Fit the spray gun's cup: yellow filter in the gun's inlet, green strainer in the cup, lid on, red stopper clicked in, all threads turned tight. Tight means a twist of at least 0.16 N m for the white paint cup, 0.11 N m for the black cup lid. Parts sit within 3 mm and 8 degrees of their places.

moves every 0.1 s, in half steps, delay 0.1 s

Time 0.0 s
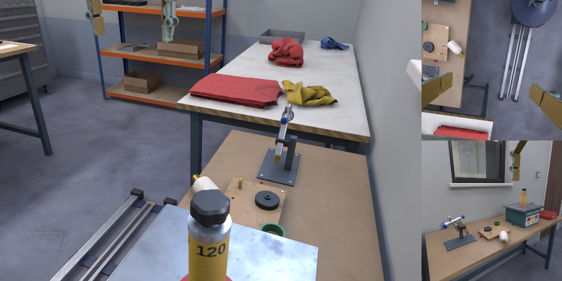C530 R454535439500600500406500535176e389368384

hold
R502500488
R508500469
R521500437
R531498408
R535498389
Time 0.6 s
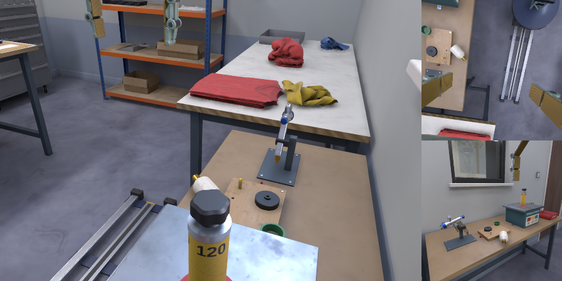C530 R457535429500600500406500535176e390367380

R537498383
R537500383
R537500383
R535500383
R537500383
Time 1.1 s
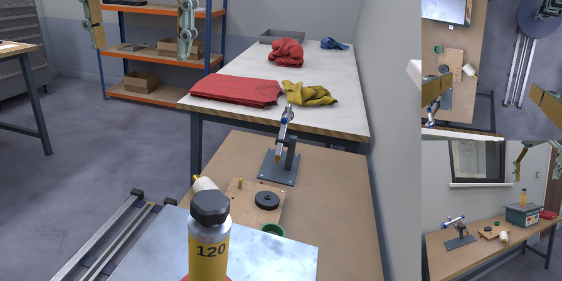C530 R466535398500600502406499535176e395363362

R537500383
R537500383
R539500383
R539500383
R539500383
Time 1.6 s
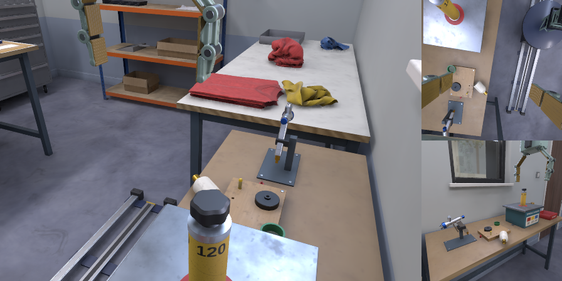C530 R477535363500600502406499535176e401362342

R537500383
R537500383
R536500385
R532500405
R523500431
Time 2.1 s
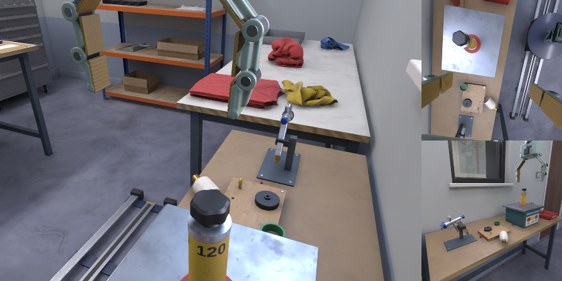C530 R486534335500600502406499535176e405363329

R512500462
hold
hold
hold
hold
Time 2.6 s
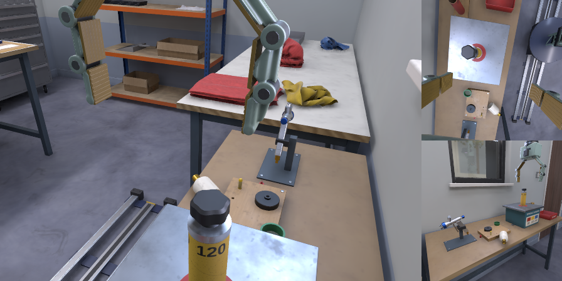C530 R488534328500600500406500535176e407364324

B503500500
B511500500
B521500500
B532499500
B541499500
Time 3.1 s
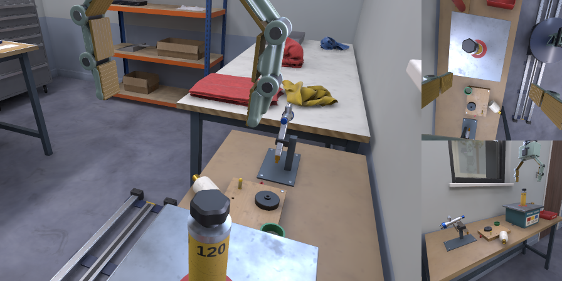C530 R490534334500600500406500535176e408364328

B549500499
B555499499
B560499499
B562500500
B563499500
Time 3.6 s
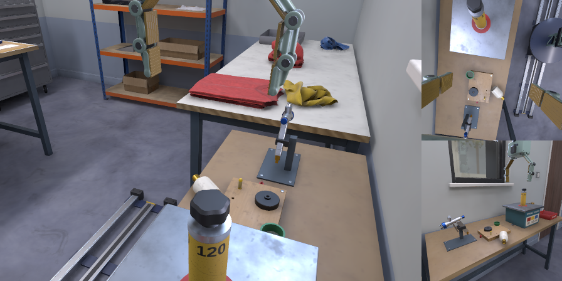C530 R501535360500600500406500535176e418364353

B561499499
B558499499
B553499500
B547500500
B539500500
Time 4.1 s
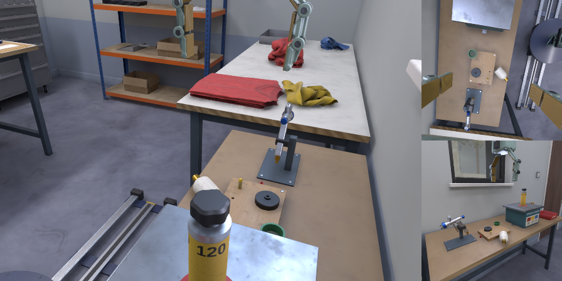C530 R513535389500600500406500535176e430364384

B529499500
B519499499
B509500499
hold
R500500498
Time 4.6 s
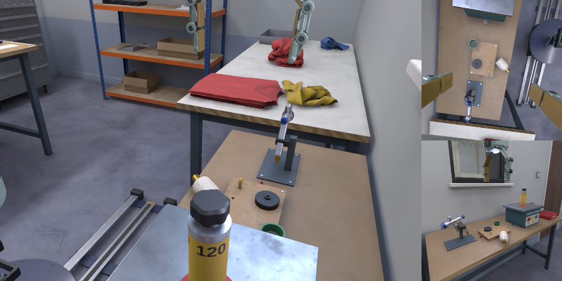C530 R517534400500600500406500535176e436364397

hold
hold
hold
R500504500
R500516500e500516500
R500528500e498530500
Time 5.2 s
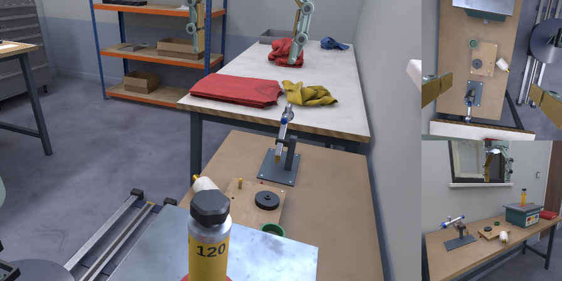C530 R517536400500600500406500535176e436366397

R500540500e500540500
R500546500e504544501
R500552500e506546501
R500546500e502544500
R500544500e500542500
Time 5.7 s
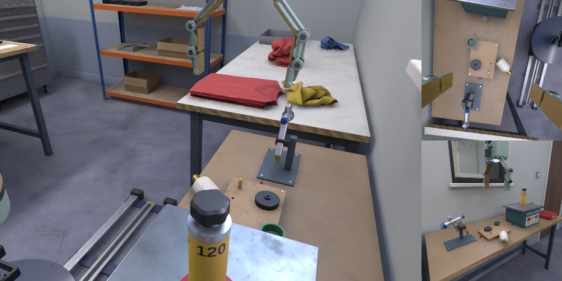C530 R517548400500600500406500535176e437377397

R500542500e500542500
R500542500e500542500
R498540500e500542500
R500542500e500542500
R500542500e500542500
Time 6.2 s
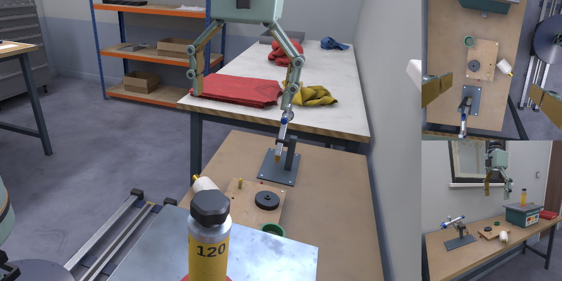C530 R517559400500600500406500535176e437387397

R500538500e498540500
R500538500e498540500
R500540500e500540500
R500542500e500540500
R500536500e498540500
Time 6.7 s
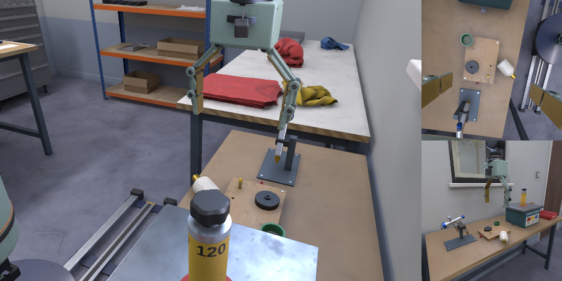C530 R517570400500600500406500535176e437398397

R500528500e492536500
R500516500e492522500
hold
hold
hold
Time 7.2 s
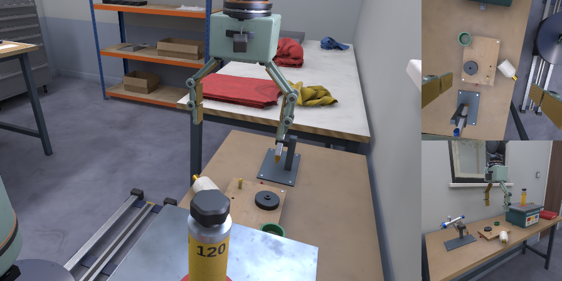C530 R517575400500600500406500535176e435405397

hold
hold
R502508502500500500491
R503518505500500500469
R507534507500498500500
R509544508500498500460
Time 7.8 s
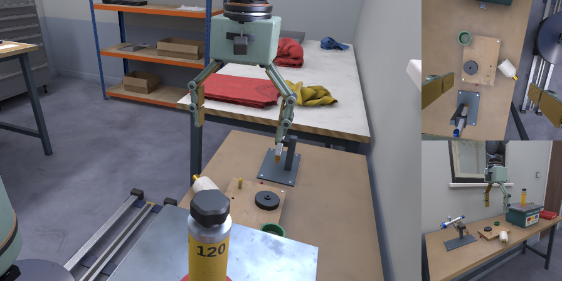C530 R517577400500600500406500535164e437406397

R512550511500498500472
R512550511500498500465
R510550510
R510550510500500498466
R510548510500498498500
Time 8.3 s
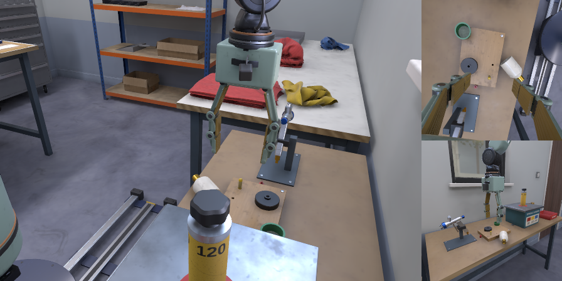C530 R520591403499600500406499534097e448415399

R513546509500498498478
R509536508
R505522505
R502510502
R500504500
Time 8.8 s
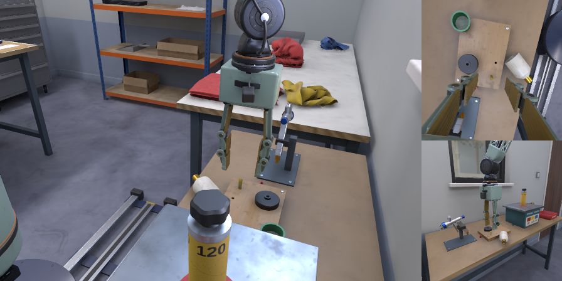C530 R522600405500600500406500533070e454420401

hold
hold
R500502500500500500493
R500504500500500500474
R500508500
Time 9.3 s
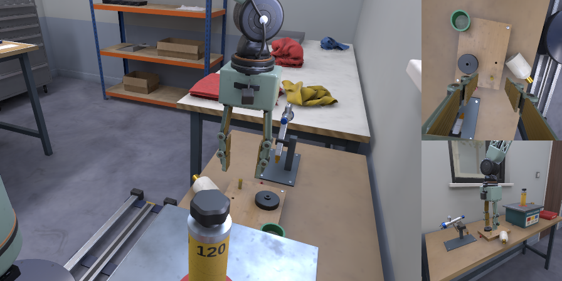C530 R522601405500600500406500533069e454420401

R500512502500500500467
R500522502
R500528500500500500492
R500534500
R500534500
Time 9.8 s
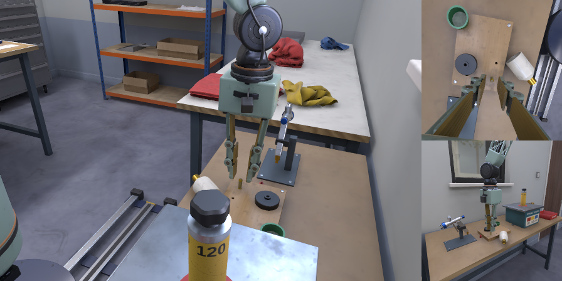C530 R522607405500600500406500533030e458424401

R500526500
R500516500
hold
hold
hold
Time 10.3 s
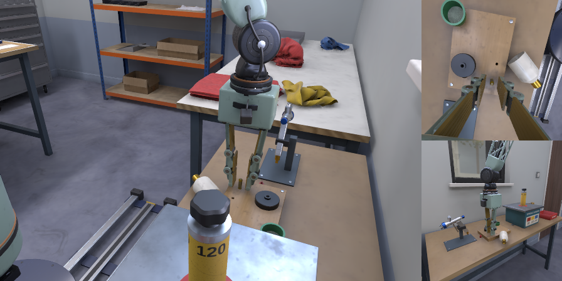C530 R522612405500600500406500533030e461427401

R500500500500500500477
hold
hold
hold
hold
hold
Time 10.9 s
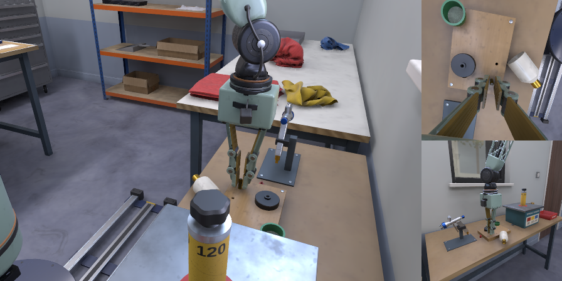C530 R522611405500600500406500533009e461427401

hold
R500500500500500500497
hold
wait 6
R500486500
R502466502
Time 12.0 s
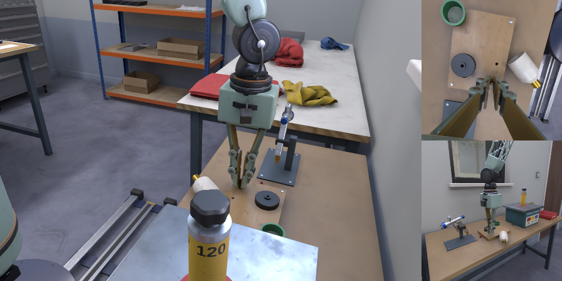C530 R522611405500600500406500533008e461427401

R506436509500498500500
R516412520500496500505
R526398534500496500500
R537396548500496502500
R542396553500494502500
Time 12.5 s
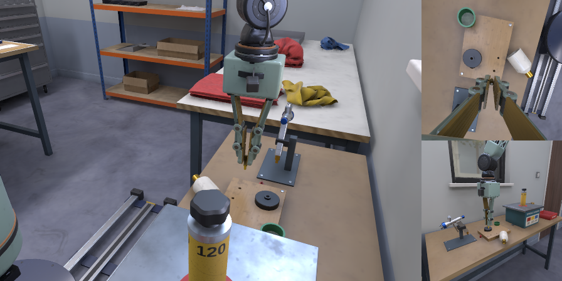C530 R527590411501600500405501531009e448415404

R544396556500494502500
R546398556502494500500
R547402561502494500500
R552412566502492500500
R558422575500490500500
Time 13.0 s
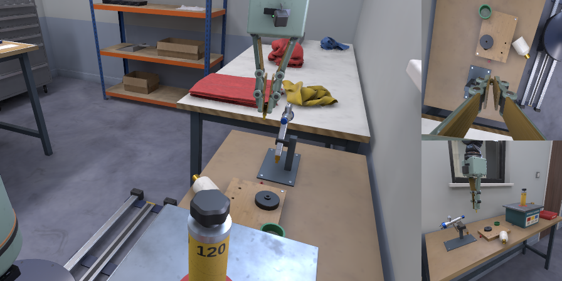C530 R539562426500600499403500525008e443412411

R568448585500490498500
R573478592502490498500
R570512588502490498500
R560530575502490498500
R536536546503494496500
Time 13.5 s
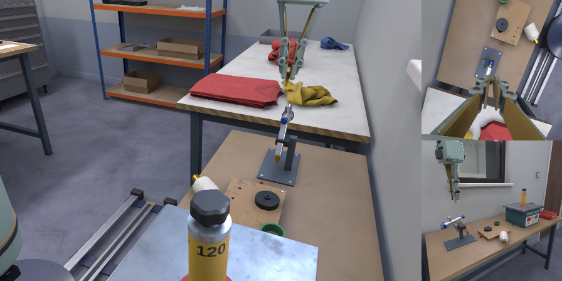C530 R556554449498600498401498516008e454424423

R513532517
R502518500
hold
hold
hold
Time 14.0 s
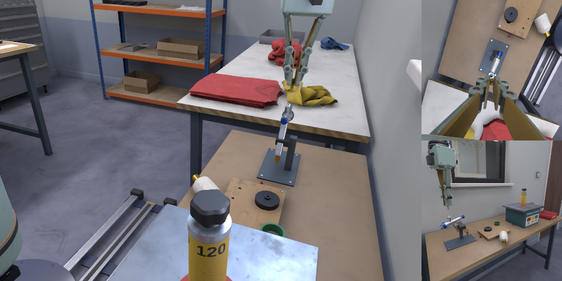C530 R559559452500600500401500514008e456426424

R502508502
R502516502500498500500
R502528500
R500536500
R500534500
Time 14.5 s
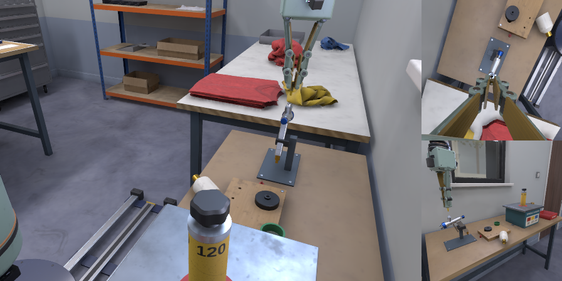C530 R559564453500600500401500513008e458428425

R500526500
R498520500
R498520500
R500514500
R500508500
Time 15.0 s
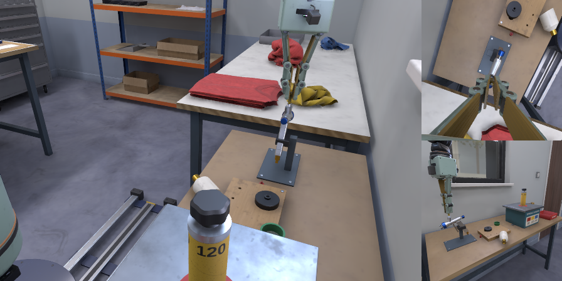C530 R559570453500600500401500513008e459430425

R500504500
hold
hold
R500502500500500500521
hold
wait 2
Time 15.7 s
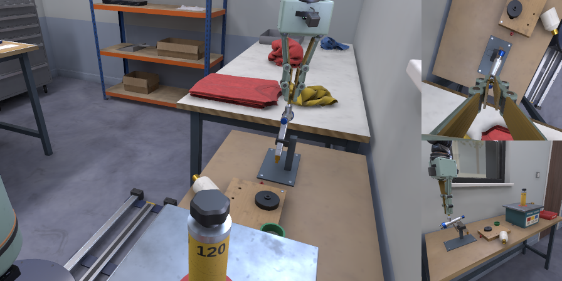C530 R559571453500600500401500513015e459430425

hold
R500500500
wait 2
R500484500
R498466498500500500504
R483446484500494500500
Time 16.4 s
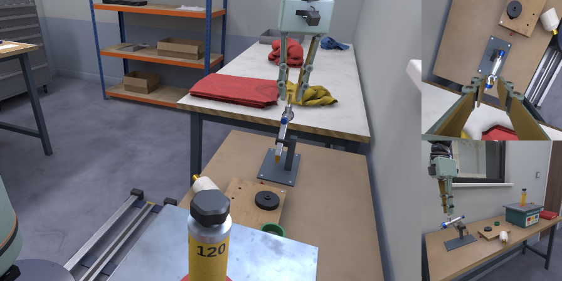C530 R559569453500600500401500513030e459429425

R464438468500486500510
R434450444500478500500
R415476426500472502507
R406504418500468502500
R406522418500468502506
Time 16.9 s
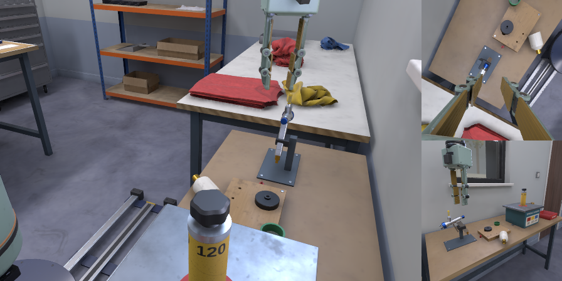C530 R541559437502600501400502492048e442412415

R412542423497472504500
R417560426497474504505
R422576433497476505500
R427582436497480504504
R433588439497482504500
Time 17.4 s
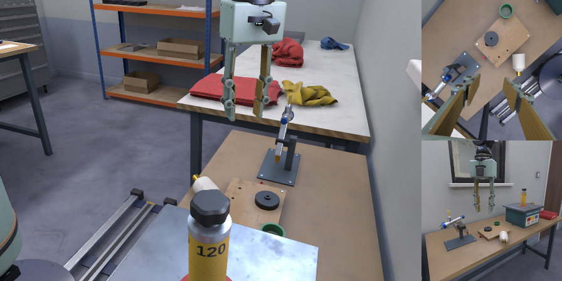C530 R521573419501600501405502470063e436406407

R432590441497480504504
R434590444497480504500
R437584446498482502500
R451564458498488502500
R467544473498492502500
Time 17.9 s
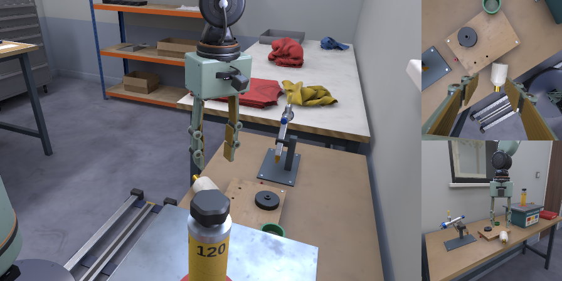C530 R503598403501600501412501453068e444411399

R484520487
R497504495498498502503
R500498500498500502503
R500500502500500500503
R500500500500500500500
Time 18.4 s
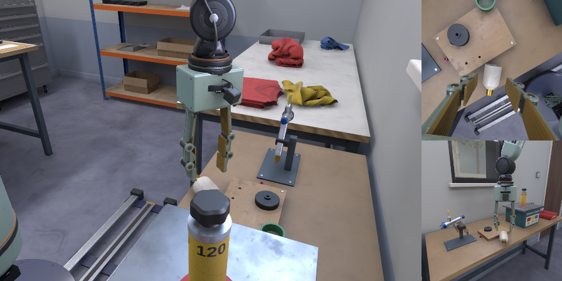C530 R501601402500600500413500451071e445412399

R500500500
hold
hold
hold
R500512500500502500497
R500524500500502500494
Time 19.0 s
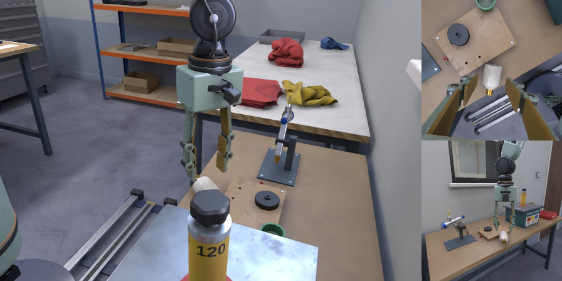C530 R501601402500600500413500451071e446413399

R500542500
R500552500
R500554500
R500546500
R500532500500500498497
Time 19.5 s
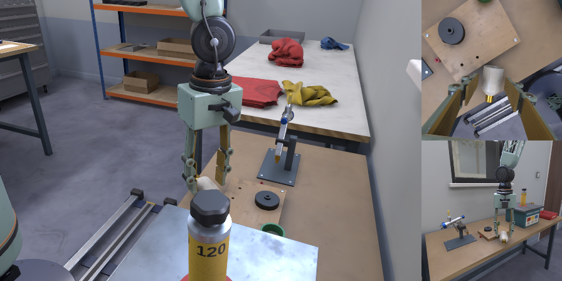C530 R500613402500600500412500452065e455421399

R500522500
R500510500
hold
hold
R500498500500500500483
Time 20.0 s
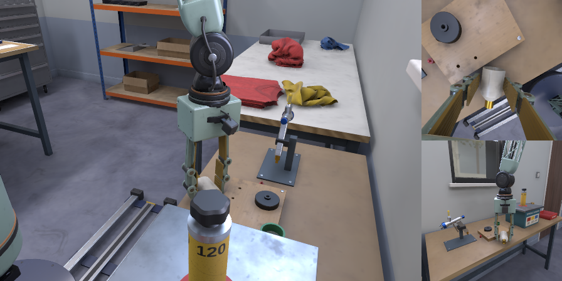C530 R501617402500600500412500452062e457423399

hold
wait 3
R500500500500500500494
hold
hold
R500484500
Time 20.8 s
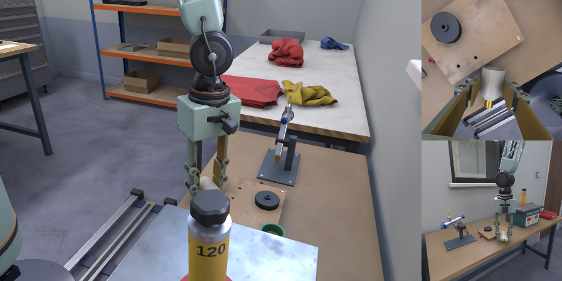C530 R501617402500600500412500452050e457423399

R500466500
R505438505496498499500
R514420511491498496500
R522422521483496493500
R531440529478494489500
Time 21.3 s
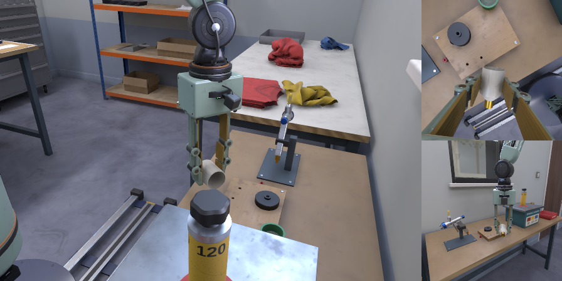C530 R503601404504600494413501450050e445412403

R536456534472494486500
R538462534473494484500
R543464537471492480500
R545460540469490480500
R552454547466490475500
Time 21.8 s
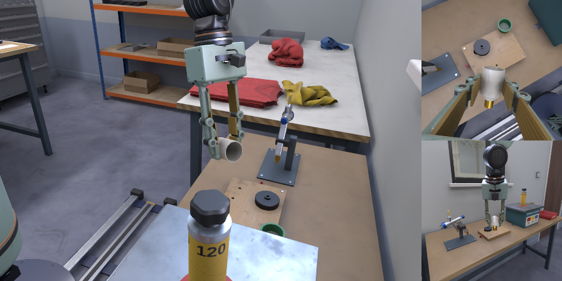C530 R513591412517595473416499445050e440410417

R560446555461490472500
R569440563456488467500
R574432568451486461500
R579428571450484457500
R583426576448484455500
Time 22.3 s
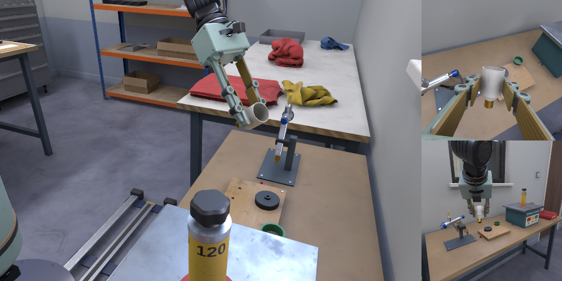C530 R532573429547567443423499436050e437417446

R581426576448484453500
R580426577451484451500
R579430575451484449500
R575442572453484452500
R563462562460484457500
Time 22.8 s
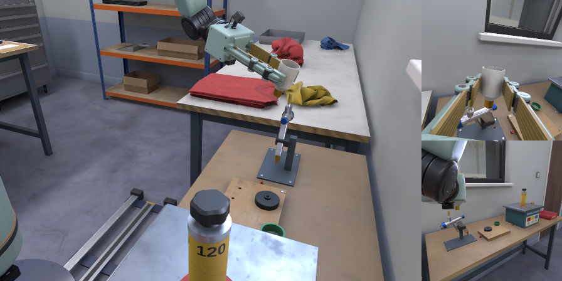C530 R554553449571517432431500428050e445438470

R536494536475488472500
R510516510488494487500
R498516498
R500508498498498500500
R500502498
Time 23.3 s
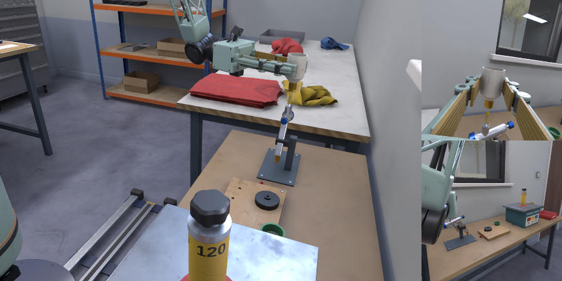C530 R558554454576499435435500424050e451449476

hold
hold
R500506500
R500514500
R500526500
R500532500
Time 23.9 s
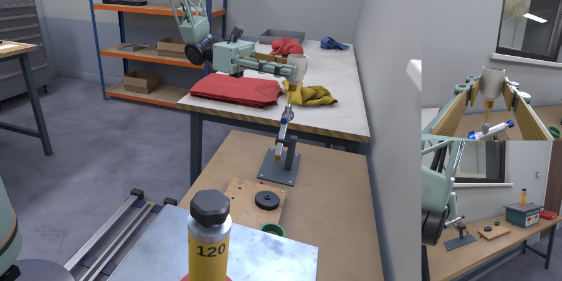C530 R558555454576500435435500424050e451450476

R500536500
R500534498
R500530500
R500522500
R500514500
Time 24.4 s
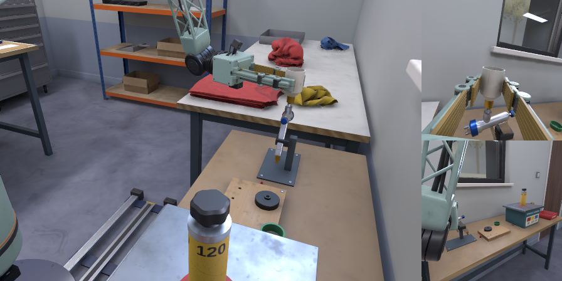C530 R558565454576499435435500424050e455458479

R500510500
hold
R502502500
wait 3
R502502500500500500518
hold
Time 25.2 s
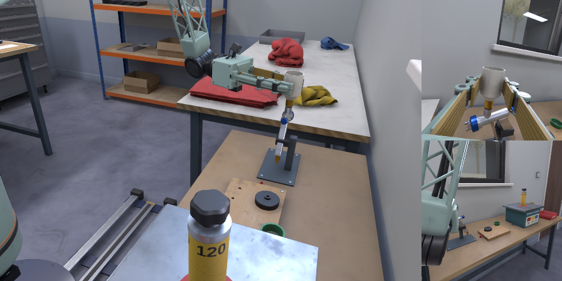C530 R558566454576500434434500424050e455459479

hold
hold
hold
hold
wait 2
R500498500507500507500
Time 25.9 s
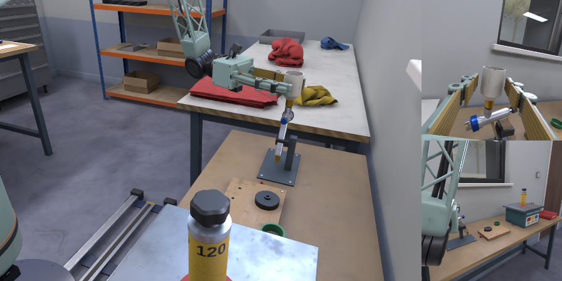C530 R558566454576500435435500424068e456459479

R500496498515500517500
R501492496527502530500
R503492496535500540500
R501488496540500545500
R500490498541500549500
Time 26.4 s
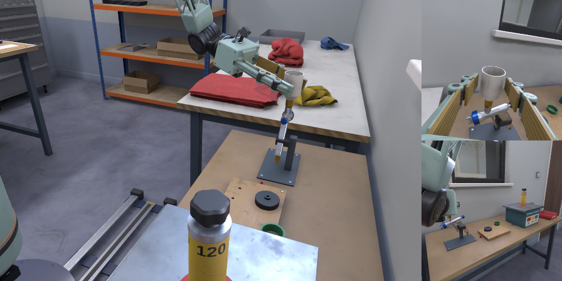C530 R559565453570534438434500425068e447438468

R502490500543500548500
R502490500542498545500
R502490498538498542500
R502492498535498538500
R502492498532500535500
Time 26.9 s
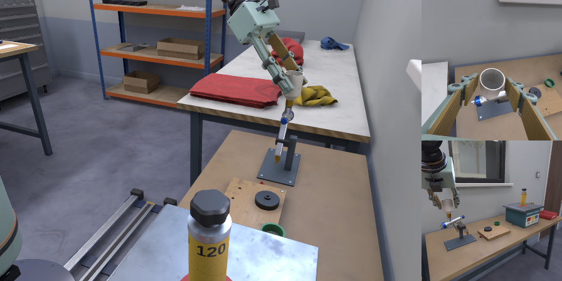C530 R559563453549575456434499425068e440420447

R502492498530500533500
R502494498530500533500
R502496498530500533500
R502496498532500535497
R500496498533500537500
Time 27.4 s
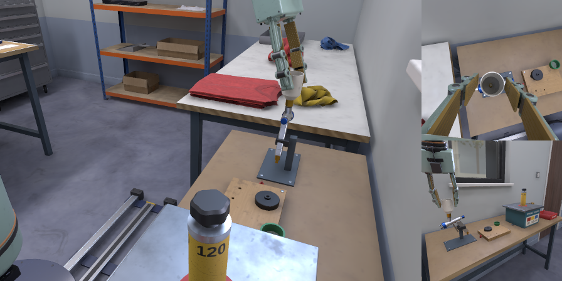C530 R559560453527593476434499425068e444419436

R500494498533498537500
R500496498529498530500
R498498498522500523500
R498502500513500515500
hold
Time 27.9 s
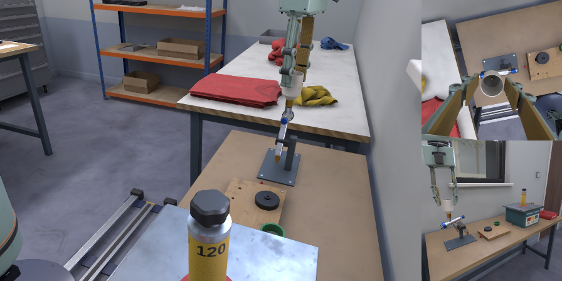C530 R560559452501600499434500424065e454425425

hold
hold
R498502500
R498500500
R498500500
R498500500
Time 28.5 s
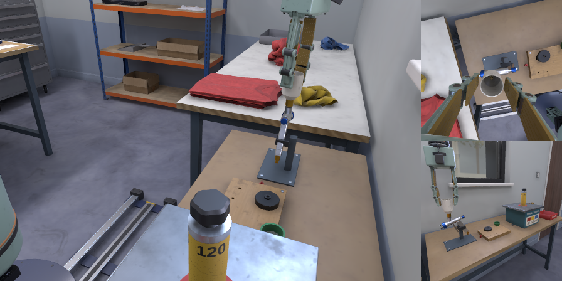C530 R559559452500600500435500424065e456426424

hold
hold
R500500500500500500494
hold
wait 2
R500500500500500500486
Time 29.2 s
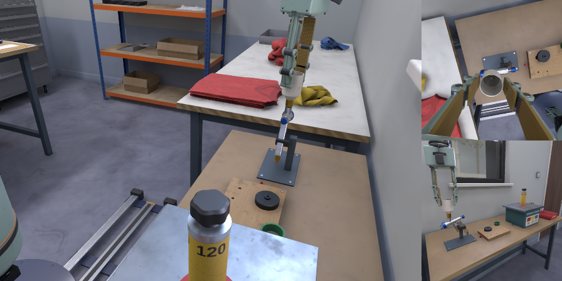C530 R559559452500600500435500424059e456425424

hold
hold
R498500498
R498500498500506500493
R498500498500534500504
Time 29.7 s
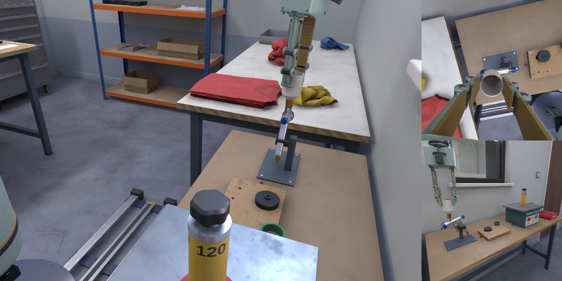C530 R559559452500600500434500425050e456425424

R498500498500564500500
R498500498500578500500
R498500498500580500500
R498500498500580500500
R498500498500580500500
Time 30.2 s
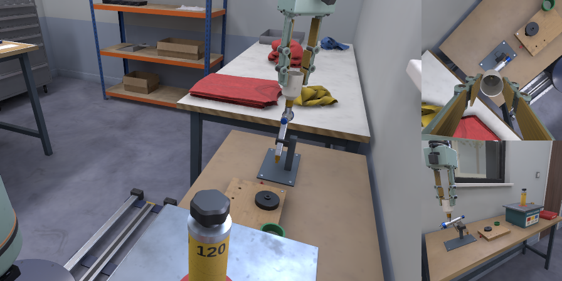C530 R559559453500600500401500484050e456425424

R498500498500580500500
R498500498500582500500
R498500498500582500500
R498500498500580500500
R498500498500580500500
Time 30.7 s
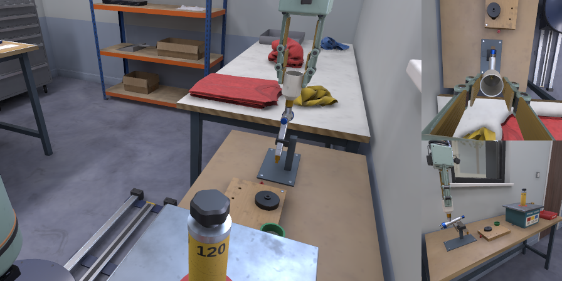C530 R559559453500600500417500556050e456425424

R498500498500580502500
R498500498500580502500
R498500498500580502500
R498500498500580502500
R498500498500580500500
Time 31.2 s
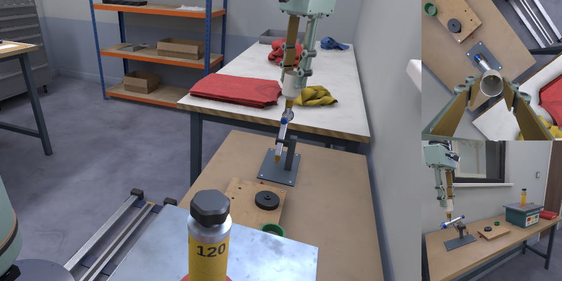C530 R559559452500600500478500598050e456425424

R498500498500580500500
R498500498500580502500
R498500498500582502500
R498500498500582500500
R498500500500580500500
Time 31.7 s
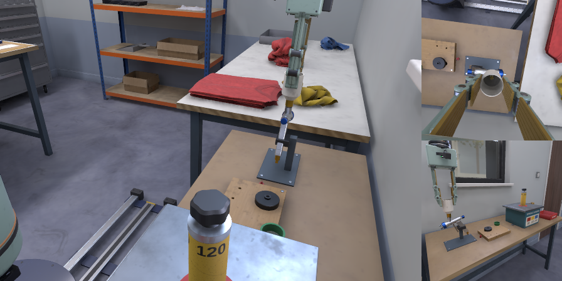C530 R559559452500600500552500586050e456425424

R498500500500580500500
R498500498500580500500
R498500498500580500500
R498500498500580500500
R498500500500580500500
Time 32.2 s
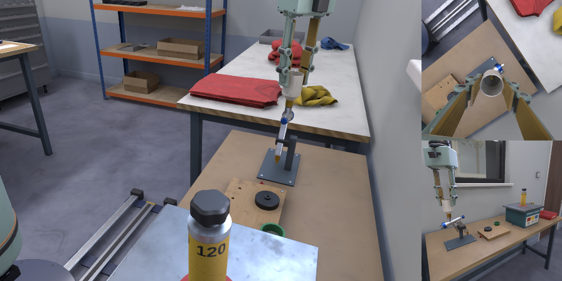C530 R559559452500600500594500534050e456425424

R498500500500580500500
R498500500500582500500
R498500498500580500500
R498500498500580500500
R498500498500580500500
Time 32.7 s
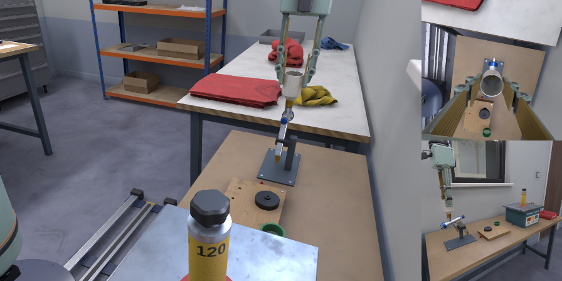C530 R559559452500600500589500454050e456426424

R498500500500580500500
R498500500500580500500
R498500500500570500510
R498500498500540500508
R498500498500514500500
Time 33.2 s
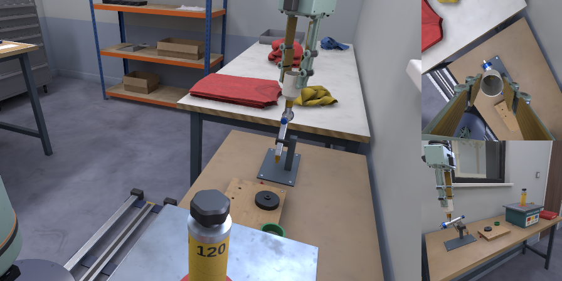C530 R559559452500600500546500411050e456426424

hold
R502500500500490500500
R502500500500458500500
R500500500500430500500
R500500502500420500500
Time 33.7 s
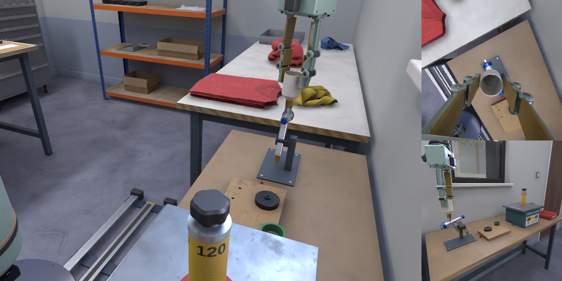C530 R559559452500600500568500426059e456426424

R500500502500420500500
R500500500500420500500
R500500498500420500500
R500500500500420500500
R500500500500420500500
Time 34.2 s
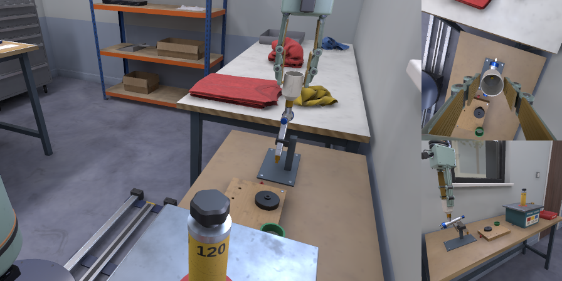C530 R559559452500600500599500486059e456425424

R500500500500420500500
R500500500500420500500
R500500500500420500500
R500498500500420500500
R500500500500420500500
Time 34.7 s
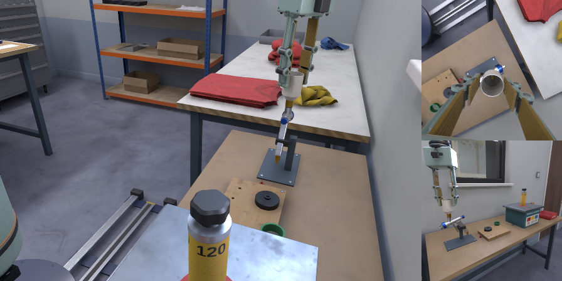C530 R559559452500600500576500565059e455425424

R500500500500420500500
R500500500500420500500
R500500500500420500500
R500500500500420500500
R500500500500420500500
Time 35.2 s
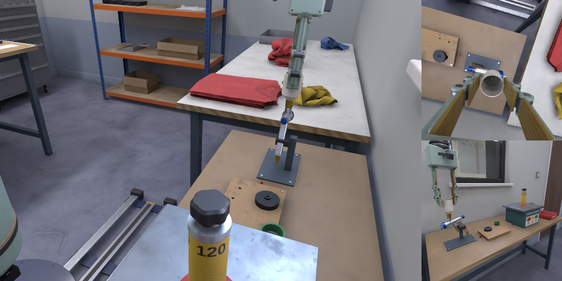C530 R559559452500600500510500600059e456425424

R500500500500420500500
R500500500500420500500
R500500500498422500500
R500500500498420500500
R500500500500420500500
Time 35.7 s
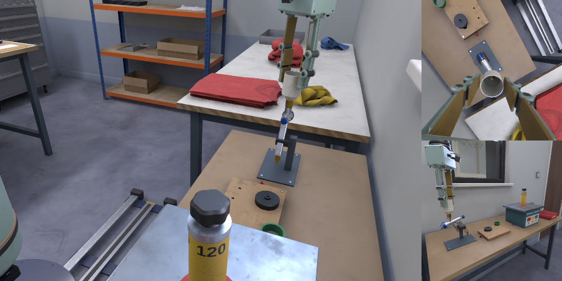C530 R559559452500600500438500578059e455425424

R500500500500420500500
R500500500500420500500
R500500500500420500500
R500500500500420500500
R500500500500420500500
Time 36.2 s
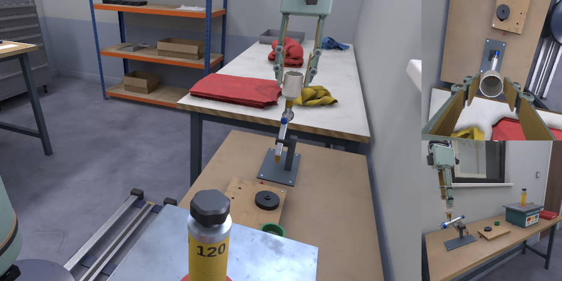C530 R559559452500600500402500521059e456425424

R500500500500420500500
R500500500500420500500
R500500500500426500500
R500500500500454500500
hold
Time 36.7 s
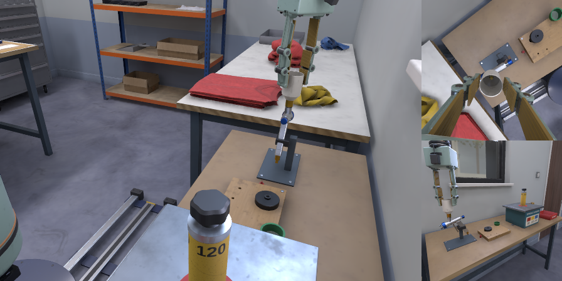C530 R559559452500600500413500450059e456425424

hold
hold
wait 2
R502500500
hold
hold
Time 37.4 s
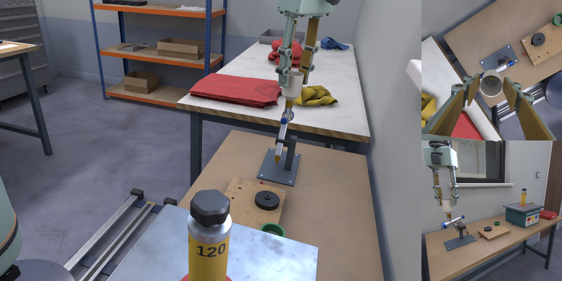C530 R559559452500600500414500450059e456425424

hold
R500500500500500500486
hold
hold
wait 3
R500500500500518500493
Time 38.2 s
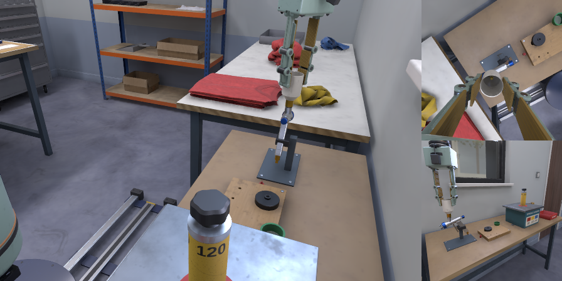C530 R559559452500600500414500450050e456426424

R500500500500550500504
R500500500500572500500
R500500500500580500500
R500500500500580500500
R500500500500580500500
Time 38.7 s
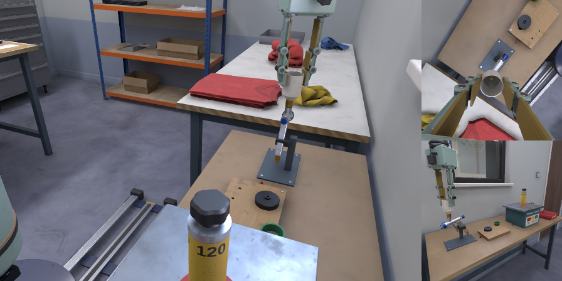C530 R559559452500600500400500495050e456426424

R500500500500580500500
R500500500500580500500
R502500500500580500500
R502500500500580500500
R502500500500580500500
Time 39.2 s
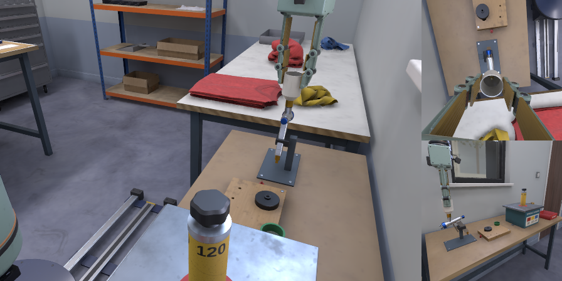C530 R559559452500600500425500566050e456426424

R502500500500580500500
R502500500500580500500
R502500500500580500500
R502500498500582500500
R502500498500582500500
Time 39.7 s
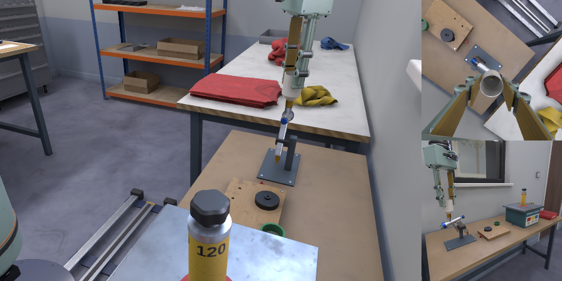C530 R559559452500600500491500600050e456426424

R502500498500580500500
R502500498500580500500
R502500498500580500500
R502500498500580500500
R502500498500580500500
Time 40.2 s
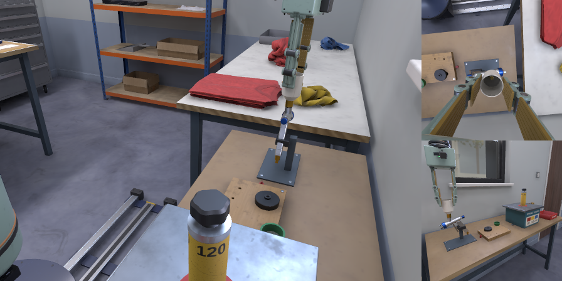C530 R559559453500600500563500577050e456426424

R500500498500580500500
R500500498500580500500
R500500498500580500500
R500500498500580500500
R500500498500580500500
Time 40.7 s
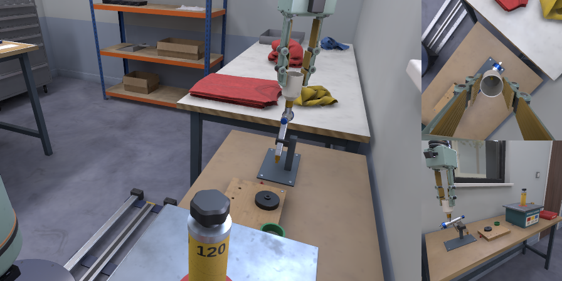C530 R559559453500600500600500504050e456426424

R500500498500580500500
R500500498500580500500
R500500498500580500500
R500500498500580500500
R498500498500580500500
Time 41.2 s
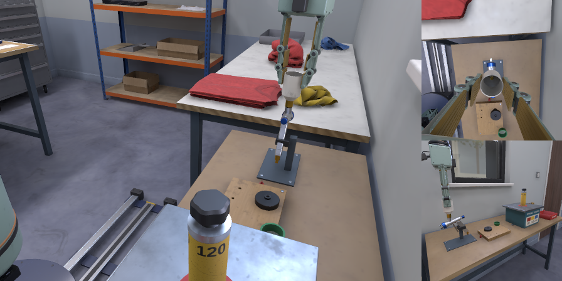C530 R560559453500600500580500440050e456426424

R498500498500568500510
R498500498500536500508
hold
R500500500
R500500500500486500500
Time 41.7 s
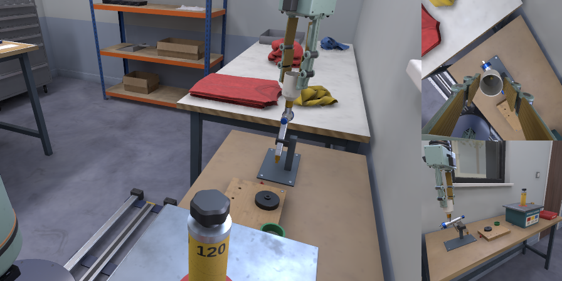C530 R559559452500600500544500410059e456425424

R500500500500456500500
R500500500500430500500
R500500500500420500500
R500500500500420500500
R500500500500420500500
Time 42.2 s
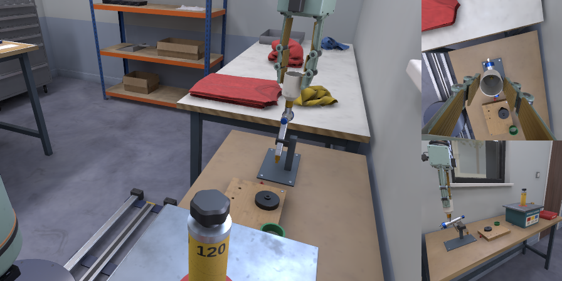C530 R559559452500600500579500438059e456425424

R500500500500420500500
R500500500500420500500
R500500500500420500500
R500500500498420500500
R500500500498420500500
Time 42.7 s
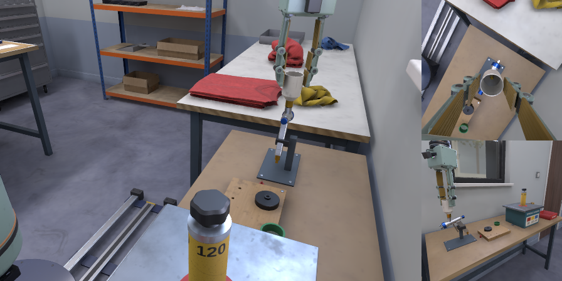C530 R559559452500600500599500510059e456426424

R500500502500420500500
R502500500500420500500
R500500500500420500500
R500500500500420500500
R500500500500420500500
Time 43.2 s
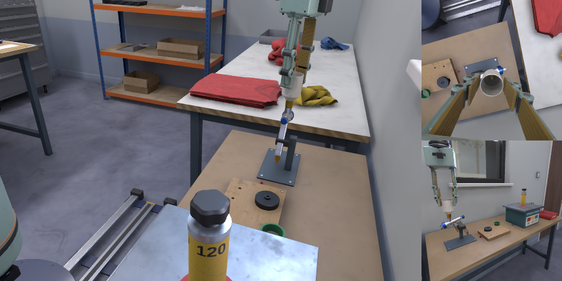C530 R559559452500600500564500577059e456426424

R500500500500420502500
R500500500500420502500
R500500500500420500500
R500500500500420500500
R500500500500420500500
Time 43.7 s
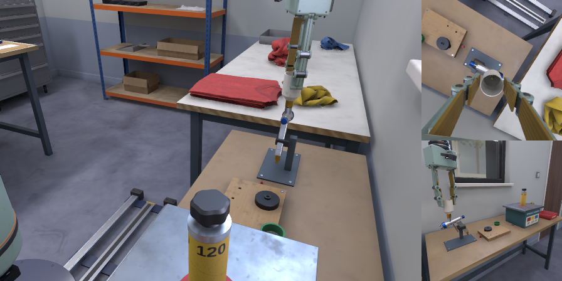C530 R559559452500600500493500600059e456426424

R500502500500420500500
R498500500500420500500
R500500500500422500500
R500500500500420500500
R500500500500420500500
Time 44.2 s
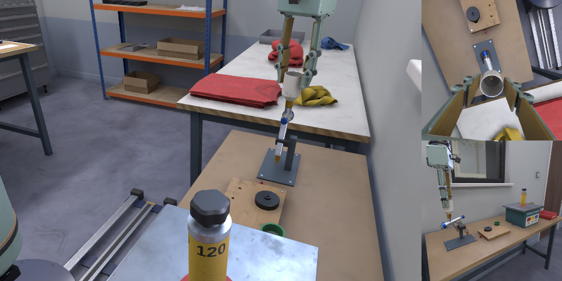C530 R559559452500600500421500561059e456426424

R500500500500420500500
R500500500500420500500
R500500500500420500500
R500500500500420500500
R500500500500420500500
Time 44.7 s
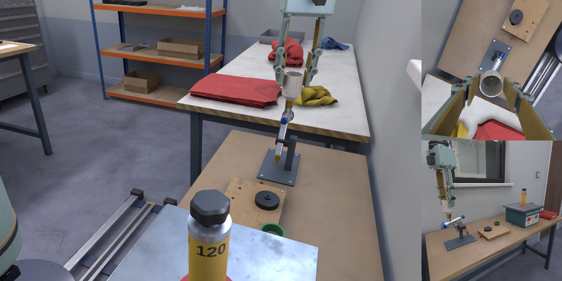C530 R559559452500600500401500489059e456426424

R500500500500428500500
R500500500500458500500
hold
hold
R500500500500500500486
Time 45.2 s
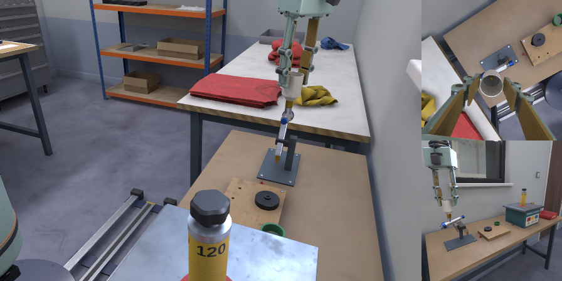C530 R559559452500600500414500449059e456426424

hold
hold
hold
hold
hold
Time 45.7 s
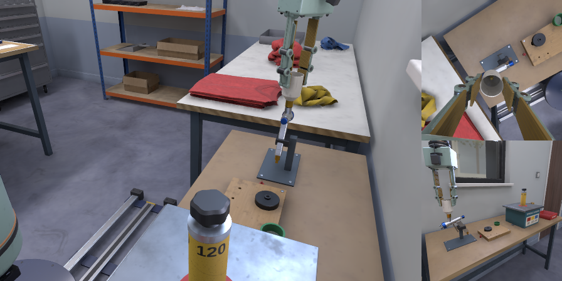C530 R559559452500600500414500449050e456426424

R500500500500502500493
R500500500500522500504
R500500500500554500500
R500500500500574500500
R500500500500580500500
R500500500500580500500
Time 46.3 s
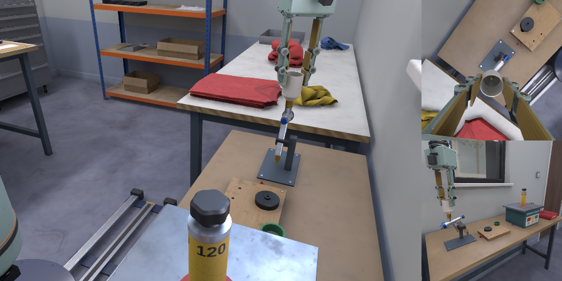C530 R559559452500600500400500497050e456426424

R500500500500580500500
R500500500500580500500
R500500500500580500500
R500500500500580500500
R500500500500580500500
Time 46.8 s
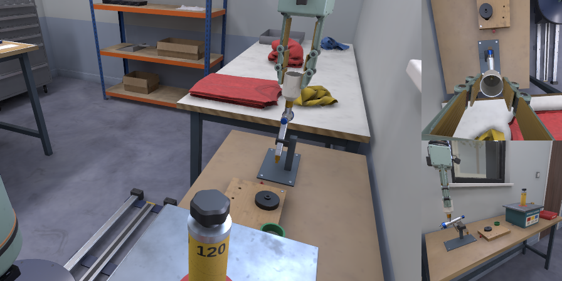C530 R559559452500600500421500561050e456426424

R500500500500582500500
R500500498500582500500
R500500498500580500500
R500500500500580500500
R500500500500580500500
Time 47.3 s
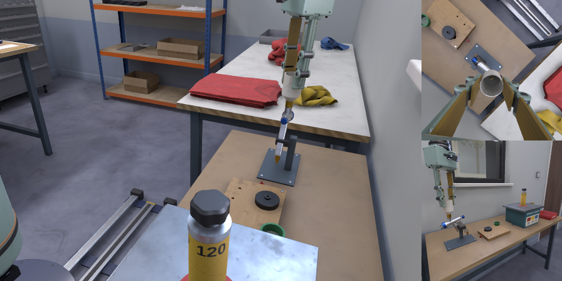C530 R559560452500600500486500599050e456426424

R500500500500580500500
R500500498500580500500
R500500498500580500500
R500500498500580500500
R500500498500580500500
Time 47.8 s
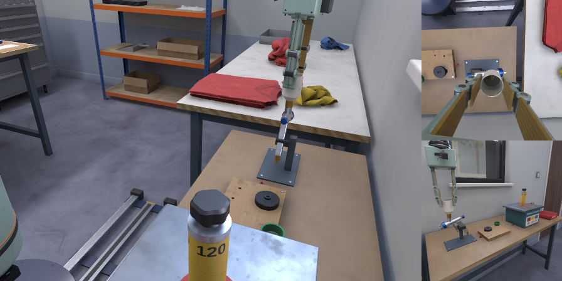C530 R559560452500600500559500581050e456426424

R500500498500580500500
R500500498498580500500
R500500498498580500500
R500500498500580500500
R500500498500580500500
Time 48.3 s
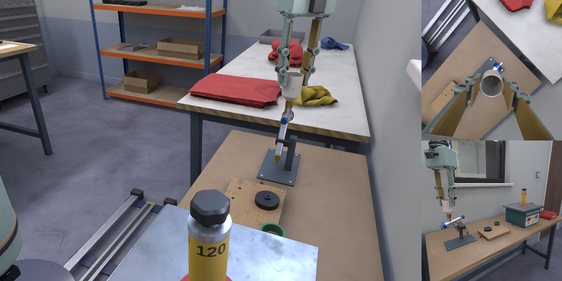C530 R559560453500600500599500510050e456426424

R500500498500580500500
R500500498500580500500
R500500498500580500500
R500500498500580500500
R500500498500580500500
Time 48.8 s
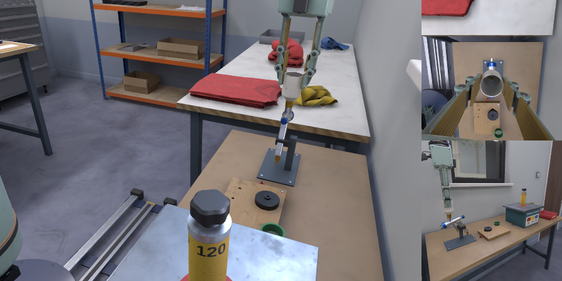C530 R559560453500600500583500445050e456426424

R500500498500580500500
R500500498500564500510
R500500498500532500508
hold
hold
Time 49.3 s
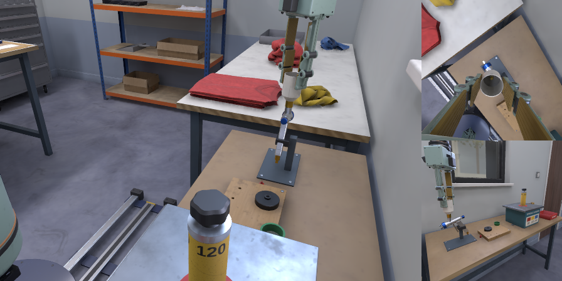C530 R560560452500600500544500410059e456426424

hold
hold
R500500500500484500500
R500500500500454500500
R500500500500428500500
R500500502500420500500
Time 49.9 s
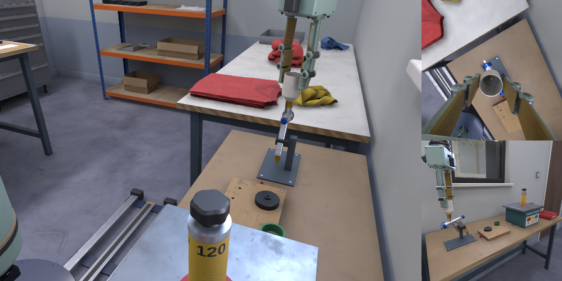C530 R560560452500600500558500418059e456426424

R500500502500420500500
R500500500500420500500
R500500498500420500500
R500500500500420500500
R500500500500420500500
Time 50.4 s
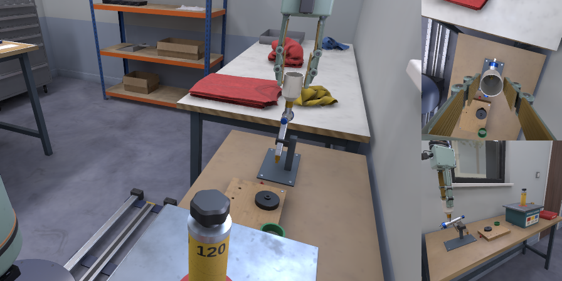C530 R560560452500600500599500489059e456426424

R500500500500420500500
R500500500500420500500
R500500500500420500500
R500500500500420500500
R500500500500420500500
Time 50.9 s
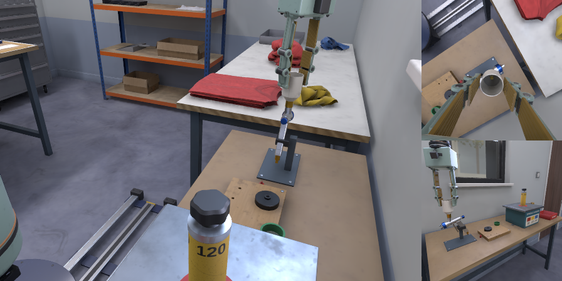C530 R559560452500600500579500561059e456426424

R500500500500420500500
R500500500500420500500
R500500500500420500500
R500500500500420500500
R500500500500420500500
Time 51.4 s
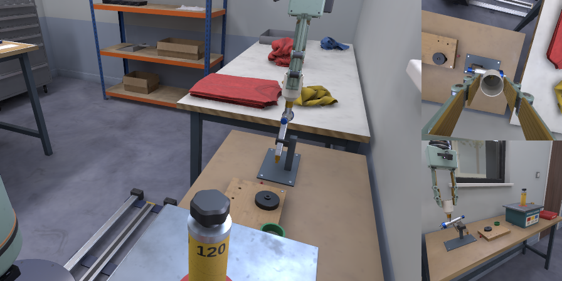C530 R559560452500600500522500598059e456426424

R500500500500420500500
R500500500500420500500
R500500500500420500500
R500500500500420500500
R500500500500420500500
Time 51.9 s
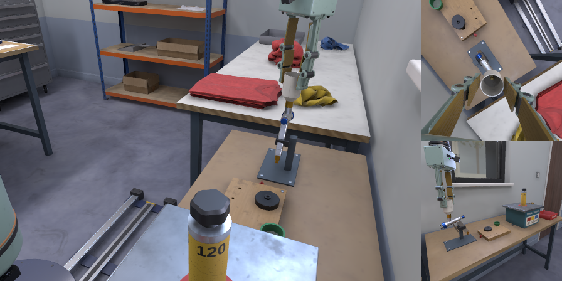C530 R559560452500600500448500585059e456426424

R500500500500420500500
R500500500500420500500
R500500500500420500500
R500500500500420500500
R500500500500422500500
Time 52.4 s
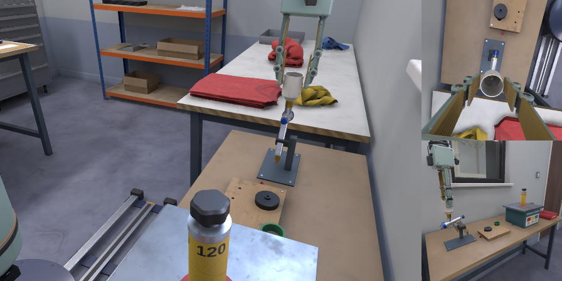C530 R560560452500600500403500525059e456426424

R500500500500422500500
R500502500500420500500
R500502500500430500500
R500500500500460500500
hold
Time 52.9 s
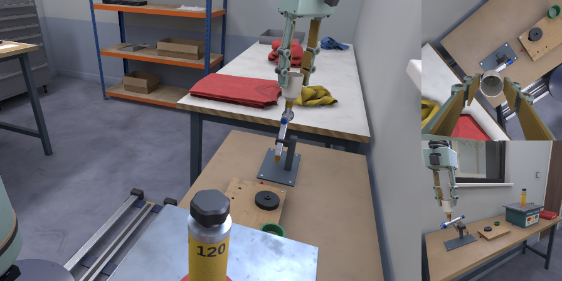C530 R560560452500600500411500454059e456426424

hold
hold
R500500500500500500483
hold
hold
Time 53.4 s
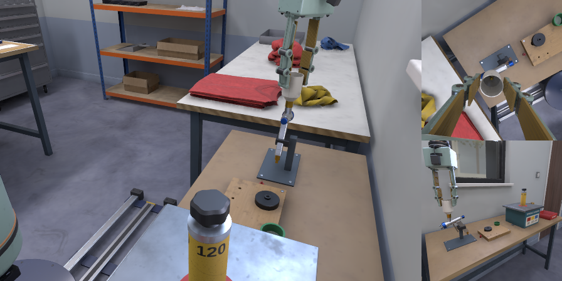C530 R560560452500600500414500449050e456426424

hold
hold
hold
R500500500500512500500
R500500500500542500500
R500500500500568500500
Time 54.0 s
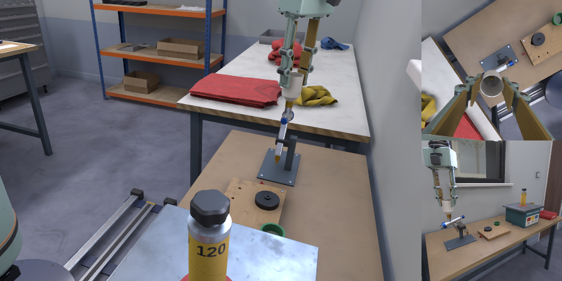C530 R560560452500600500410500456050e456426424

R500500500500580500500
R500500500500582498500
R500500500500580498500
R500500500500580500500
R500500500500580500500
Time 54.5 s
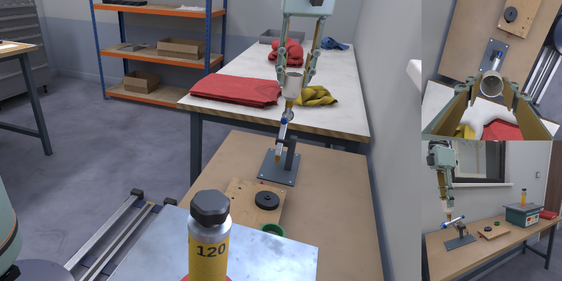C530 R559560452500600500404500529050e456426424

R500500500500580500500
R502500500500580500500
R502500500498582500500
R502500500498582500500
R502500500498580500500
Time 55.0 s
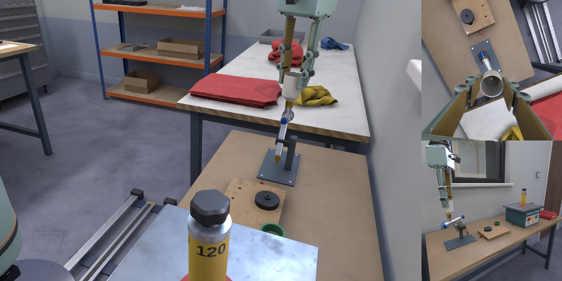C530 R559560452499600500452500588050e456426424

R502500500498580498500
R502500498498580500500
R502500498498580500500
R502500498498582500500
R502500498498582500500
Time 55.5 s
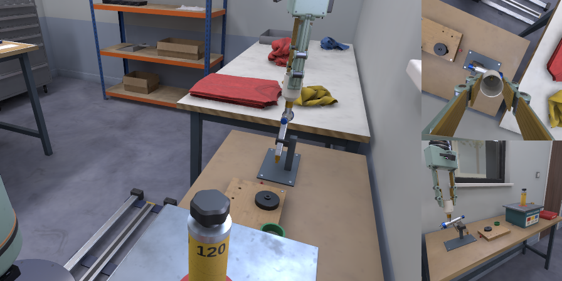C530 R559560453500600501527500596050e456426424

R502500498498580500500
R502500498498580500500
R502500498498580500500
R502500498498580500500
R500500498498580500500
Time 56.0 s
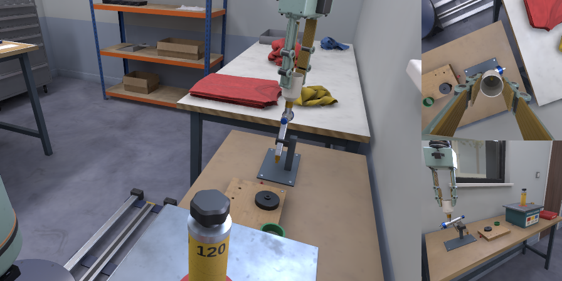C530 R559560453500600501582500557050e456426424

R500500498498580502500
R501500496500570502500
R501500496500554500500
R500500498500544502500
R500500498500538502500
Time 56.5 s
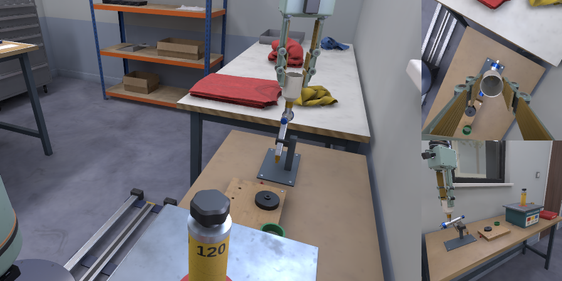C530 R559560453501600500600499493050e456426424

R500500498500536502500
R501500496500536502500
R501500496500536502500
R500500498500538502500
R500500498500538502500
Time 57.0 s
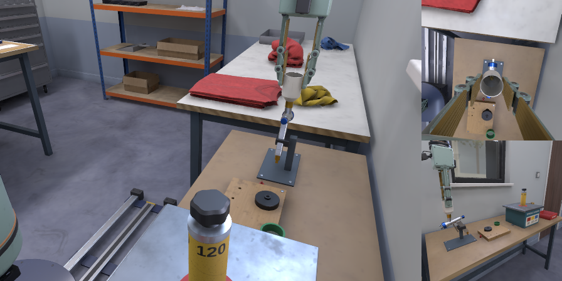C530 R559560453501600500591500459050e456426424

R498500498500538502500
R498500498500538502500
R500500498500542500500
R502500500500530500500
R502500500500516500500
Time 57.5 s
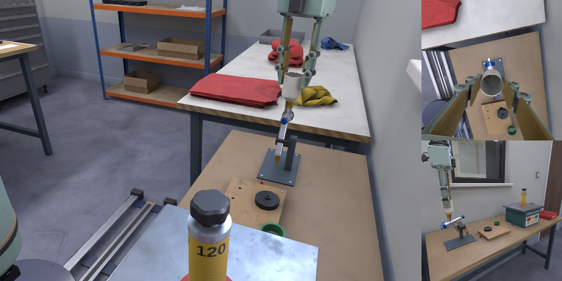C530 R559560452500600500571500430051e456426424

hold
hold
R500500498500502500521
hold
hold
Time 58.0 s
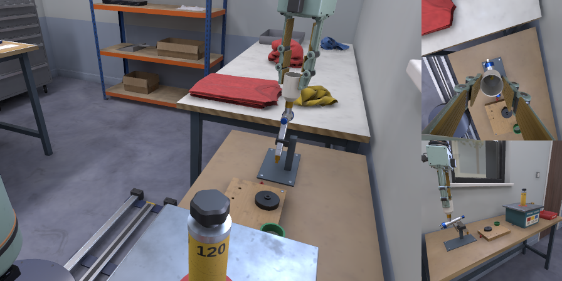C530 R559560452500600500569500428051e456426424

hold
R500500502500502500500
hold
hold
hold
R500486500
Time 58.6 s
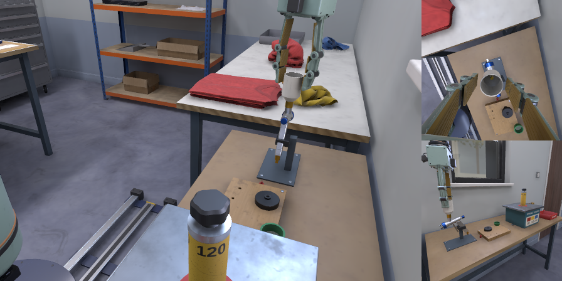C530 R559560452500600500568500427071e456426424

R499468496
R496448481500494500500
R490446461500488500500
R481486431500478500500
R474540407500470500500
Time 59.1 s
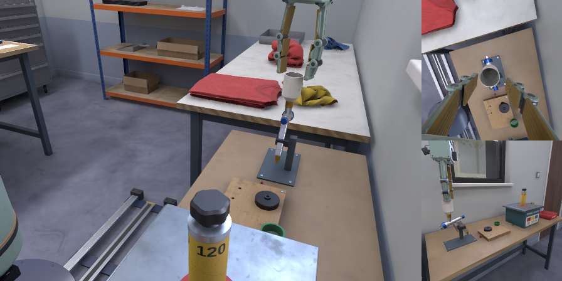C530 R558550447500600500573500432071e451420419

R472570394500468500500
R469568394500468502500
R470566394498468502500
R472568394498468502500
R470566396498468500500
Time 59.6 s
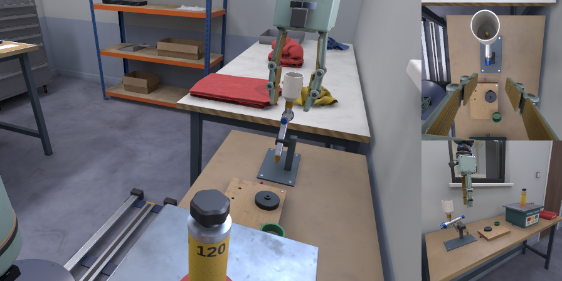C530 R550568418500600501590500457071e452419404

R470568394498468500500
R470568394498468500500
R472568394498468502500
R470566394496468501500
R470566396496468499500
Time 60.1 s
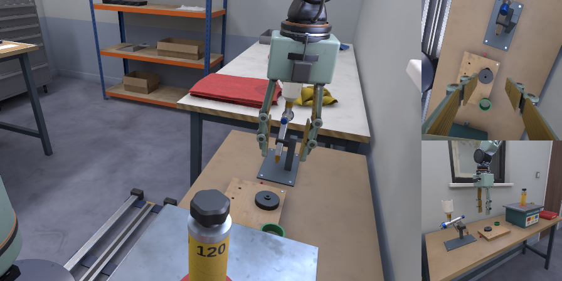C530 R543584392500600502599500484071e455421392

R470566396498468500500
R473564401498468500500
R479550424496476501500
R486530450496486499500
R494516478496494499500
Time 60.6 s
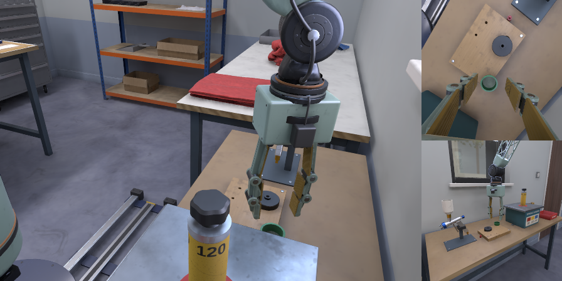C530 R535602365500600501599500514071e460427374

R497504493
hold
R502498500498500502500
hold
hold
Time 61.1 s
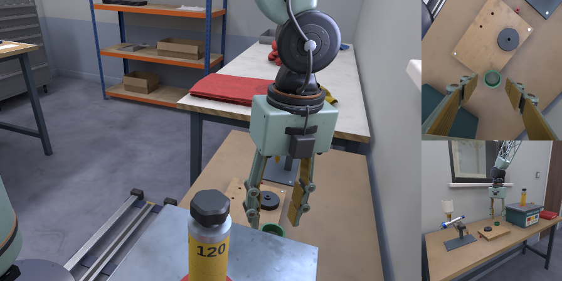C530 R535603363500600500599500515071e461428375

R500506500500500500497
R500516500500500500495
R502526500
R502528500500500500495
R502524500
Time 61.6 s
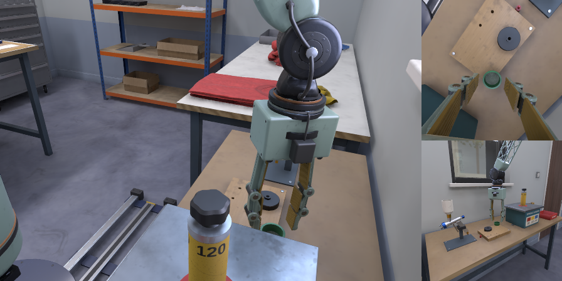C530 R535607363500600500599500515065e463431374

R500516500
hold
hold
hold
R500500500500500500481
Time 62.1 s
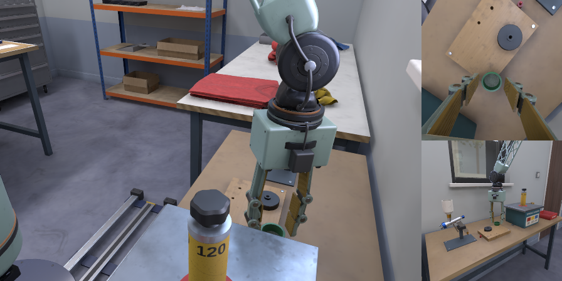C530 R535610363500600500599500515065e464432374

hold
hold
hold
hold
hold
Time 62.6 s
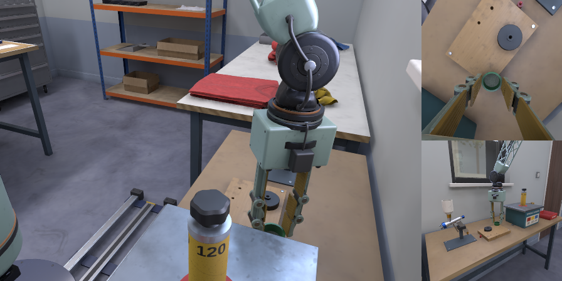C530 R535610363500600500599500515050e464432374

hold
R500500500500500500495
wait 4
R500484500
R502464502500498500500
R505434517500490500500
R509414535500482500500
R513400556500472500500
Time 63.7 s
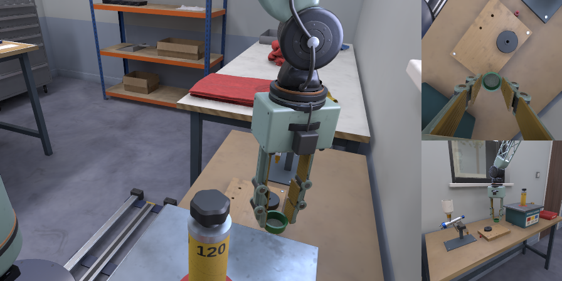C530 R536600365500600500598500520050e460427376

R519400569500464502500
R522400574500462502500
R522400574502462502500
R522400574502460500500
R521402576502460502500
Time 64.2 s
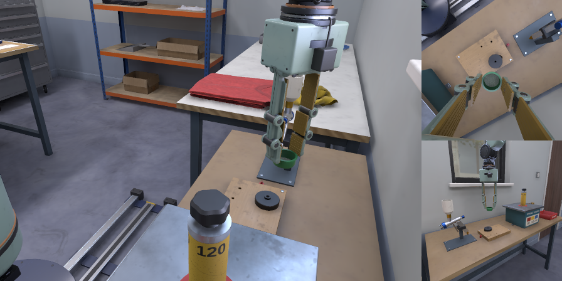C530 R541572384501600499586500552050e449415388

R519400575502460502500
R523402578502458502500
R524408584502454500500
R526418591502450500500
R527434597502444500500
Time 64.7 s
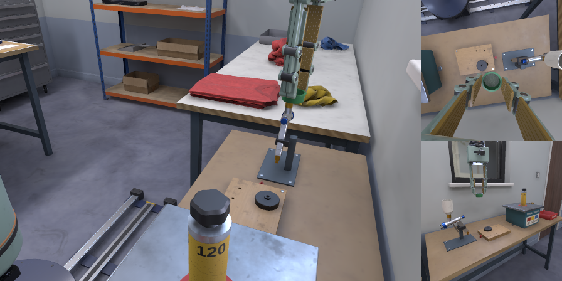C530 R546546406500600499558501581050e441409398

R530450604502438502500
R530470604502436500500
R530488602502436500500
R528502602504436501500
R529512600504436501500
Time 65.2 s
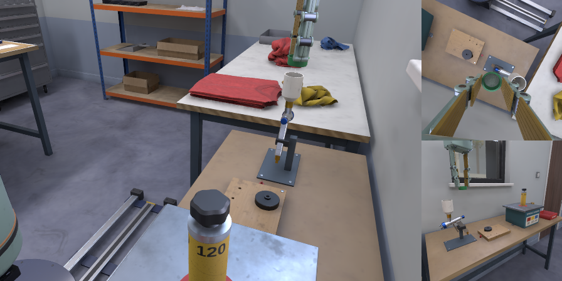C530 R555535436499600499497501600050e446414414

R526524593502440498500
R523530580502448498500
R514532550502468498500
R507530518
R502516500
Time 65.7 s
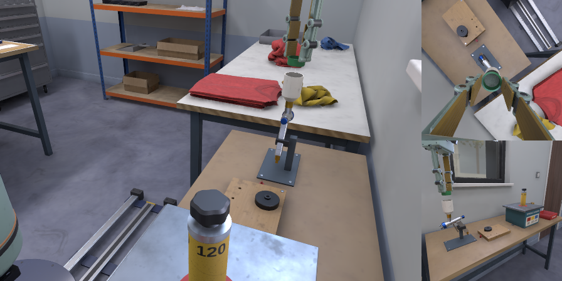C530 R559542453499600498461501592050e452422424

R500506498
hold
hold
R500508500
R500514500
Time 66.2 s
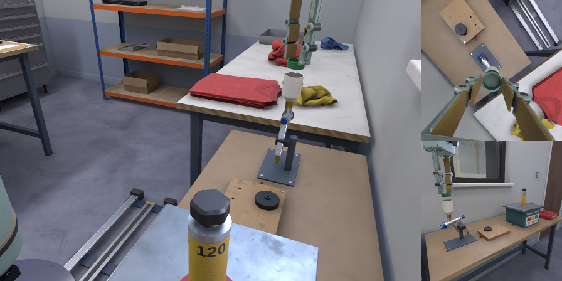C530 R559544452500600500461500592050e452421423

R500522500
R500524500
R502522500
R500518500
R500518500
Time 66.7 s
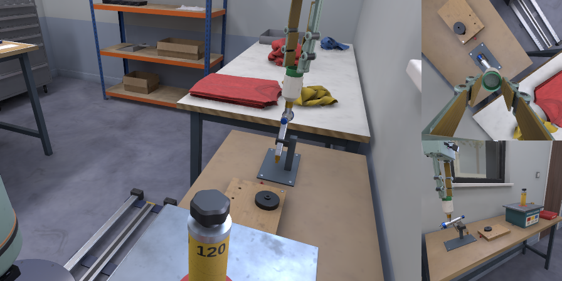C530 R559549452500600499461500592050e453423423

R500518500
R500514500
R500506500
R500502500
hold
hold
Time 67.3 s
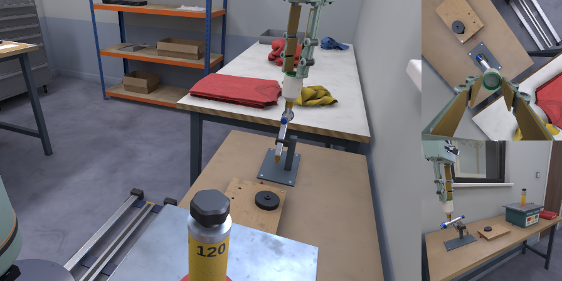C530 R559552452500600500461500592050e454424424

R500502500500498500516
hold
hold
hold
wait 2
R500484500
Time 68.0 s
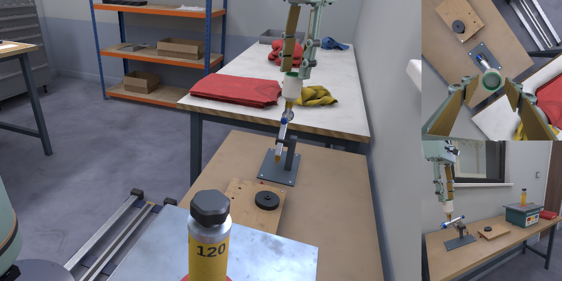C530 R559552452500600500460500592066e454424424

R497468493500498500500
R485460462500478500500
R474464429500458500503
R466478405502446500500
R464500397500440500504
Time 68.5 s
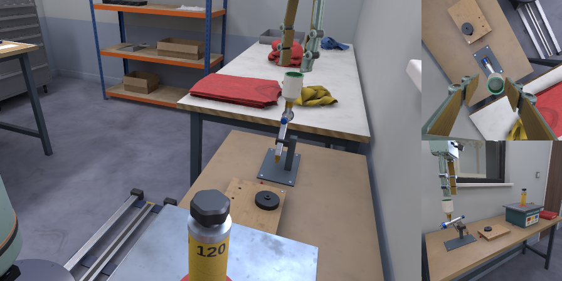C530 R556545445500600500446501584066e449418419

R464536397500442502500
R464562405498448502500
R470584416498456502500
R474596427498462502500
R477604434498468502500
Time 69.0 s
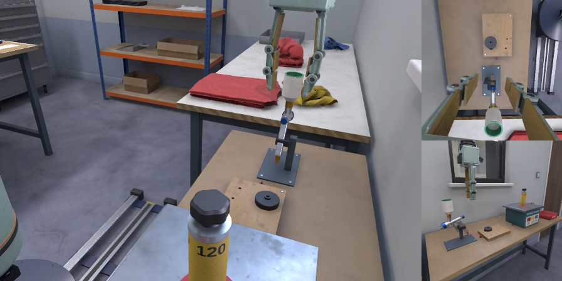C530 R547556419501600501412500547070e445413405

R478608438498470502503
R477606440496472499500
R479608443496472499500
R479604443498474500500
R481602445498474498500
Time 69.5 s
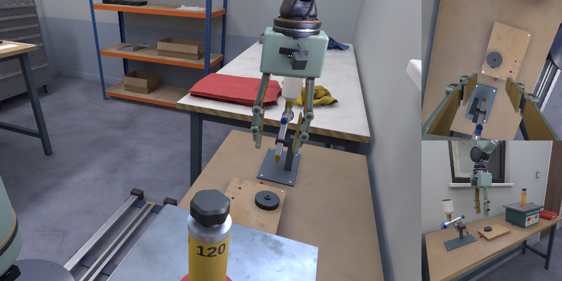C530 R540588400499600500401499517073e457423396

R484578458498480498500
R489550473498488500500
R495522487498494500500
hold
hold
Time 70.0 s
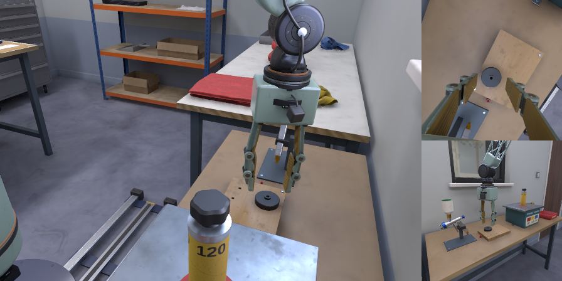C530 R537604392500600500400500503073e462428392

R500500500
hold
hold
R502508500
R502520500
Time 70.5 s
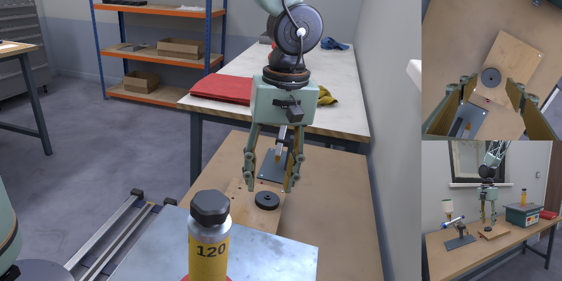C530 R537604392500600500400500503073e462428392

R502534498
R500540498
R500534498
R500522500
hold
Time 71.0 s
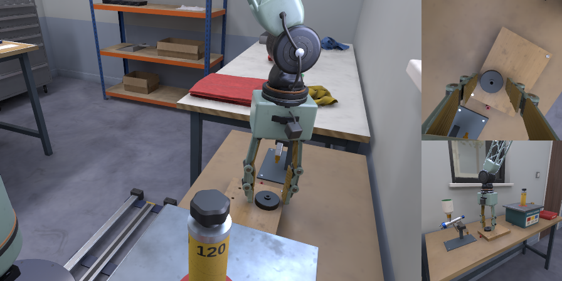C530 R537612391500600500400500503073e467433392

hold
hold
R500500500500500500479
hold
hold
hold
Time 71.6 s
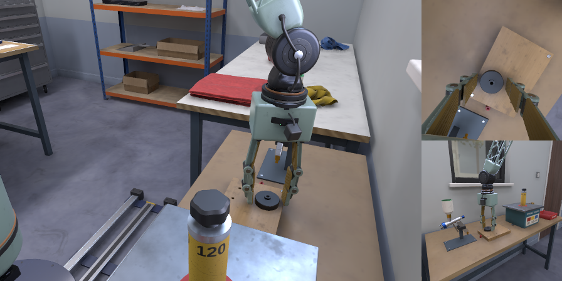C530 R537613392500600500400500503072e467433392

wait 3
R500500500500500500493
hold
hold
R500500500500500500504
hold
hold
R500486500
R502466502500498500500
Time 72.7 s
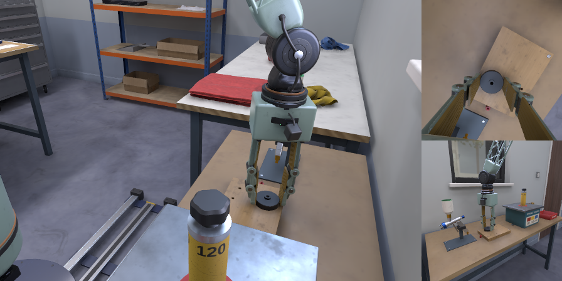C530 R537613392500600500400500503057e467433392

R505432513500492500500
R509408526500482500500
R512392539500472502500
R518390551500464502500
R521388557500462502500
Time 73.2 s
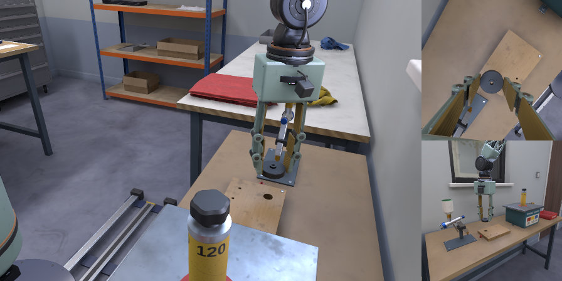C530 R540587400501600500401501483057e455421397

R521388557502460502500
R521388557502460502500
R521390557502460502500
R522392562502458500500
R526396564502452500500
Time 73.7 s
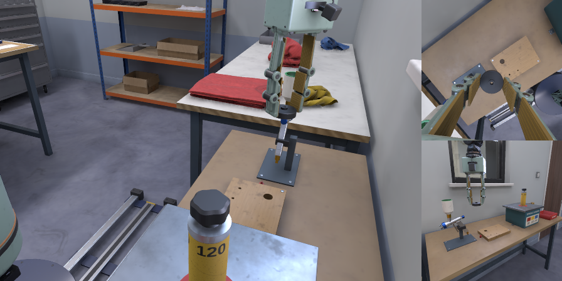C530 R545560413500600499413500451057e447414403

R526406573502446500500
R529422577500440500500
R528446581500438500500
R529470579502436500500
R529494577502436500500
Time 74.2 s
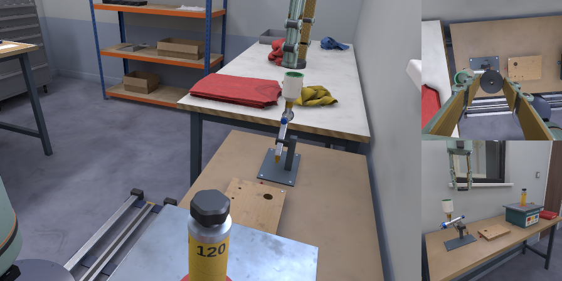C530 R552539433500600499450499413057e443412412

R528508575502436500500
R526522571502440500500
R524532564502446498500
R514532540502468498500
R505528515502488498500
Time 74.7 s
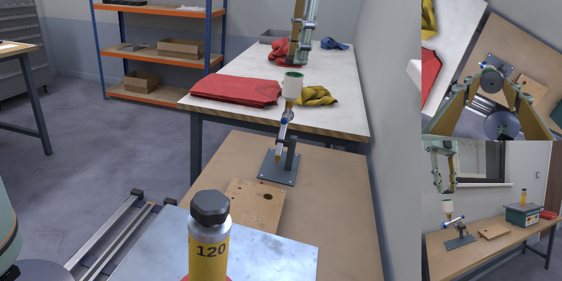C530 R559543452499600499502499400057e451421422

R500516500
hold
hold
hold
R502506500
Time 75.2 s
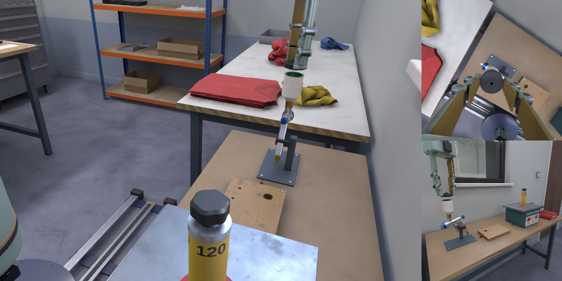C530 R559546452500600500504500400057e452422423

R502512500
R502520500
R500524500
R500522500
R500516500
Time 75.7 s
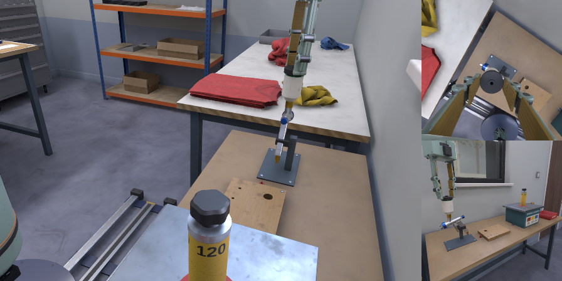C530 R560550452500600500504500400057e453423423

R500510500500500498500
R500508500
hold
hold
R500504500500534500500
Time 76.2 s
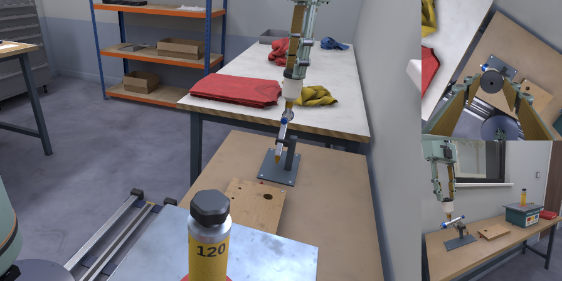C530 R560552452500600500504500400057e454423424

R500502500500570500500
R500502500500582500500
R500502500500582500500
R500502500500582500500
R500502500500582500500
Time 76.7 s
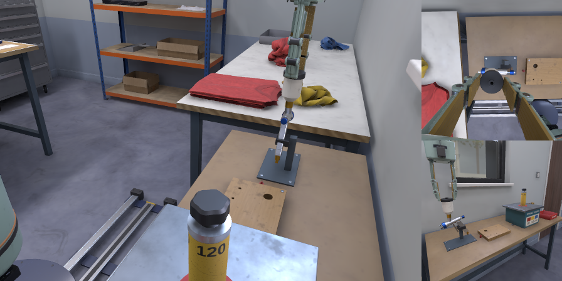C530 R560552452500600500437500422057e454423424

R502502500500580500500
R502502500500580500500
R502502500500582500500
R502502502500582498500
R502502502500580498500
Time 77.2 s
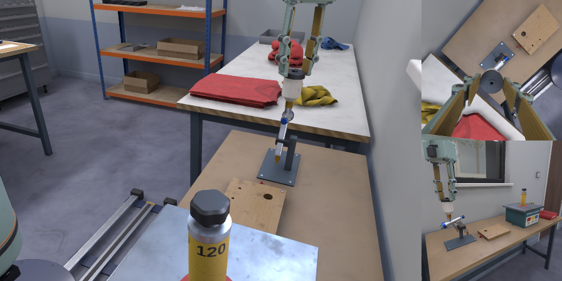C530 R559552452500600500402500481057e454424424

R502502502500580498500
R502502500502582500500
R502502500500582498500
R502502500500580498500
R502502502500580498500
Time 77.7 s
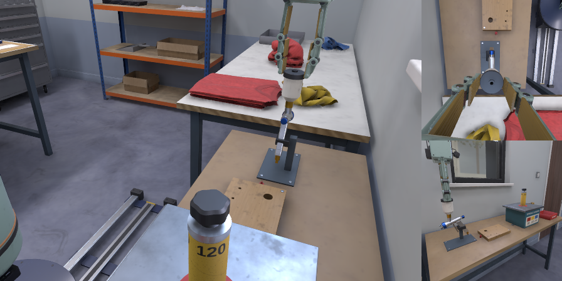C530 R559552452500600500421500561057e454424424

R502502500500582498500
R502502502500580498500
R504502501500580500500
R504502501500582500500
R504502501500582498500
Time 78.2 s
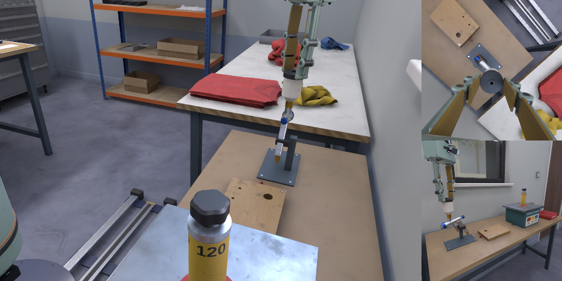C530 R559552452499600500479500598057e454424424

R502502500500580498500
R502502500500580498500
R504502501500582500500
R504502501500582500500
R502502500500580500500
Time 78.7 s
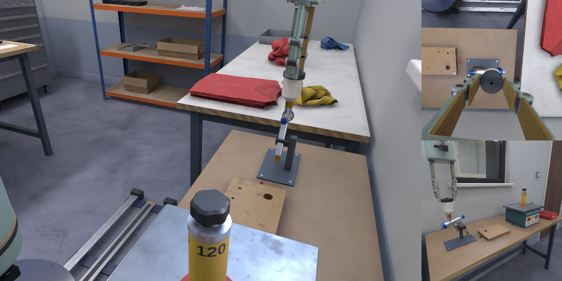C530 R559552453500600500554500584057e454424424

R502502500500580498500
R502502500500582500500
R502502498500582500500
R502502498500580500500
R502502498498580500500
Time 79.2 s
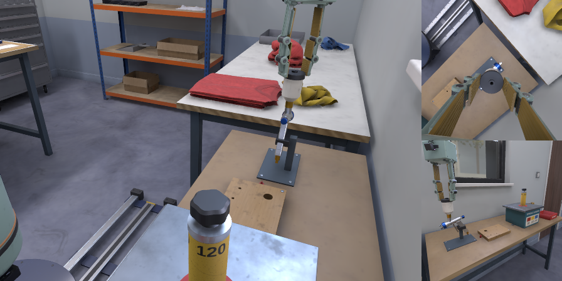C530 R559552453500600500597500523057e454424423

R502502500498580500500
R502502500500582500500
R502502498500582500500
R502502498500580498500
R500502500500580500500
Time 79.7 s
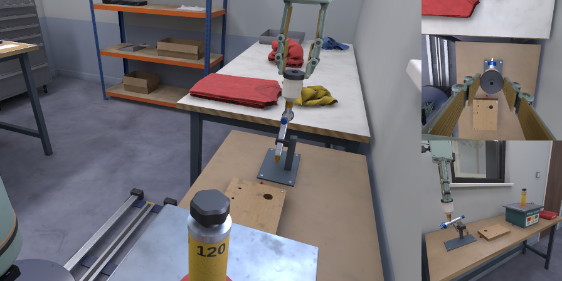C530 R559552453500600500585500448057e454424424

R500502500500582500500
R500502500500572500510
R500502500500540500508
hold
hold
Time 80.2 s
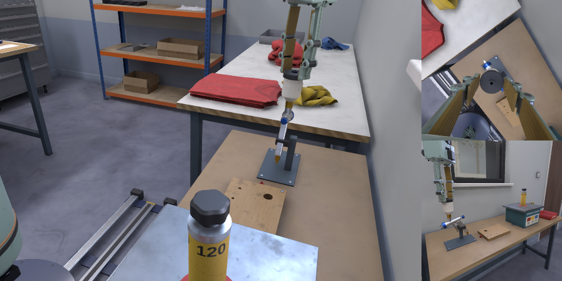C530 R560553452500600500544500410066e454424423

R500498500500488500500
R500498500500458500500
R500500500500430500500
R500500500500420500500
R500500500500420500500
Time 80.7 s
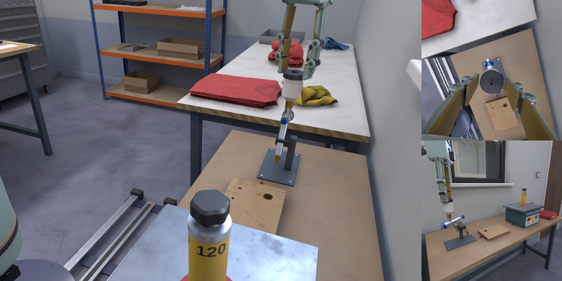C530 R560553453500600500578500438066e454424424

R500500500500420500500
R500500500500418500500
R500500500500418500500
R500500500500420500500
R500500500500420500500
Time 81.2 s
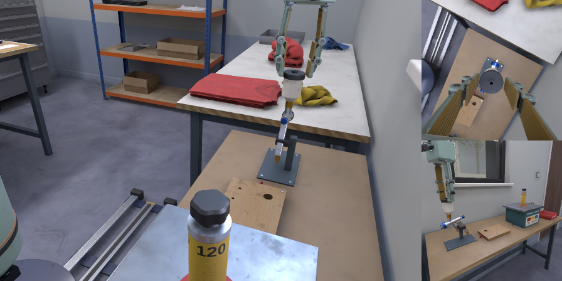C530 R560553453500600500600500503066e454424424

R500500500500420500500
R500500500500420500500
R500500500500420500500
R500500500500420500500
R500500500500420500500
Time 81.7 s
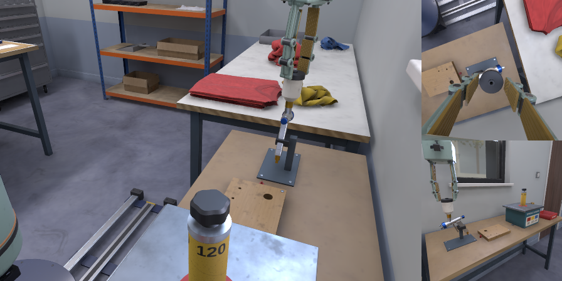C530 R560553453500600500570500572066e454424424

R500500500500418500500
R500500500500418500500
R500500500500420500500
R502500500500420500500
R502500500500420500500
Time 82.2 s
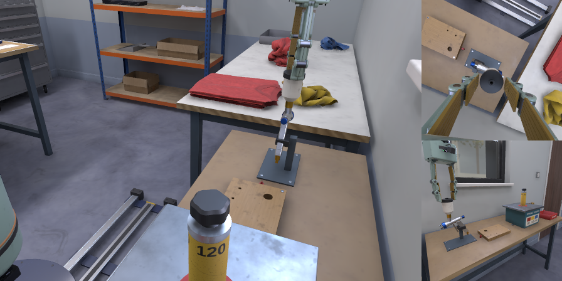C530 R560553453500600500492500600066e454424424

R500500500500420500500
R498500500500420500500
R500500500500420500500
R500500500500420500500
R500500500500420500500
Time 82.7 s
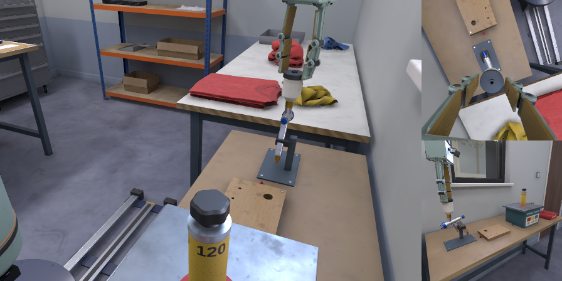C530 R560553453500600500425500566066e454424423

R500500500500420500500
R500500500500418500500
R500500500500430500500
R500500500500462500500
R500500500500488500500
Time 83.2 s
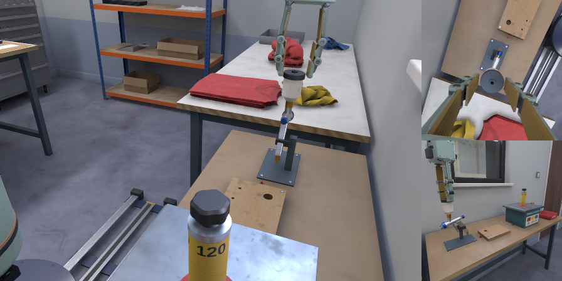C530 R560553453500600500400500510066e454424424

hold
hold
R500500500500502500484
hold
hold
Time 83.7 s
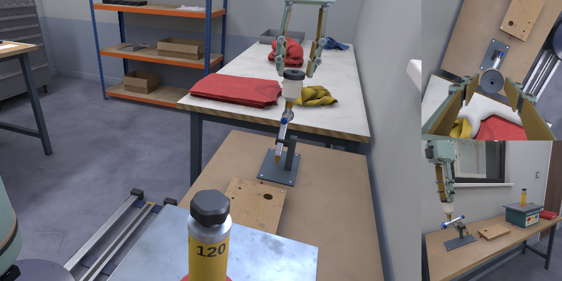C530 R560553453500600500400500508064e454424424

hold
hold
hold
R502500500500510498500
R502500500500540500490
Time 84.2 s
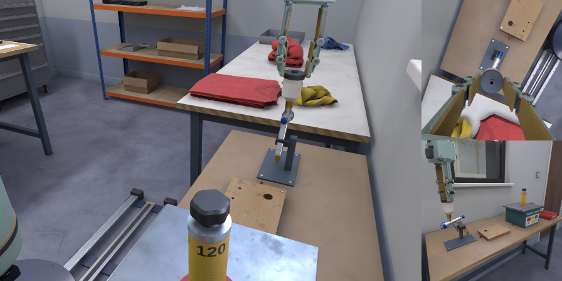C530 R559553453500600500401500511057e454424423

R502502500498570500500
R502502498498582500500
R500502500500582498500
R500502500500582498500
R500502500500582500500
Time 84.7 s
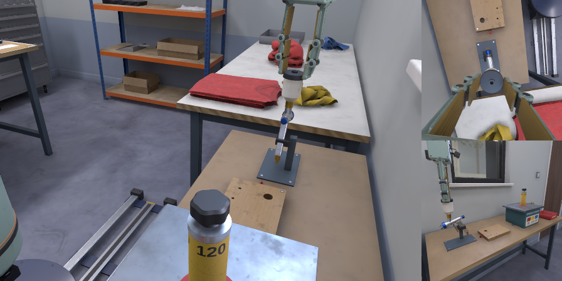C530 R559553453500600500427500569057e454424424

R502502500500582500500
R500502500498582500500
R500502500500582500500
R500502500500582500500
R500502500498582500500
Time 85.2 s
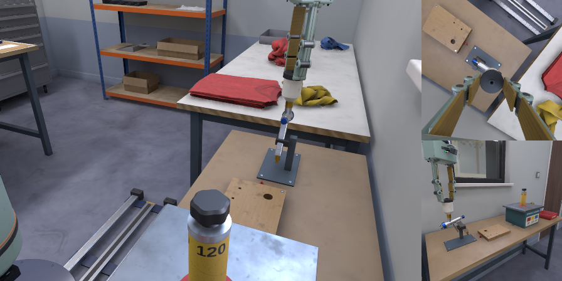C530 R560553452500600500506500600057e454424423

R502502500500580500500
R500502500500580500500
R502502500500582500500
R502502500500582500500
R502502500500582500500
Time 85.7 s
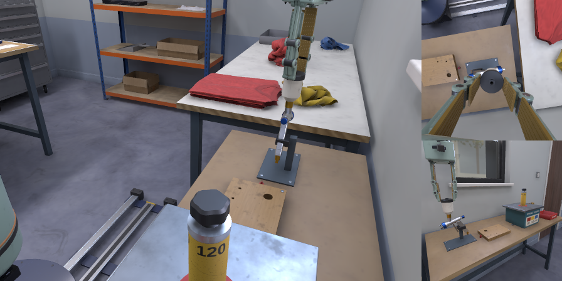C530 R560553452500600500574500567057e454424423

R502502502500582500500
R502502502500582500500
R502502500500580500500
R502502500500566500500
R502500500500552500500
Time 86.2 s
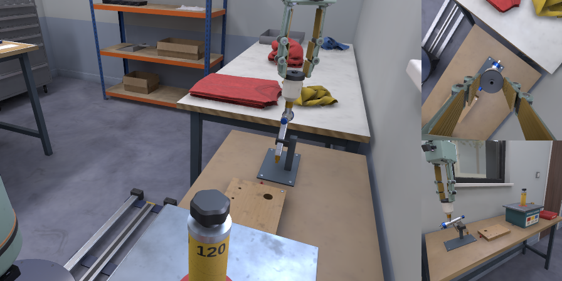C530 R559553452500600500600500505057e454424424

R502500502500540500500
R502500500500534500500
R502500500500532500500
R502500500500534500500
R502500500500534500500
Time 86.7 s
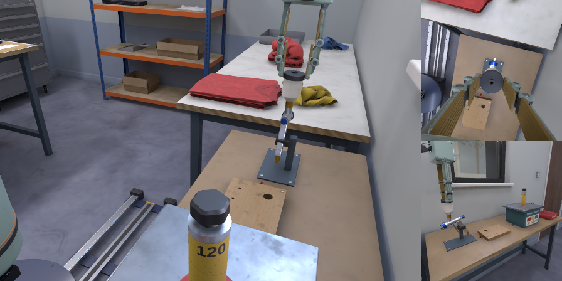C530 R559553452500600500595500469057e454424424

R502500500500532500500
R502500500500532500500
R502502500500534500500
R502500500500534500500
R502500500502536500500
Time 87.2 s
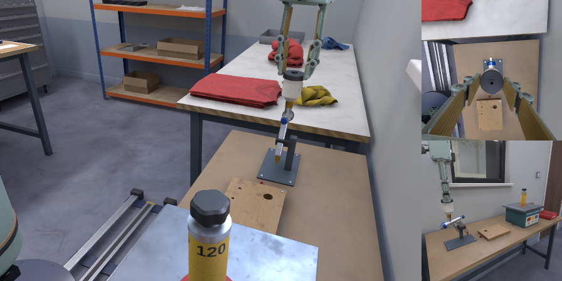C530 R559553453500600500581500441058e454424424

R500500500500526500500
R500500498500514500500
hold
hold
R500500500500504498516
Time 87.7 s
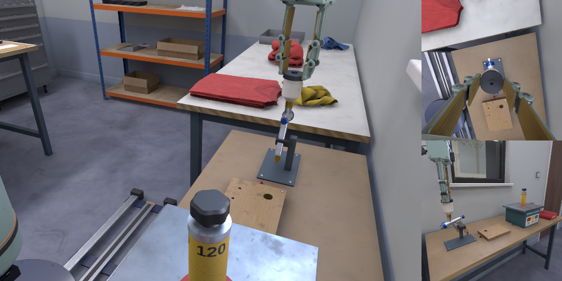C530 R560553453500600500575500434057e454424424

hold
hold
hold
hold
hold
R500486500
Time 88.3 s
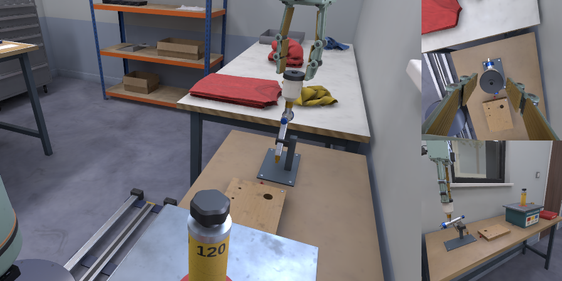C530 R560553452500600500574500432073e454424423

R499468496500500500497
R487450475500494500500
R472444449500488502492
R455458421500482502500
R446488405500478502495
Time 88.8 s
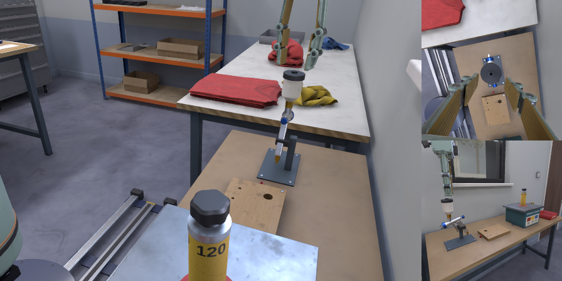C530 R557544447500600500577500436065e449418420

R451536408500478502500
R460574427500480502500
R472606447498486502497
R477614461498490502495
R484618470498492502500
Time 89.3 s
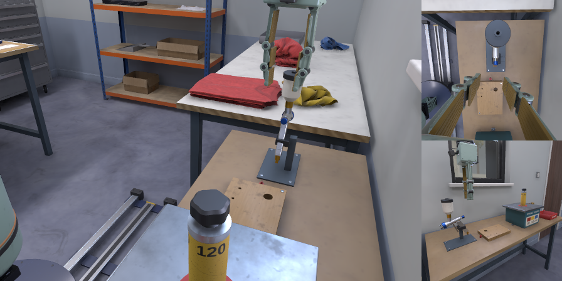C530 R544559425501600501588500452055e446413409

R487620475498494502500
R486620479498494500500
R488620479498492498496
R488618479498494498500
R488612479500494498500
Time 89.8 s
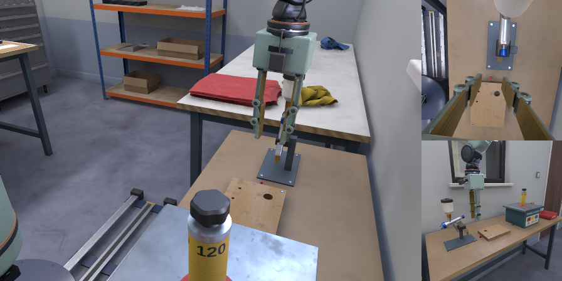C530 R541592419500600500591501458051e459426408

R489586483
R494556489498498498500
R497526495498498500500
hold
hold
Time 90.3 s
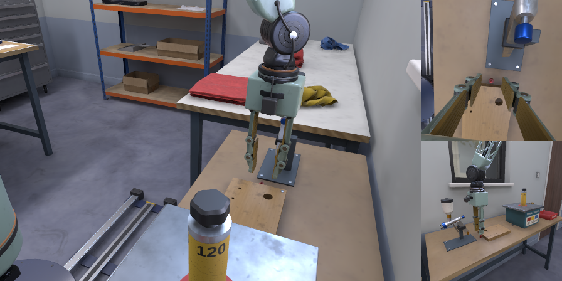C530 R539609416499600500592500461051e466433407

hold
R500504500500500498491
R500508500500500498480
R500520500
R500530500500500500489
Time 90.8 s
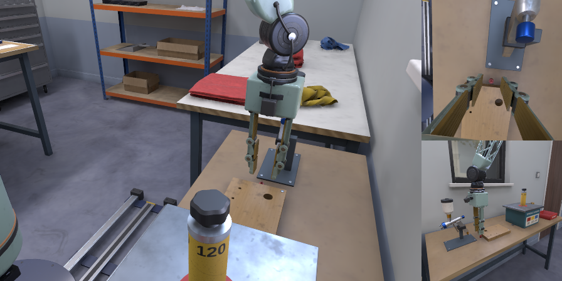C530 R539610415501600500592499461033e466433407

R500536500
R500534500
R502526500
R500516500
R500508500
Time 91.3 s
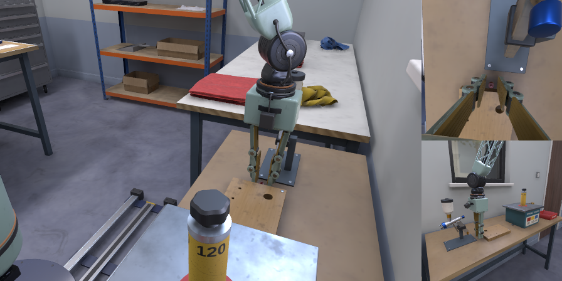C530 R539618416500600500592500461028e470438408

hold
hold
R500500500500500500481
hold
hold
hold
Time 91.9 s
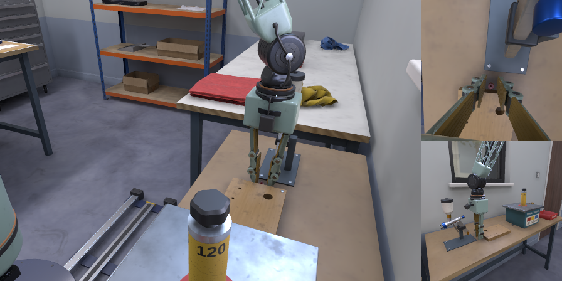C530 R539619416500600500592500461016e470439408

hold
hold
hold
R500500500500500500496
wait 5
R500484500
R500468502502500500500
R492454511511502496500
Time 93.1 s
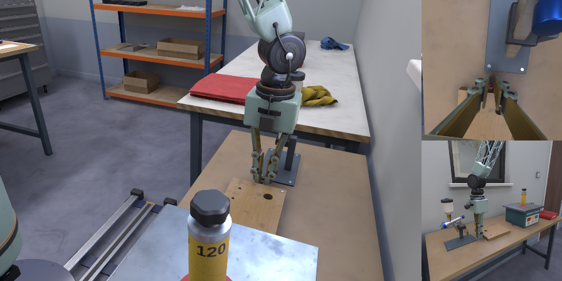C530 R539618416500600500592500461012e470438408

R486454520522504492500
R482466521527504489500
R484488519529504489500
R484502517526502491500
R487502516524502491500
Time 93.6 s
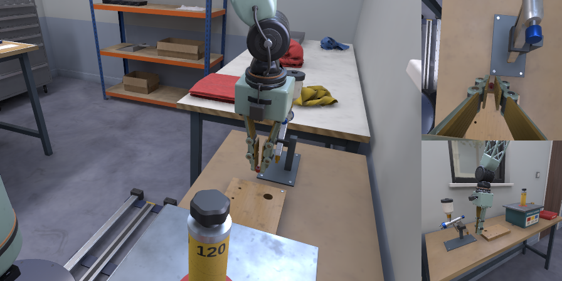C530 R536609420508598516591499458012e462428402

R489502516522504490500
R487504514522502492500
R487504516522502492500
R487504516522502490500
R487504516522502490500
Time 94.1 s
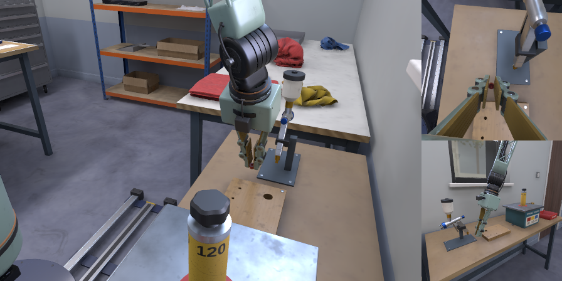C530 R532610425518592536589500455012e462428394

R484504517525504489500
R484506519527504487500
R481506525532504484500
R478508528536504483500
R475508532541506478500
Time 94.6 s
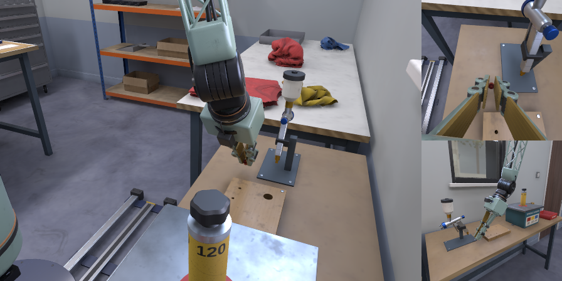C530 R527611430529580552588500452012e465431388

R472508535546506475500
R473510533546506473500
R475512532544504474500
R478516528539504477500
R484526519530502484500
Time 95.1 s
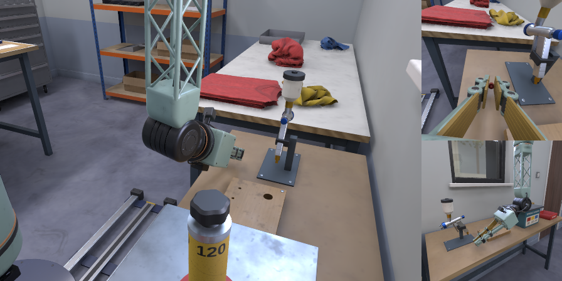C530 R520614439548546574584499446012e484459376

R488532510520500490500
R493526505
R498516502504500499500
hold
R500504500
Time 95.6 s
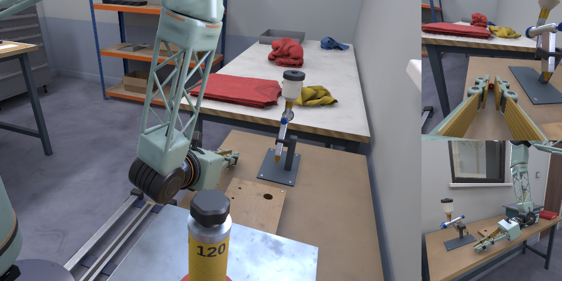C530 R518619442551534579584500445012e491474373

hold
hold
R500500500500500500515
R500500500
hold
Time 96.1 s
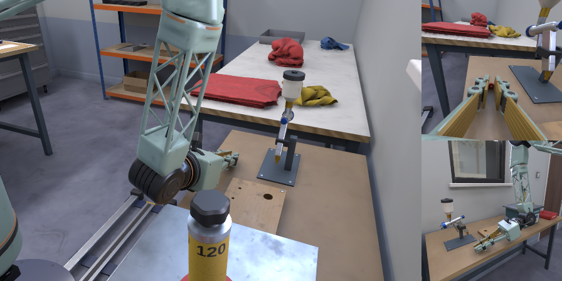C530 R518619442552534579584500445012e491474373

hold
hold
hold
hold
hold
R500484500
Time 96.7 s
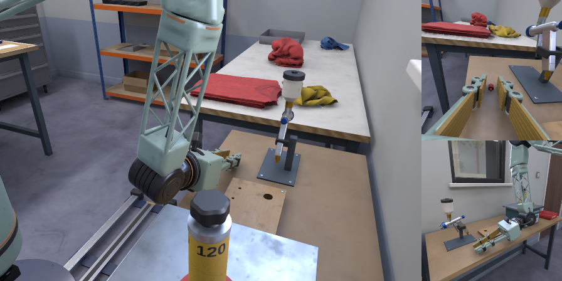C530 R518619442552534579584500445027e491474373

R500470500498500502504
R502466502486500507500
R503470507474500515500
R502474509467500522507
R505484507462500525500
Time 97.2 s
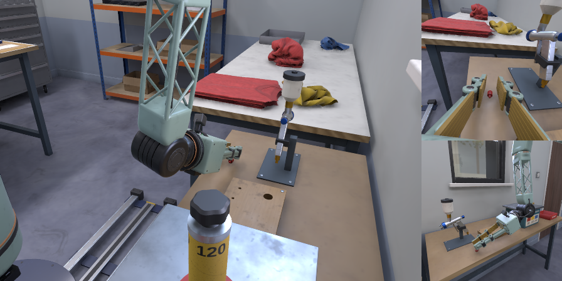C530 R519612443548549573584500445027e480452381

R505490507458500528511
R503494507455500530500
R503494507453502529500
R505496505458502526500
R505496505463502521504
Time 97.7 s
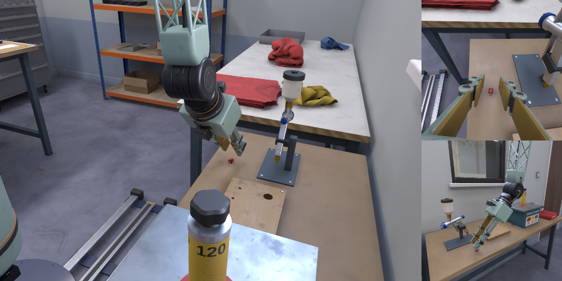C530 R519610445531581549584502446038e462428401

R505500503470502516500
R503500505475500513500
R502500502480500510500
R502500502484502509500
R502500502486502507500
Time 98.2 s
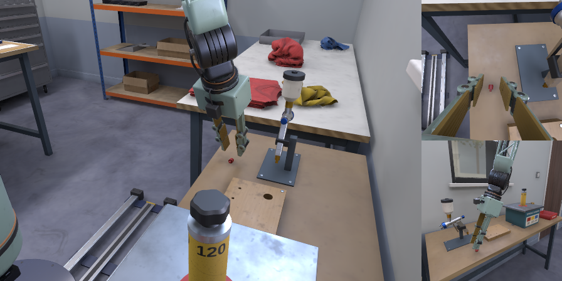C530 R520610445520593531583501445042e456424411

R504502503486500507503
R501500504488500508500
R502500502488500508500
R500500502488500508500
R499502504486500507500
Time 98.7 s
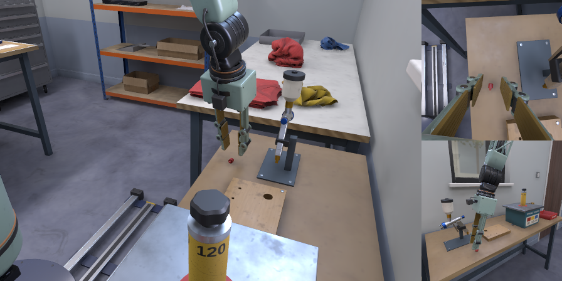C530 R521610446513597521583501445045e456424417

R502502502484500509503
R502500500482502511500
R502500500481502512500
R502502502481500513500
R502502500482500511500
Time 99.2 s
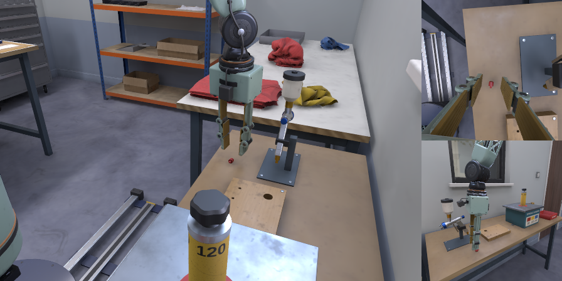C530 R521610446503600506583501445048e457427424

R500502502487500505500
R500500500
hold
R500500500500500500500
hold
R500500500500500500491
R500502500500498500500
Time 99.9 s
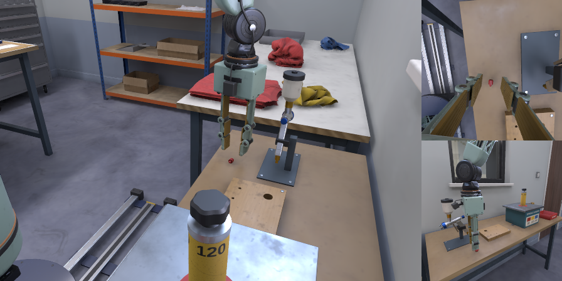C530 R522610446500600500583500444048e457428427

R500508502500496500481
R500524502
R500538502500498500500
R500540502500498500500
R500528502500498500500
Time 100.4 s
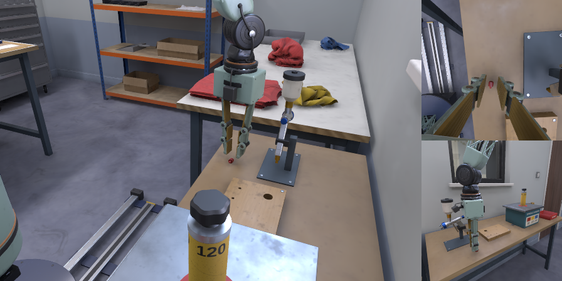C530 R521616447500600500584500447029e461433429

R500514500
hold
hold
R500498500500500500470
R500500500
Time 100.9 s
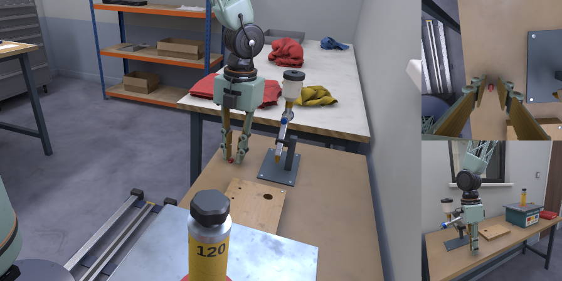C530 R521619447500600500585500447029e462434429

hold
hold
hold
hold
hold
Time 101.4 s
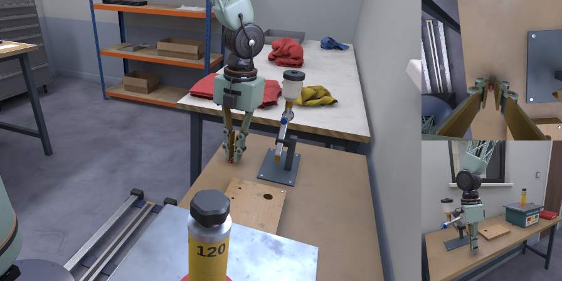C530 R521619447500600500585500447012e462434429

hold
R500484500
R500464500
R502434500504500499500
R510410500509500496500
R518390500518498489500
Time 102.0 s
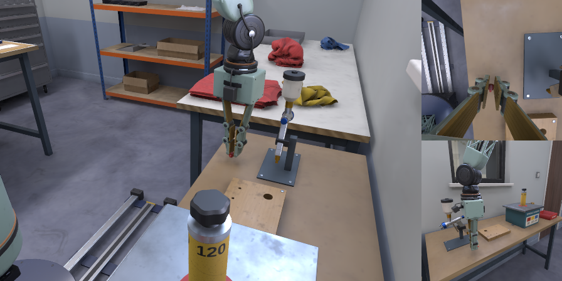C530 R522609447501600502585500447012e455425426

R528382502527496485500
R535382501534496482500
R535384501536496483500
R535388501536496483500
R536388501537494481500
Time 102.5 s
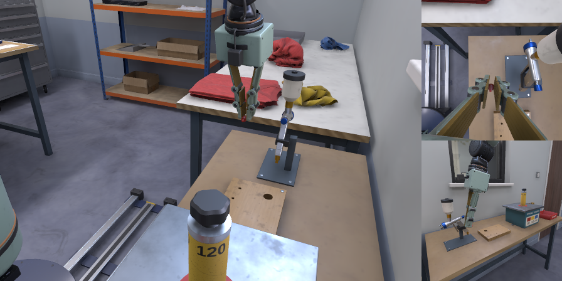C530 R530578447516595527586500450012e438407409

R537392499537494481500
R537396499538496481500
R538404502543496480500
R542414502548494477500
R544428503550494473500
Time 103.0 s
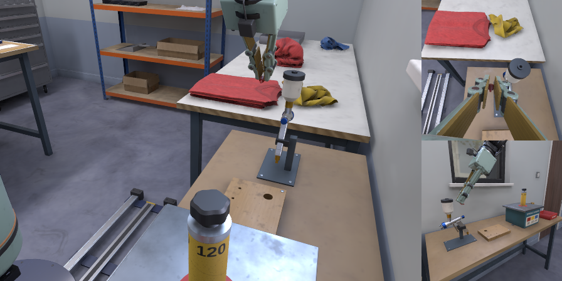C530 R539550448529577556589500454012e430402396

R549446502557494473500
R551464500561492472500
R549486498560492474500
R541500498558494475500
R537512499554496476500
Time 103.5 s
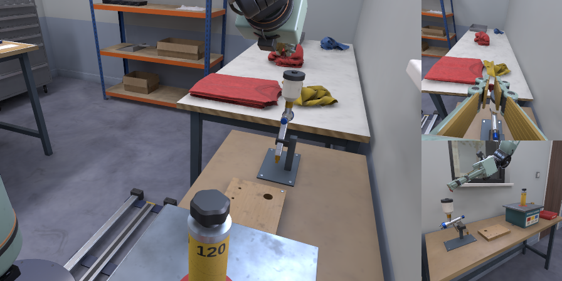C530 R551539449538536585592500460012e451417382

R535520499549496479500
R529526498542496484500
R519530498527498489500
R507528497513500495500
R500518500
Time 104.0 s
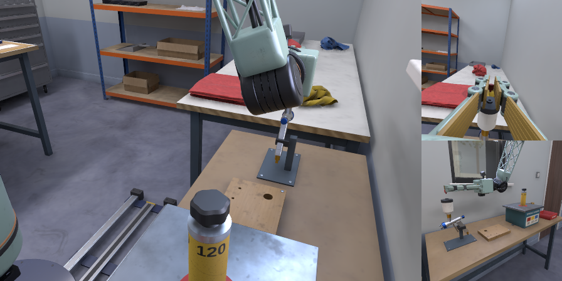C530 R558544448537501593593500463012e472440377

hold
hold
hold
R500506500
R500512500
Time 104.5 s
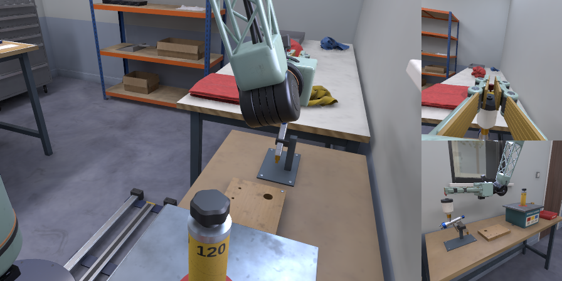C530 R558546448537500593593500463012e472441377

R500516500
R500518500
R500514500
R500508500
hold
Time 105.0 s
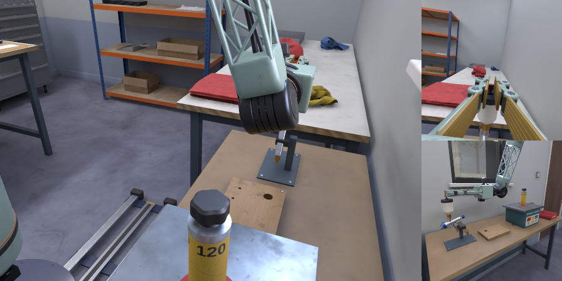C530 R558549448537500593593500463012e474444376

hold
hold
R502502502
R502504502
R502508502
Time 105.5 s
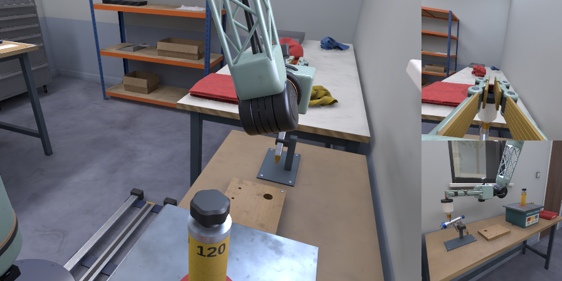C530 R558550448537500593593500463012e474444376

R502510502
R502512502
R502516502
R502518502
R502520502
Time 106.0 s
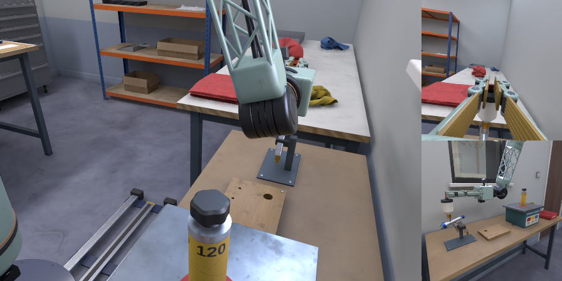C530 R558551448537498593593500463012e476446376

hold
hold
R502508502
R502502502
R502500502
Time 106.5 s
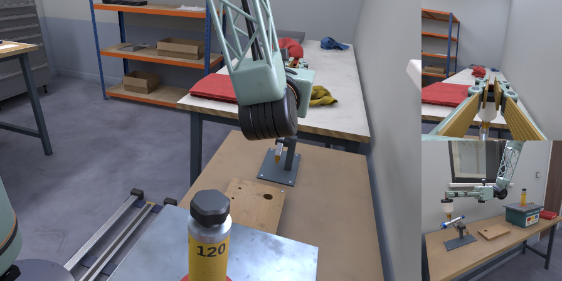C530 R558551448537499593593500463012e475445376

hold
hold
R500500502500500500516
hold
hold
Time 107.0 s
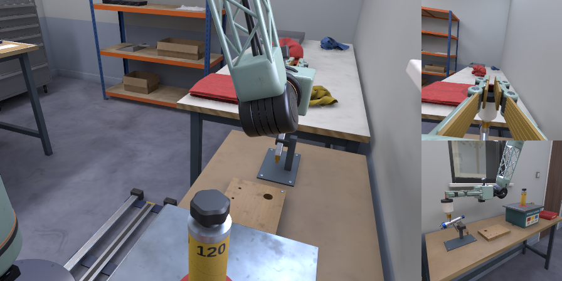C530 R558551448537500593593500463013e475444376

hold
R501494496
R498484491
R489472473500500500518
R479460451
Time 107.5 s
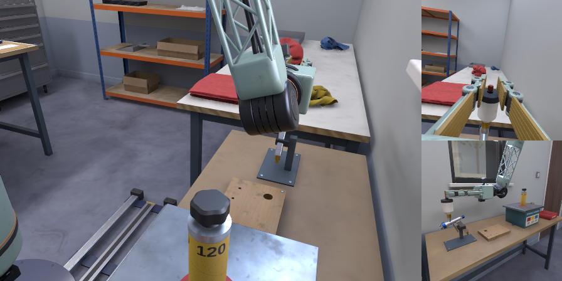C530 R557549447537500593593500463028e474443376

R473458431500500500540
R470464427500500500540
R475474434500498500540
R481482451
R489490473
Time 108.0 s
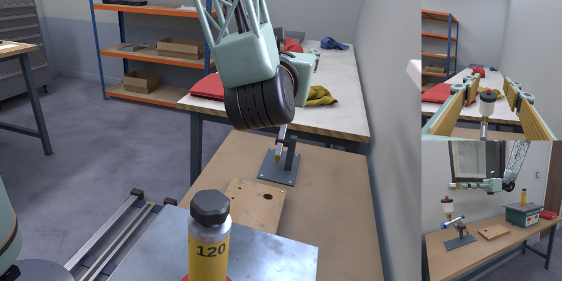C530 R551539431538501592592500462068e465434365

R496496491
hold
hold
hold
hold
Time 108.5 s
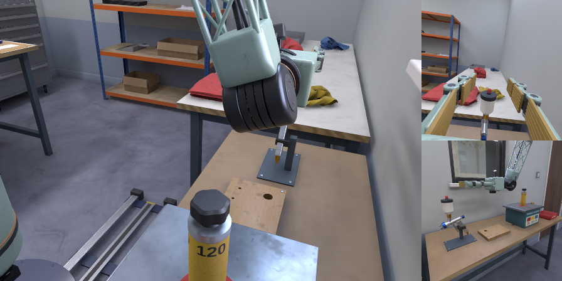C530 R549538427537500593593500463080e464434363

hold
hold
hold
hold
hold
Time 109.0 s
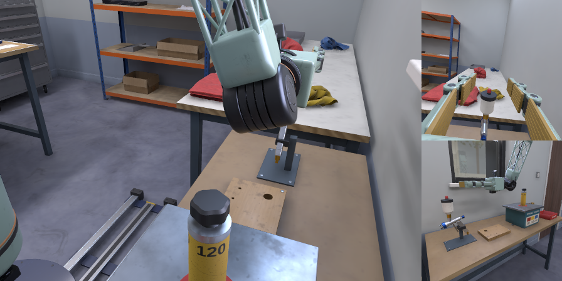C530 R549538427537500593593500463080e464434363

hold
hold
hold
hold
hold
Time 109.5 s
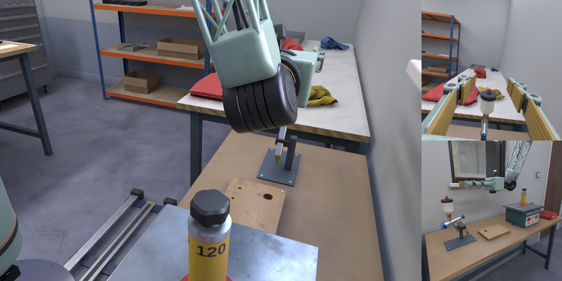C530 R549538427537500593593500463080e464434363

done
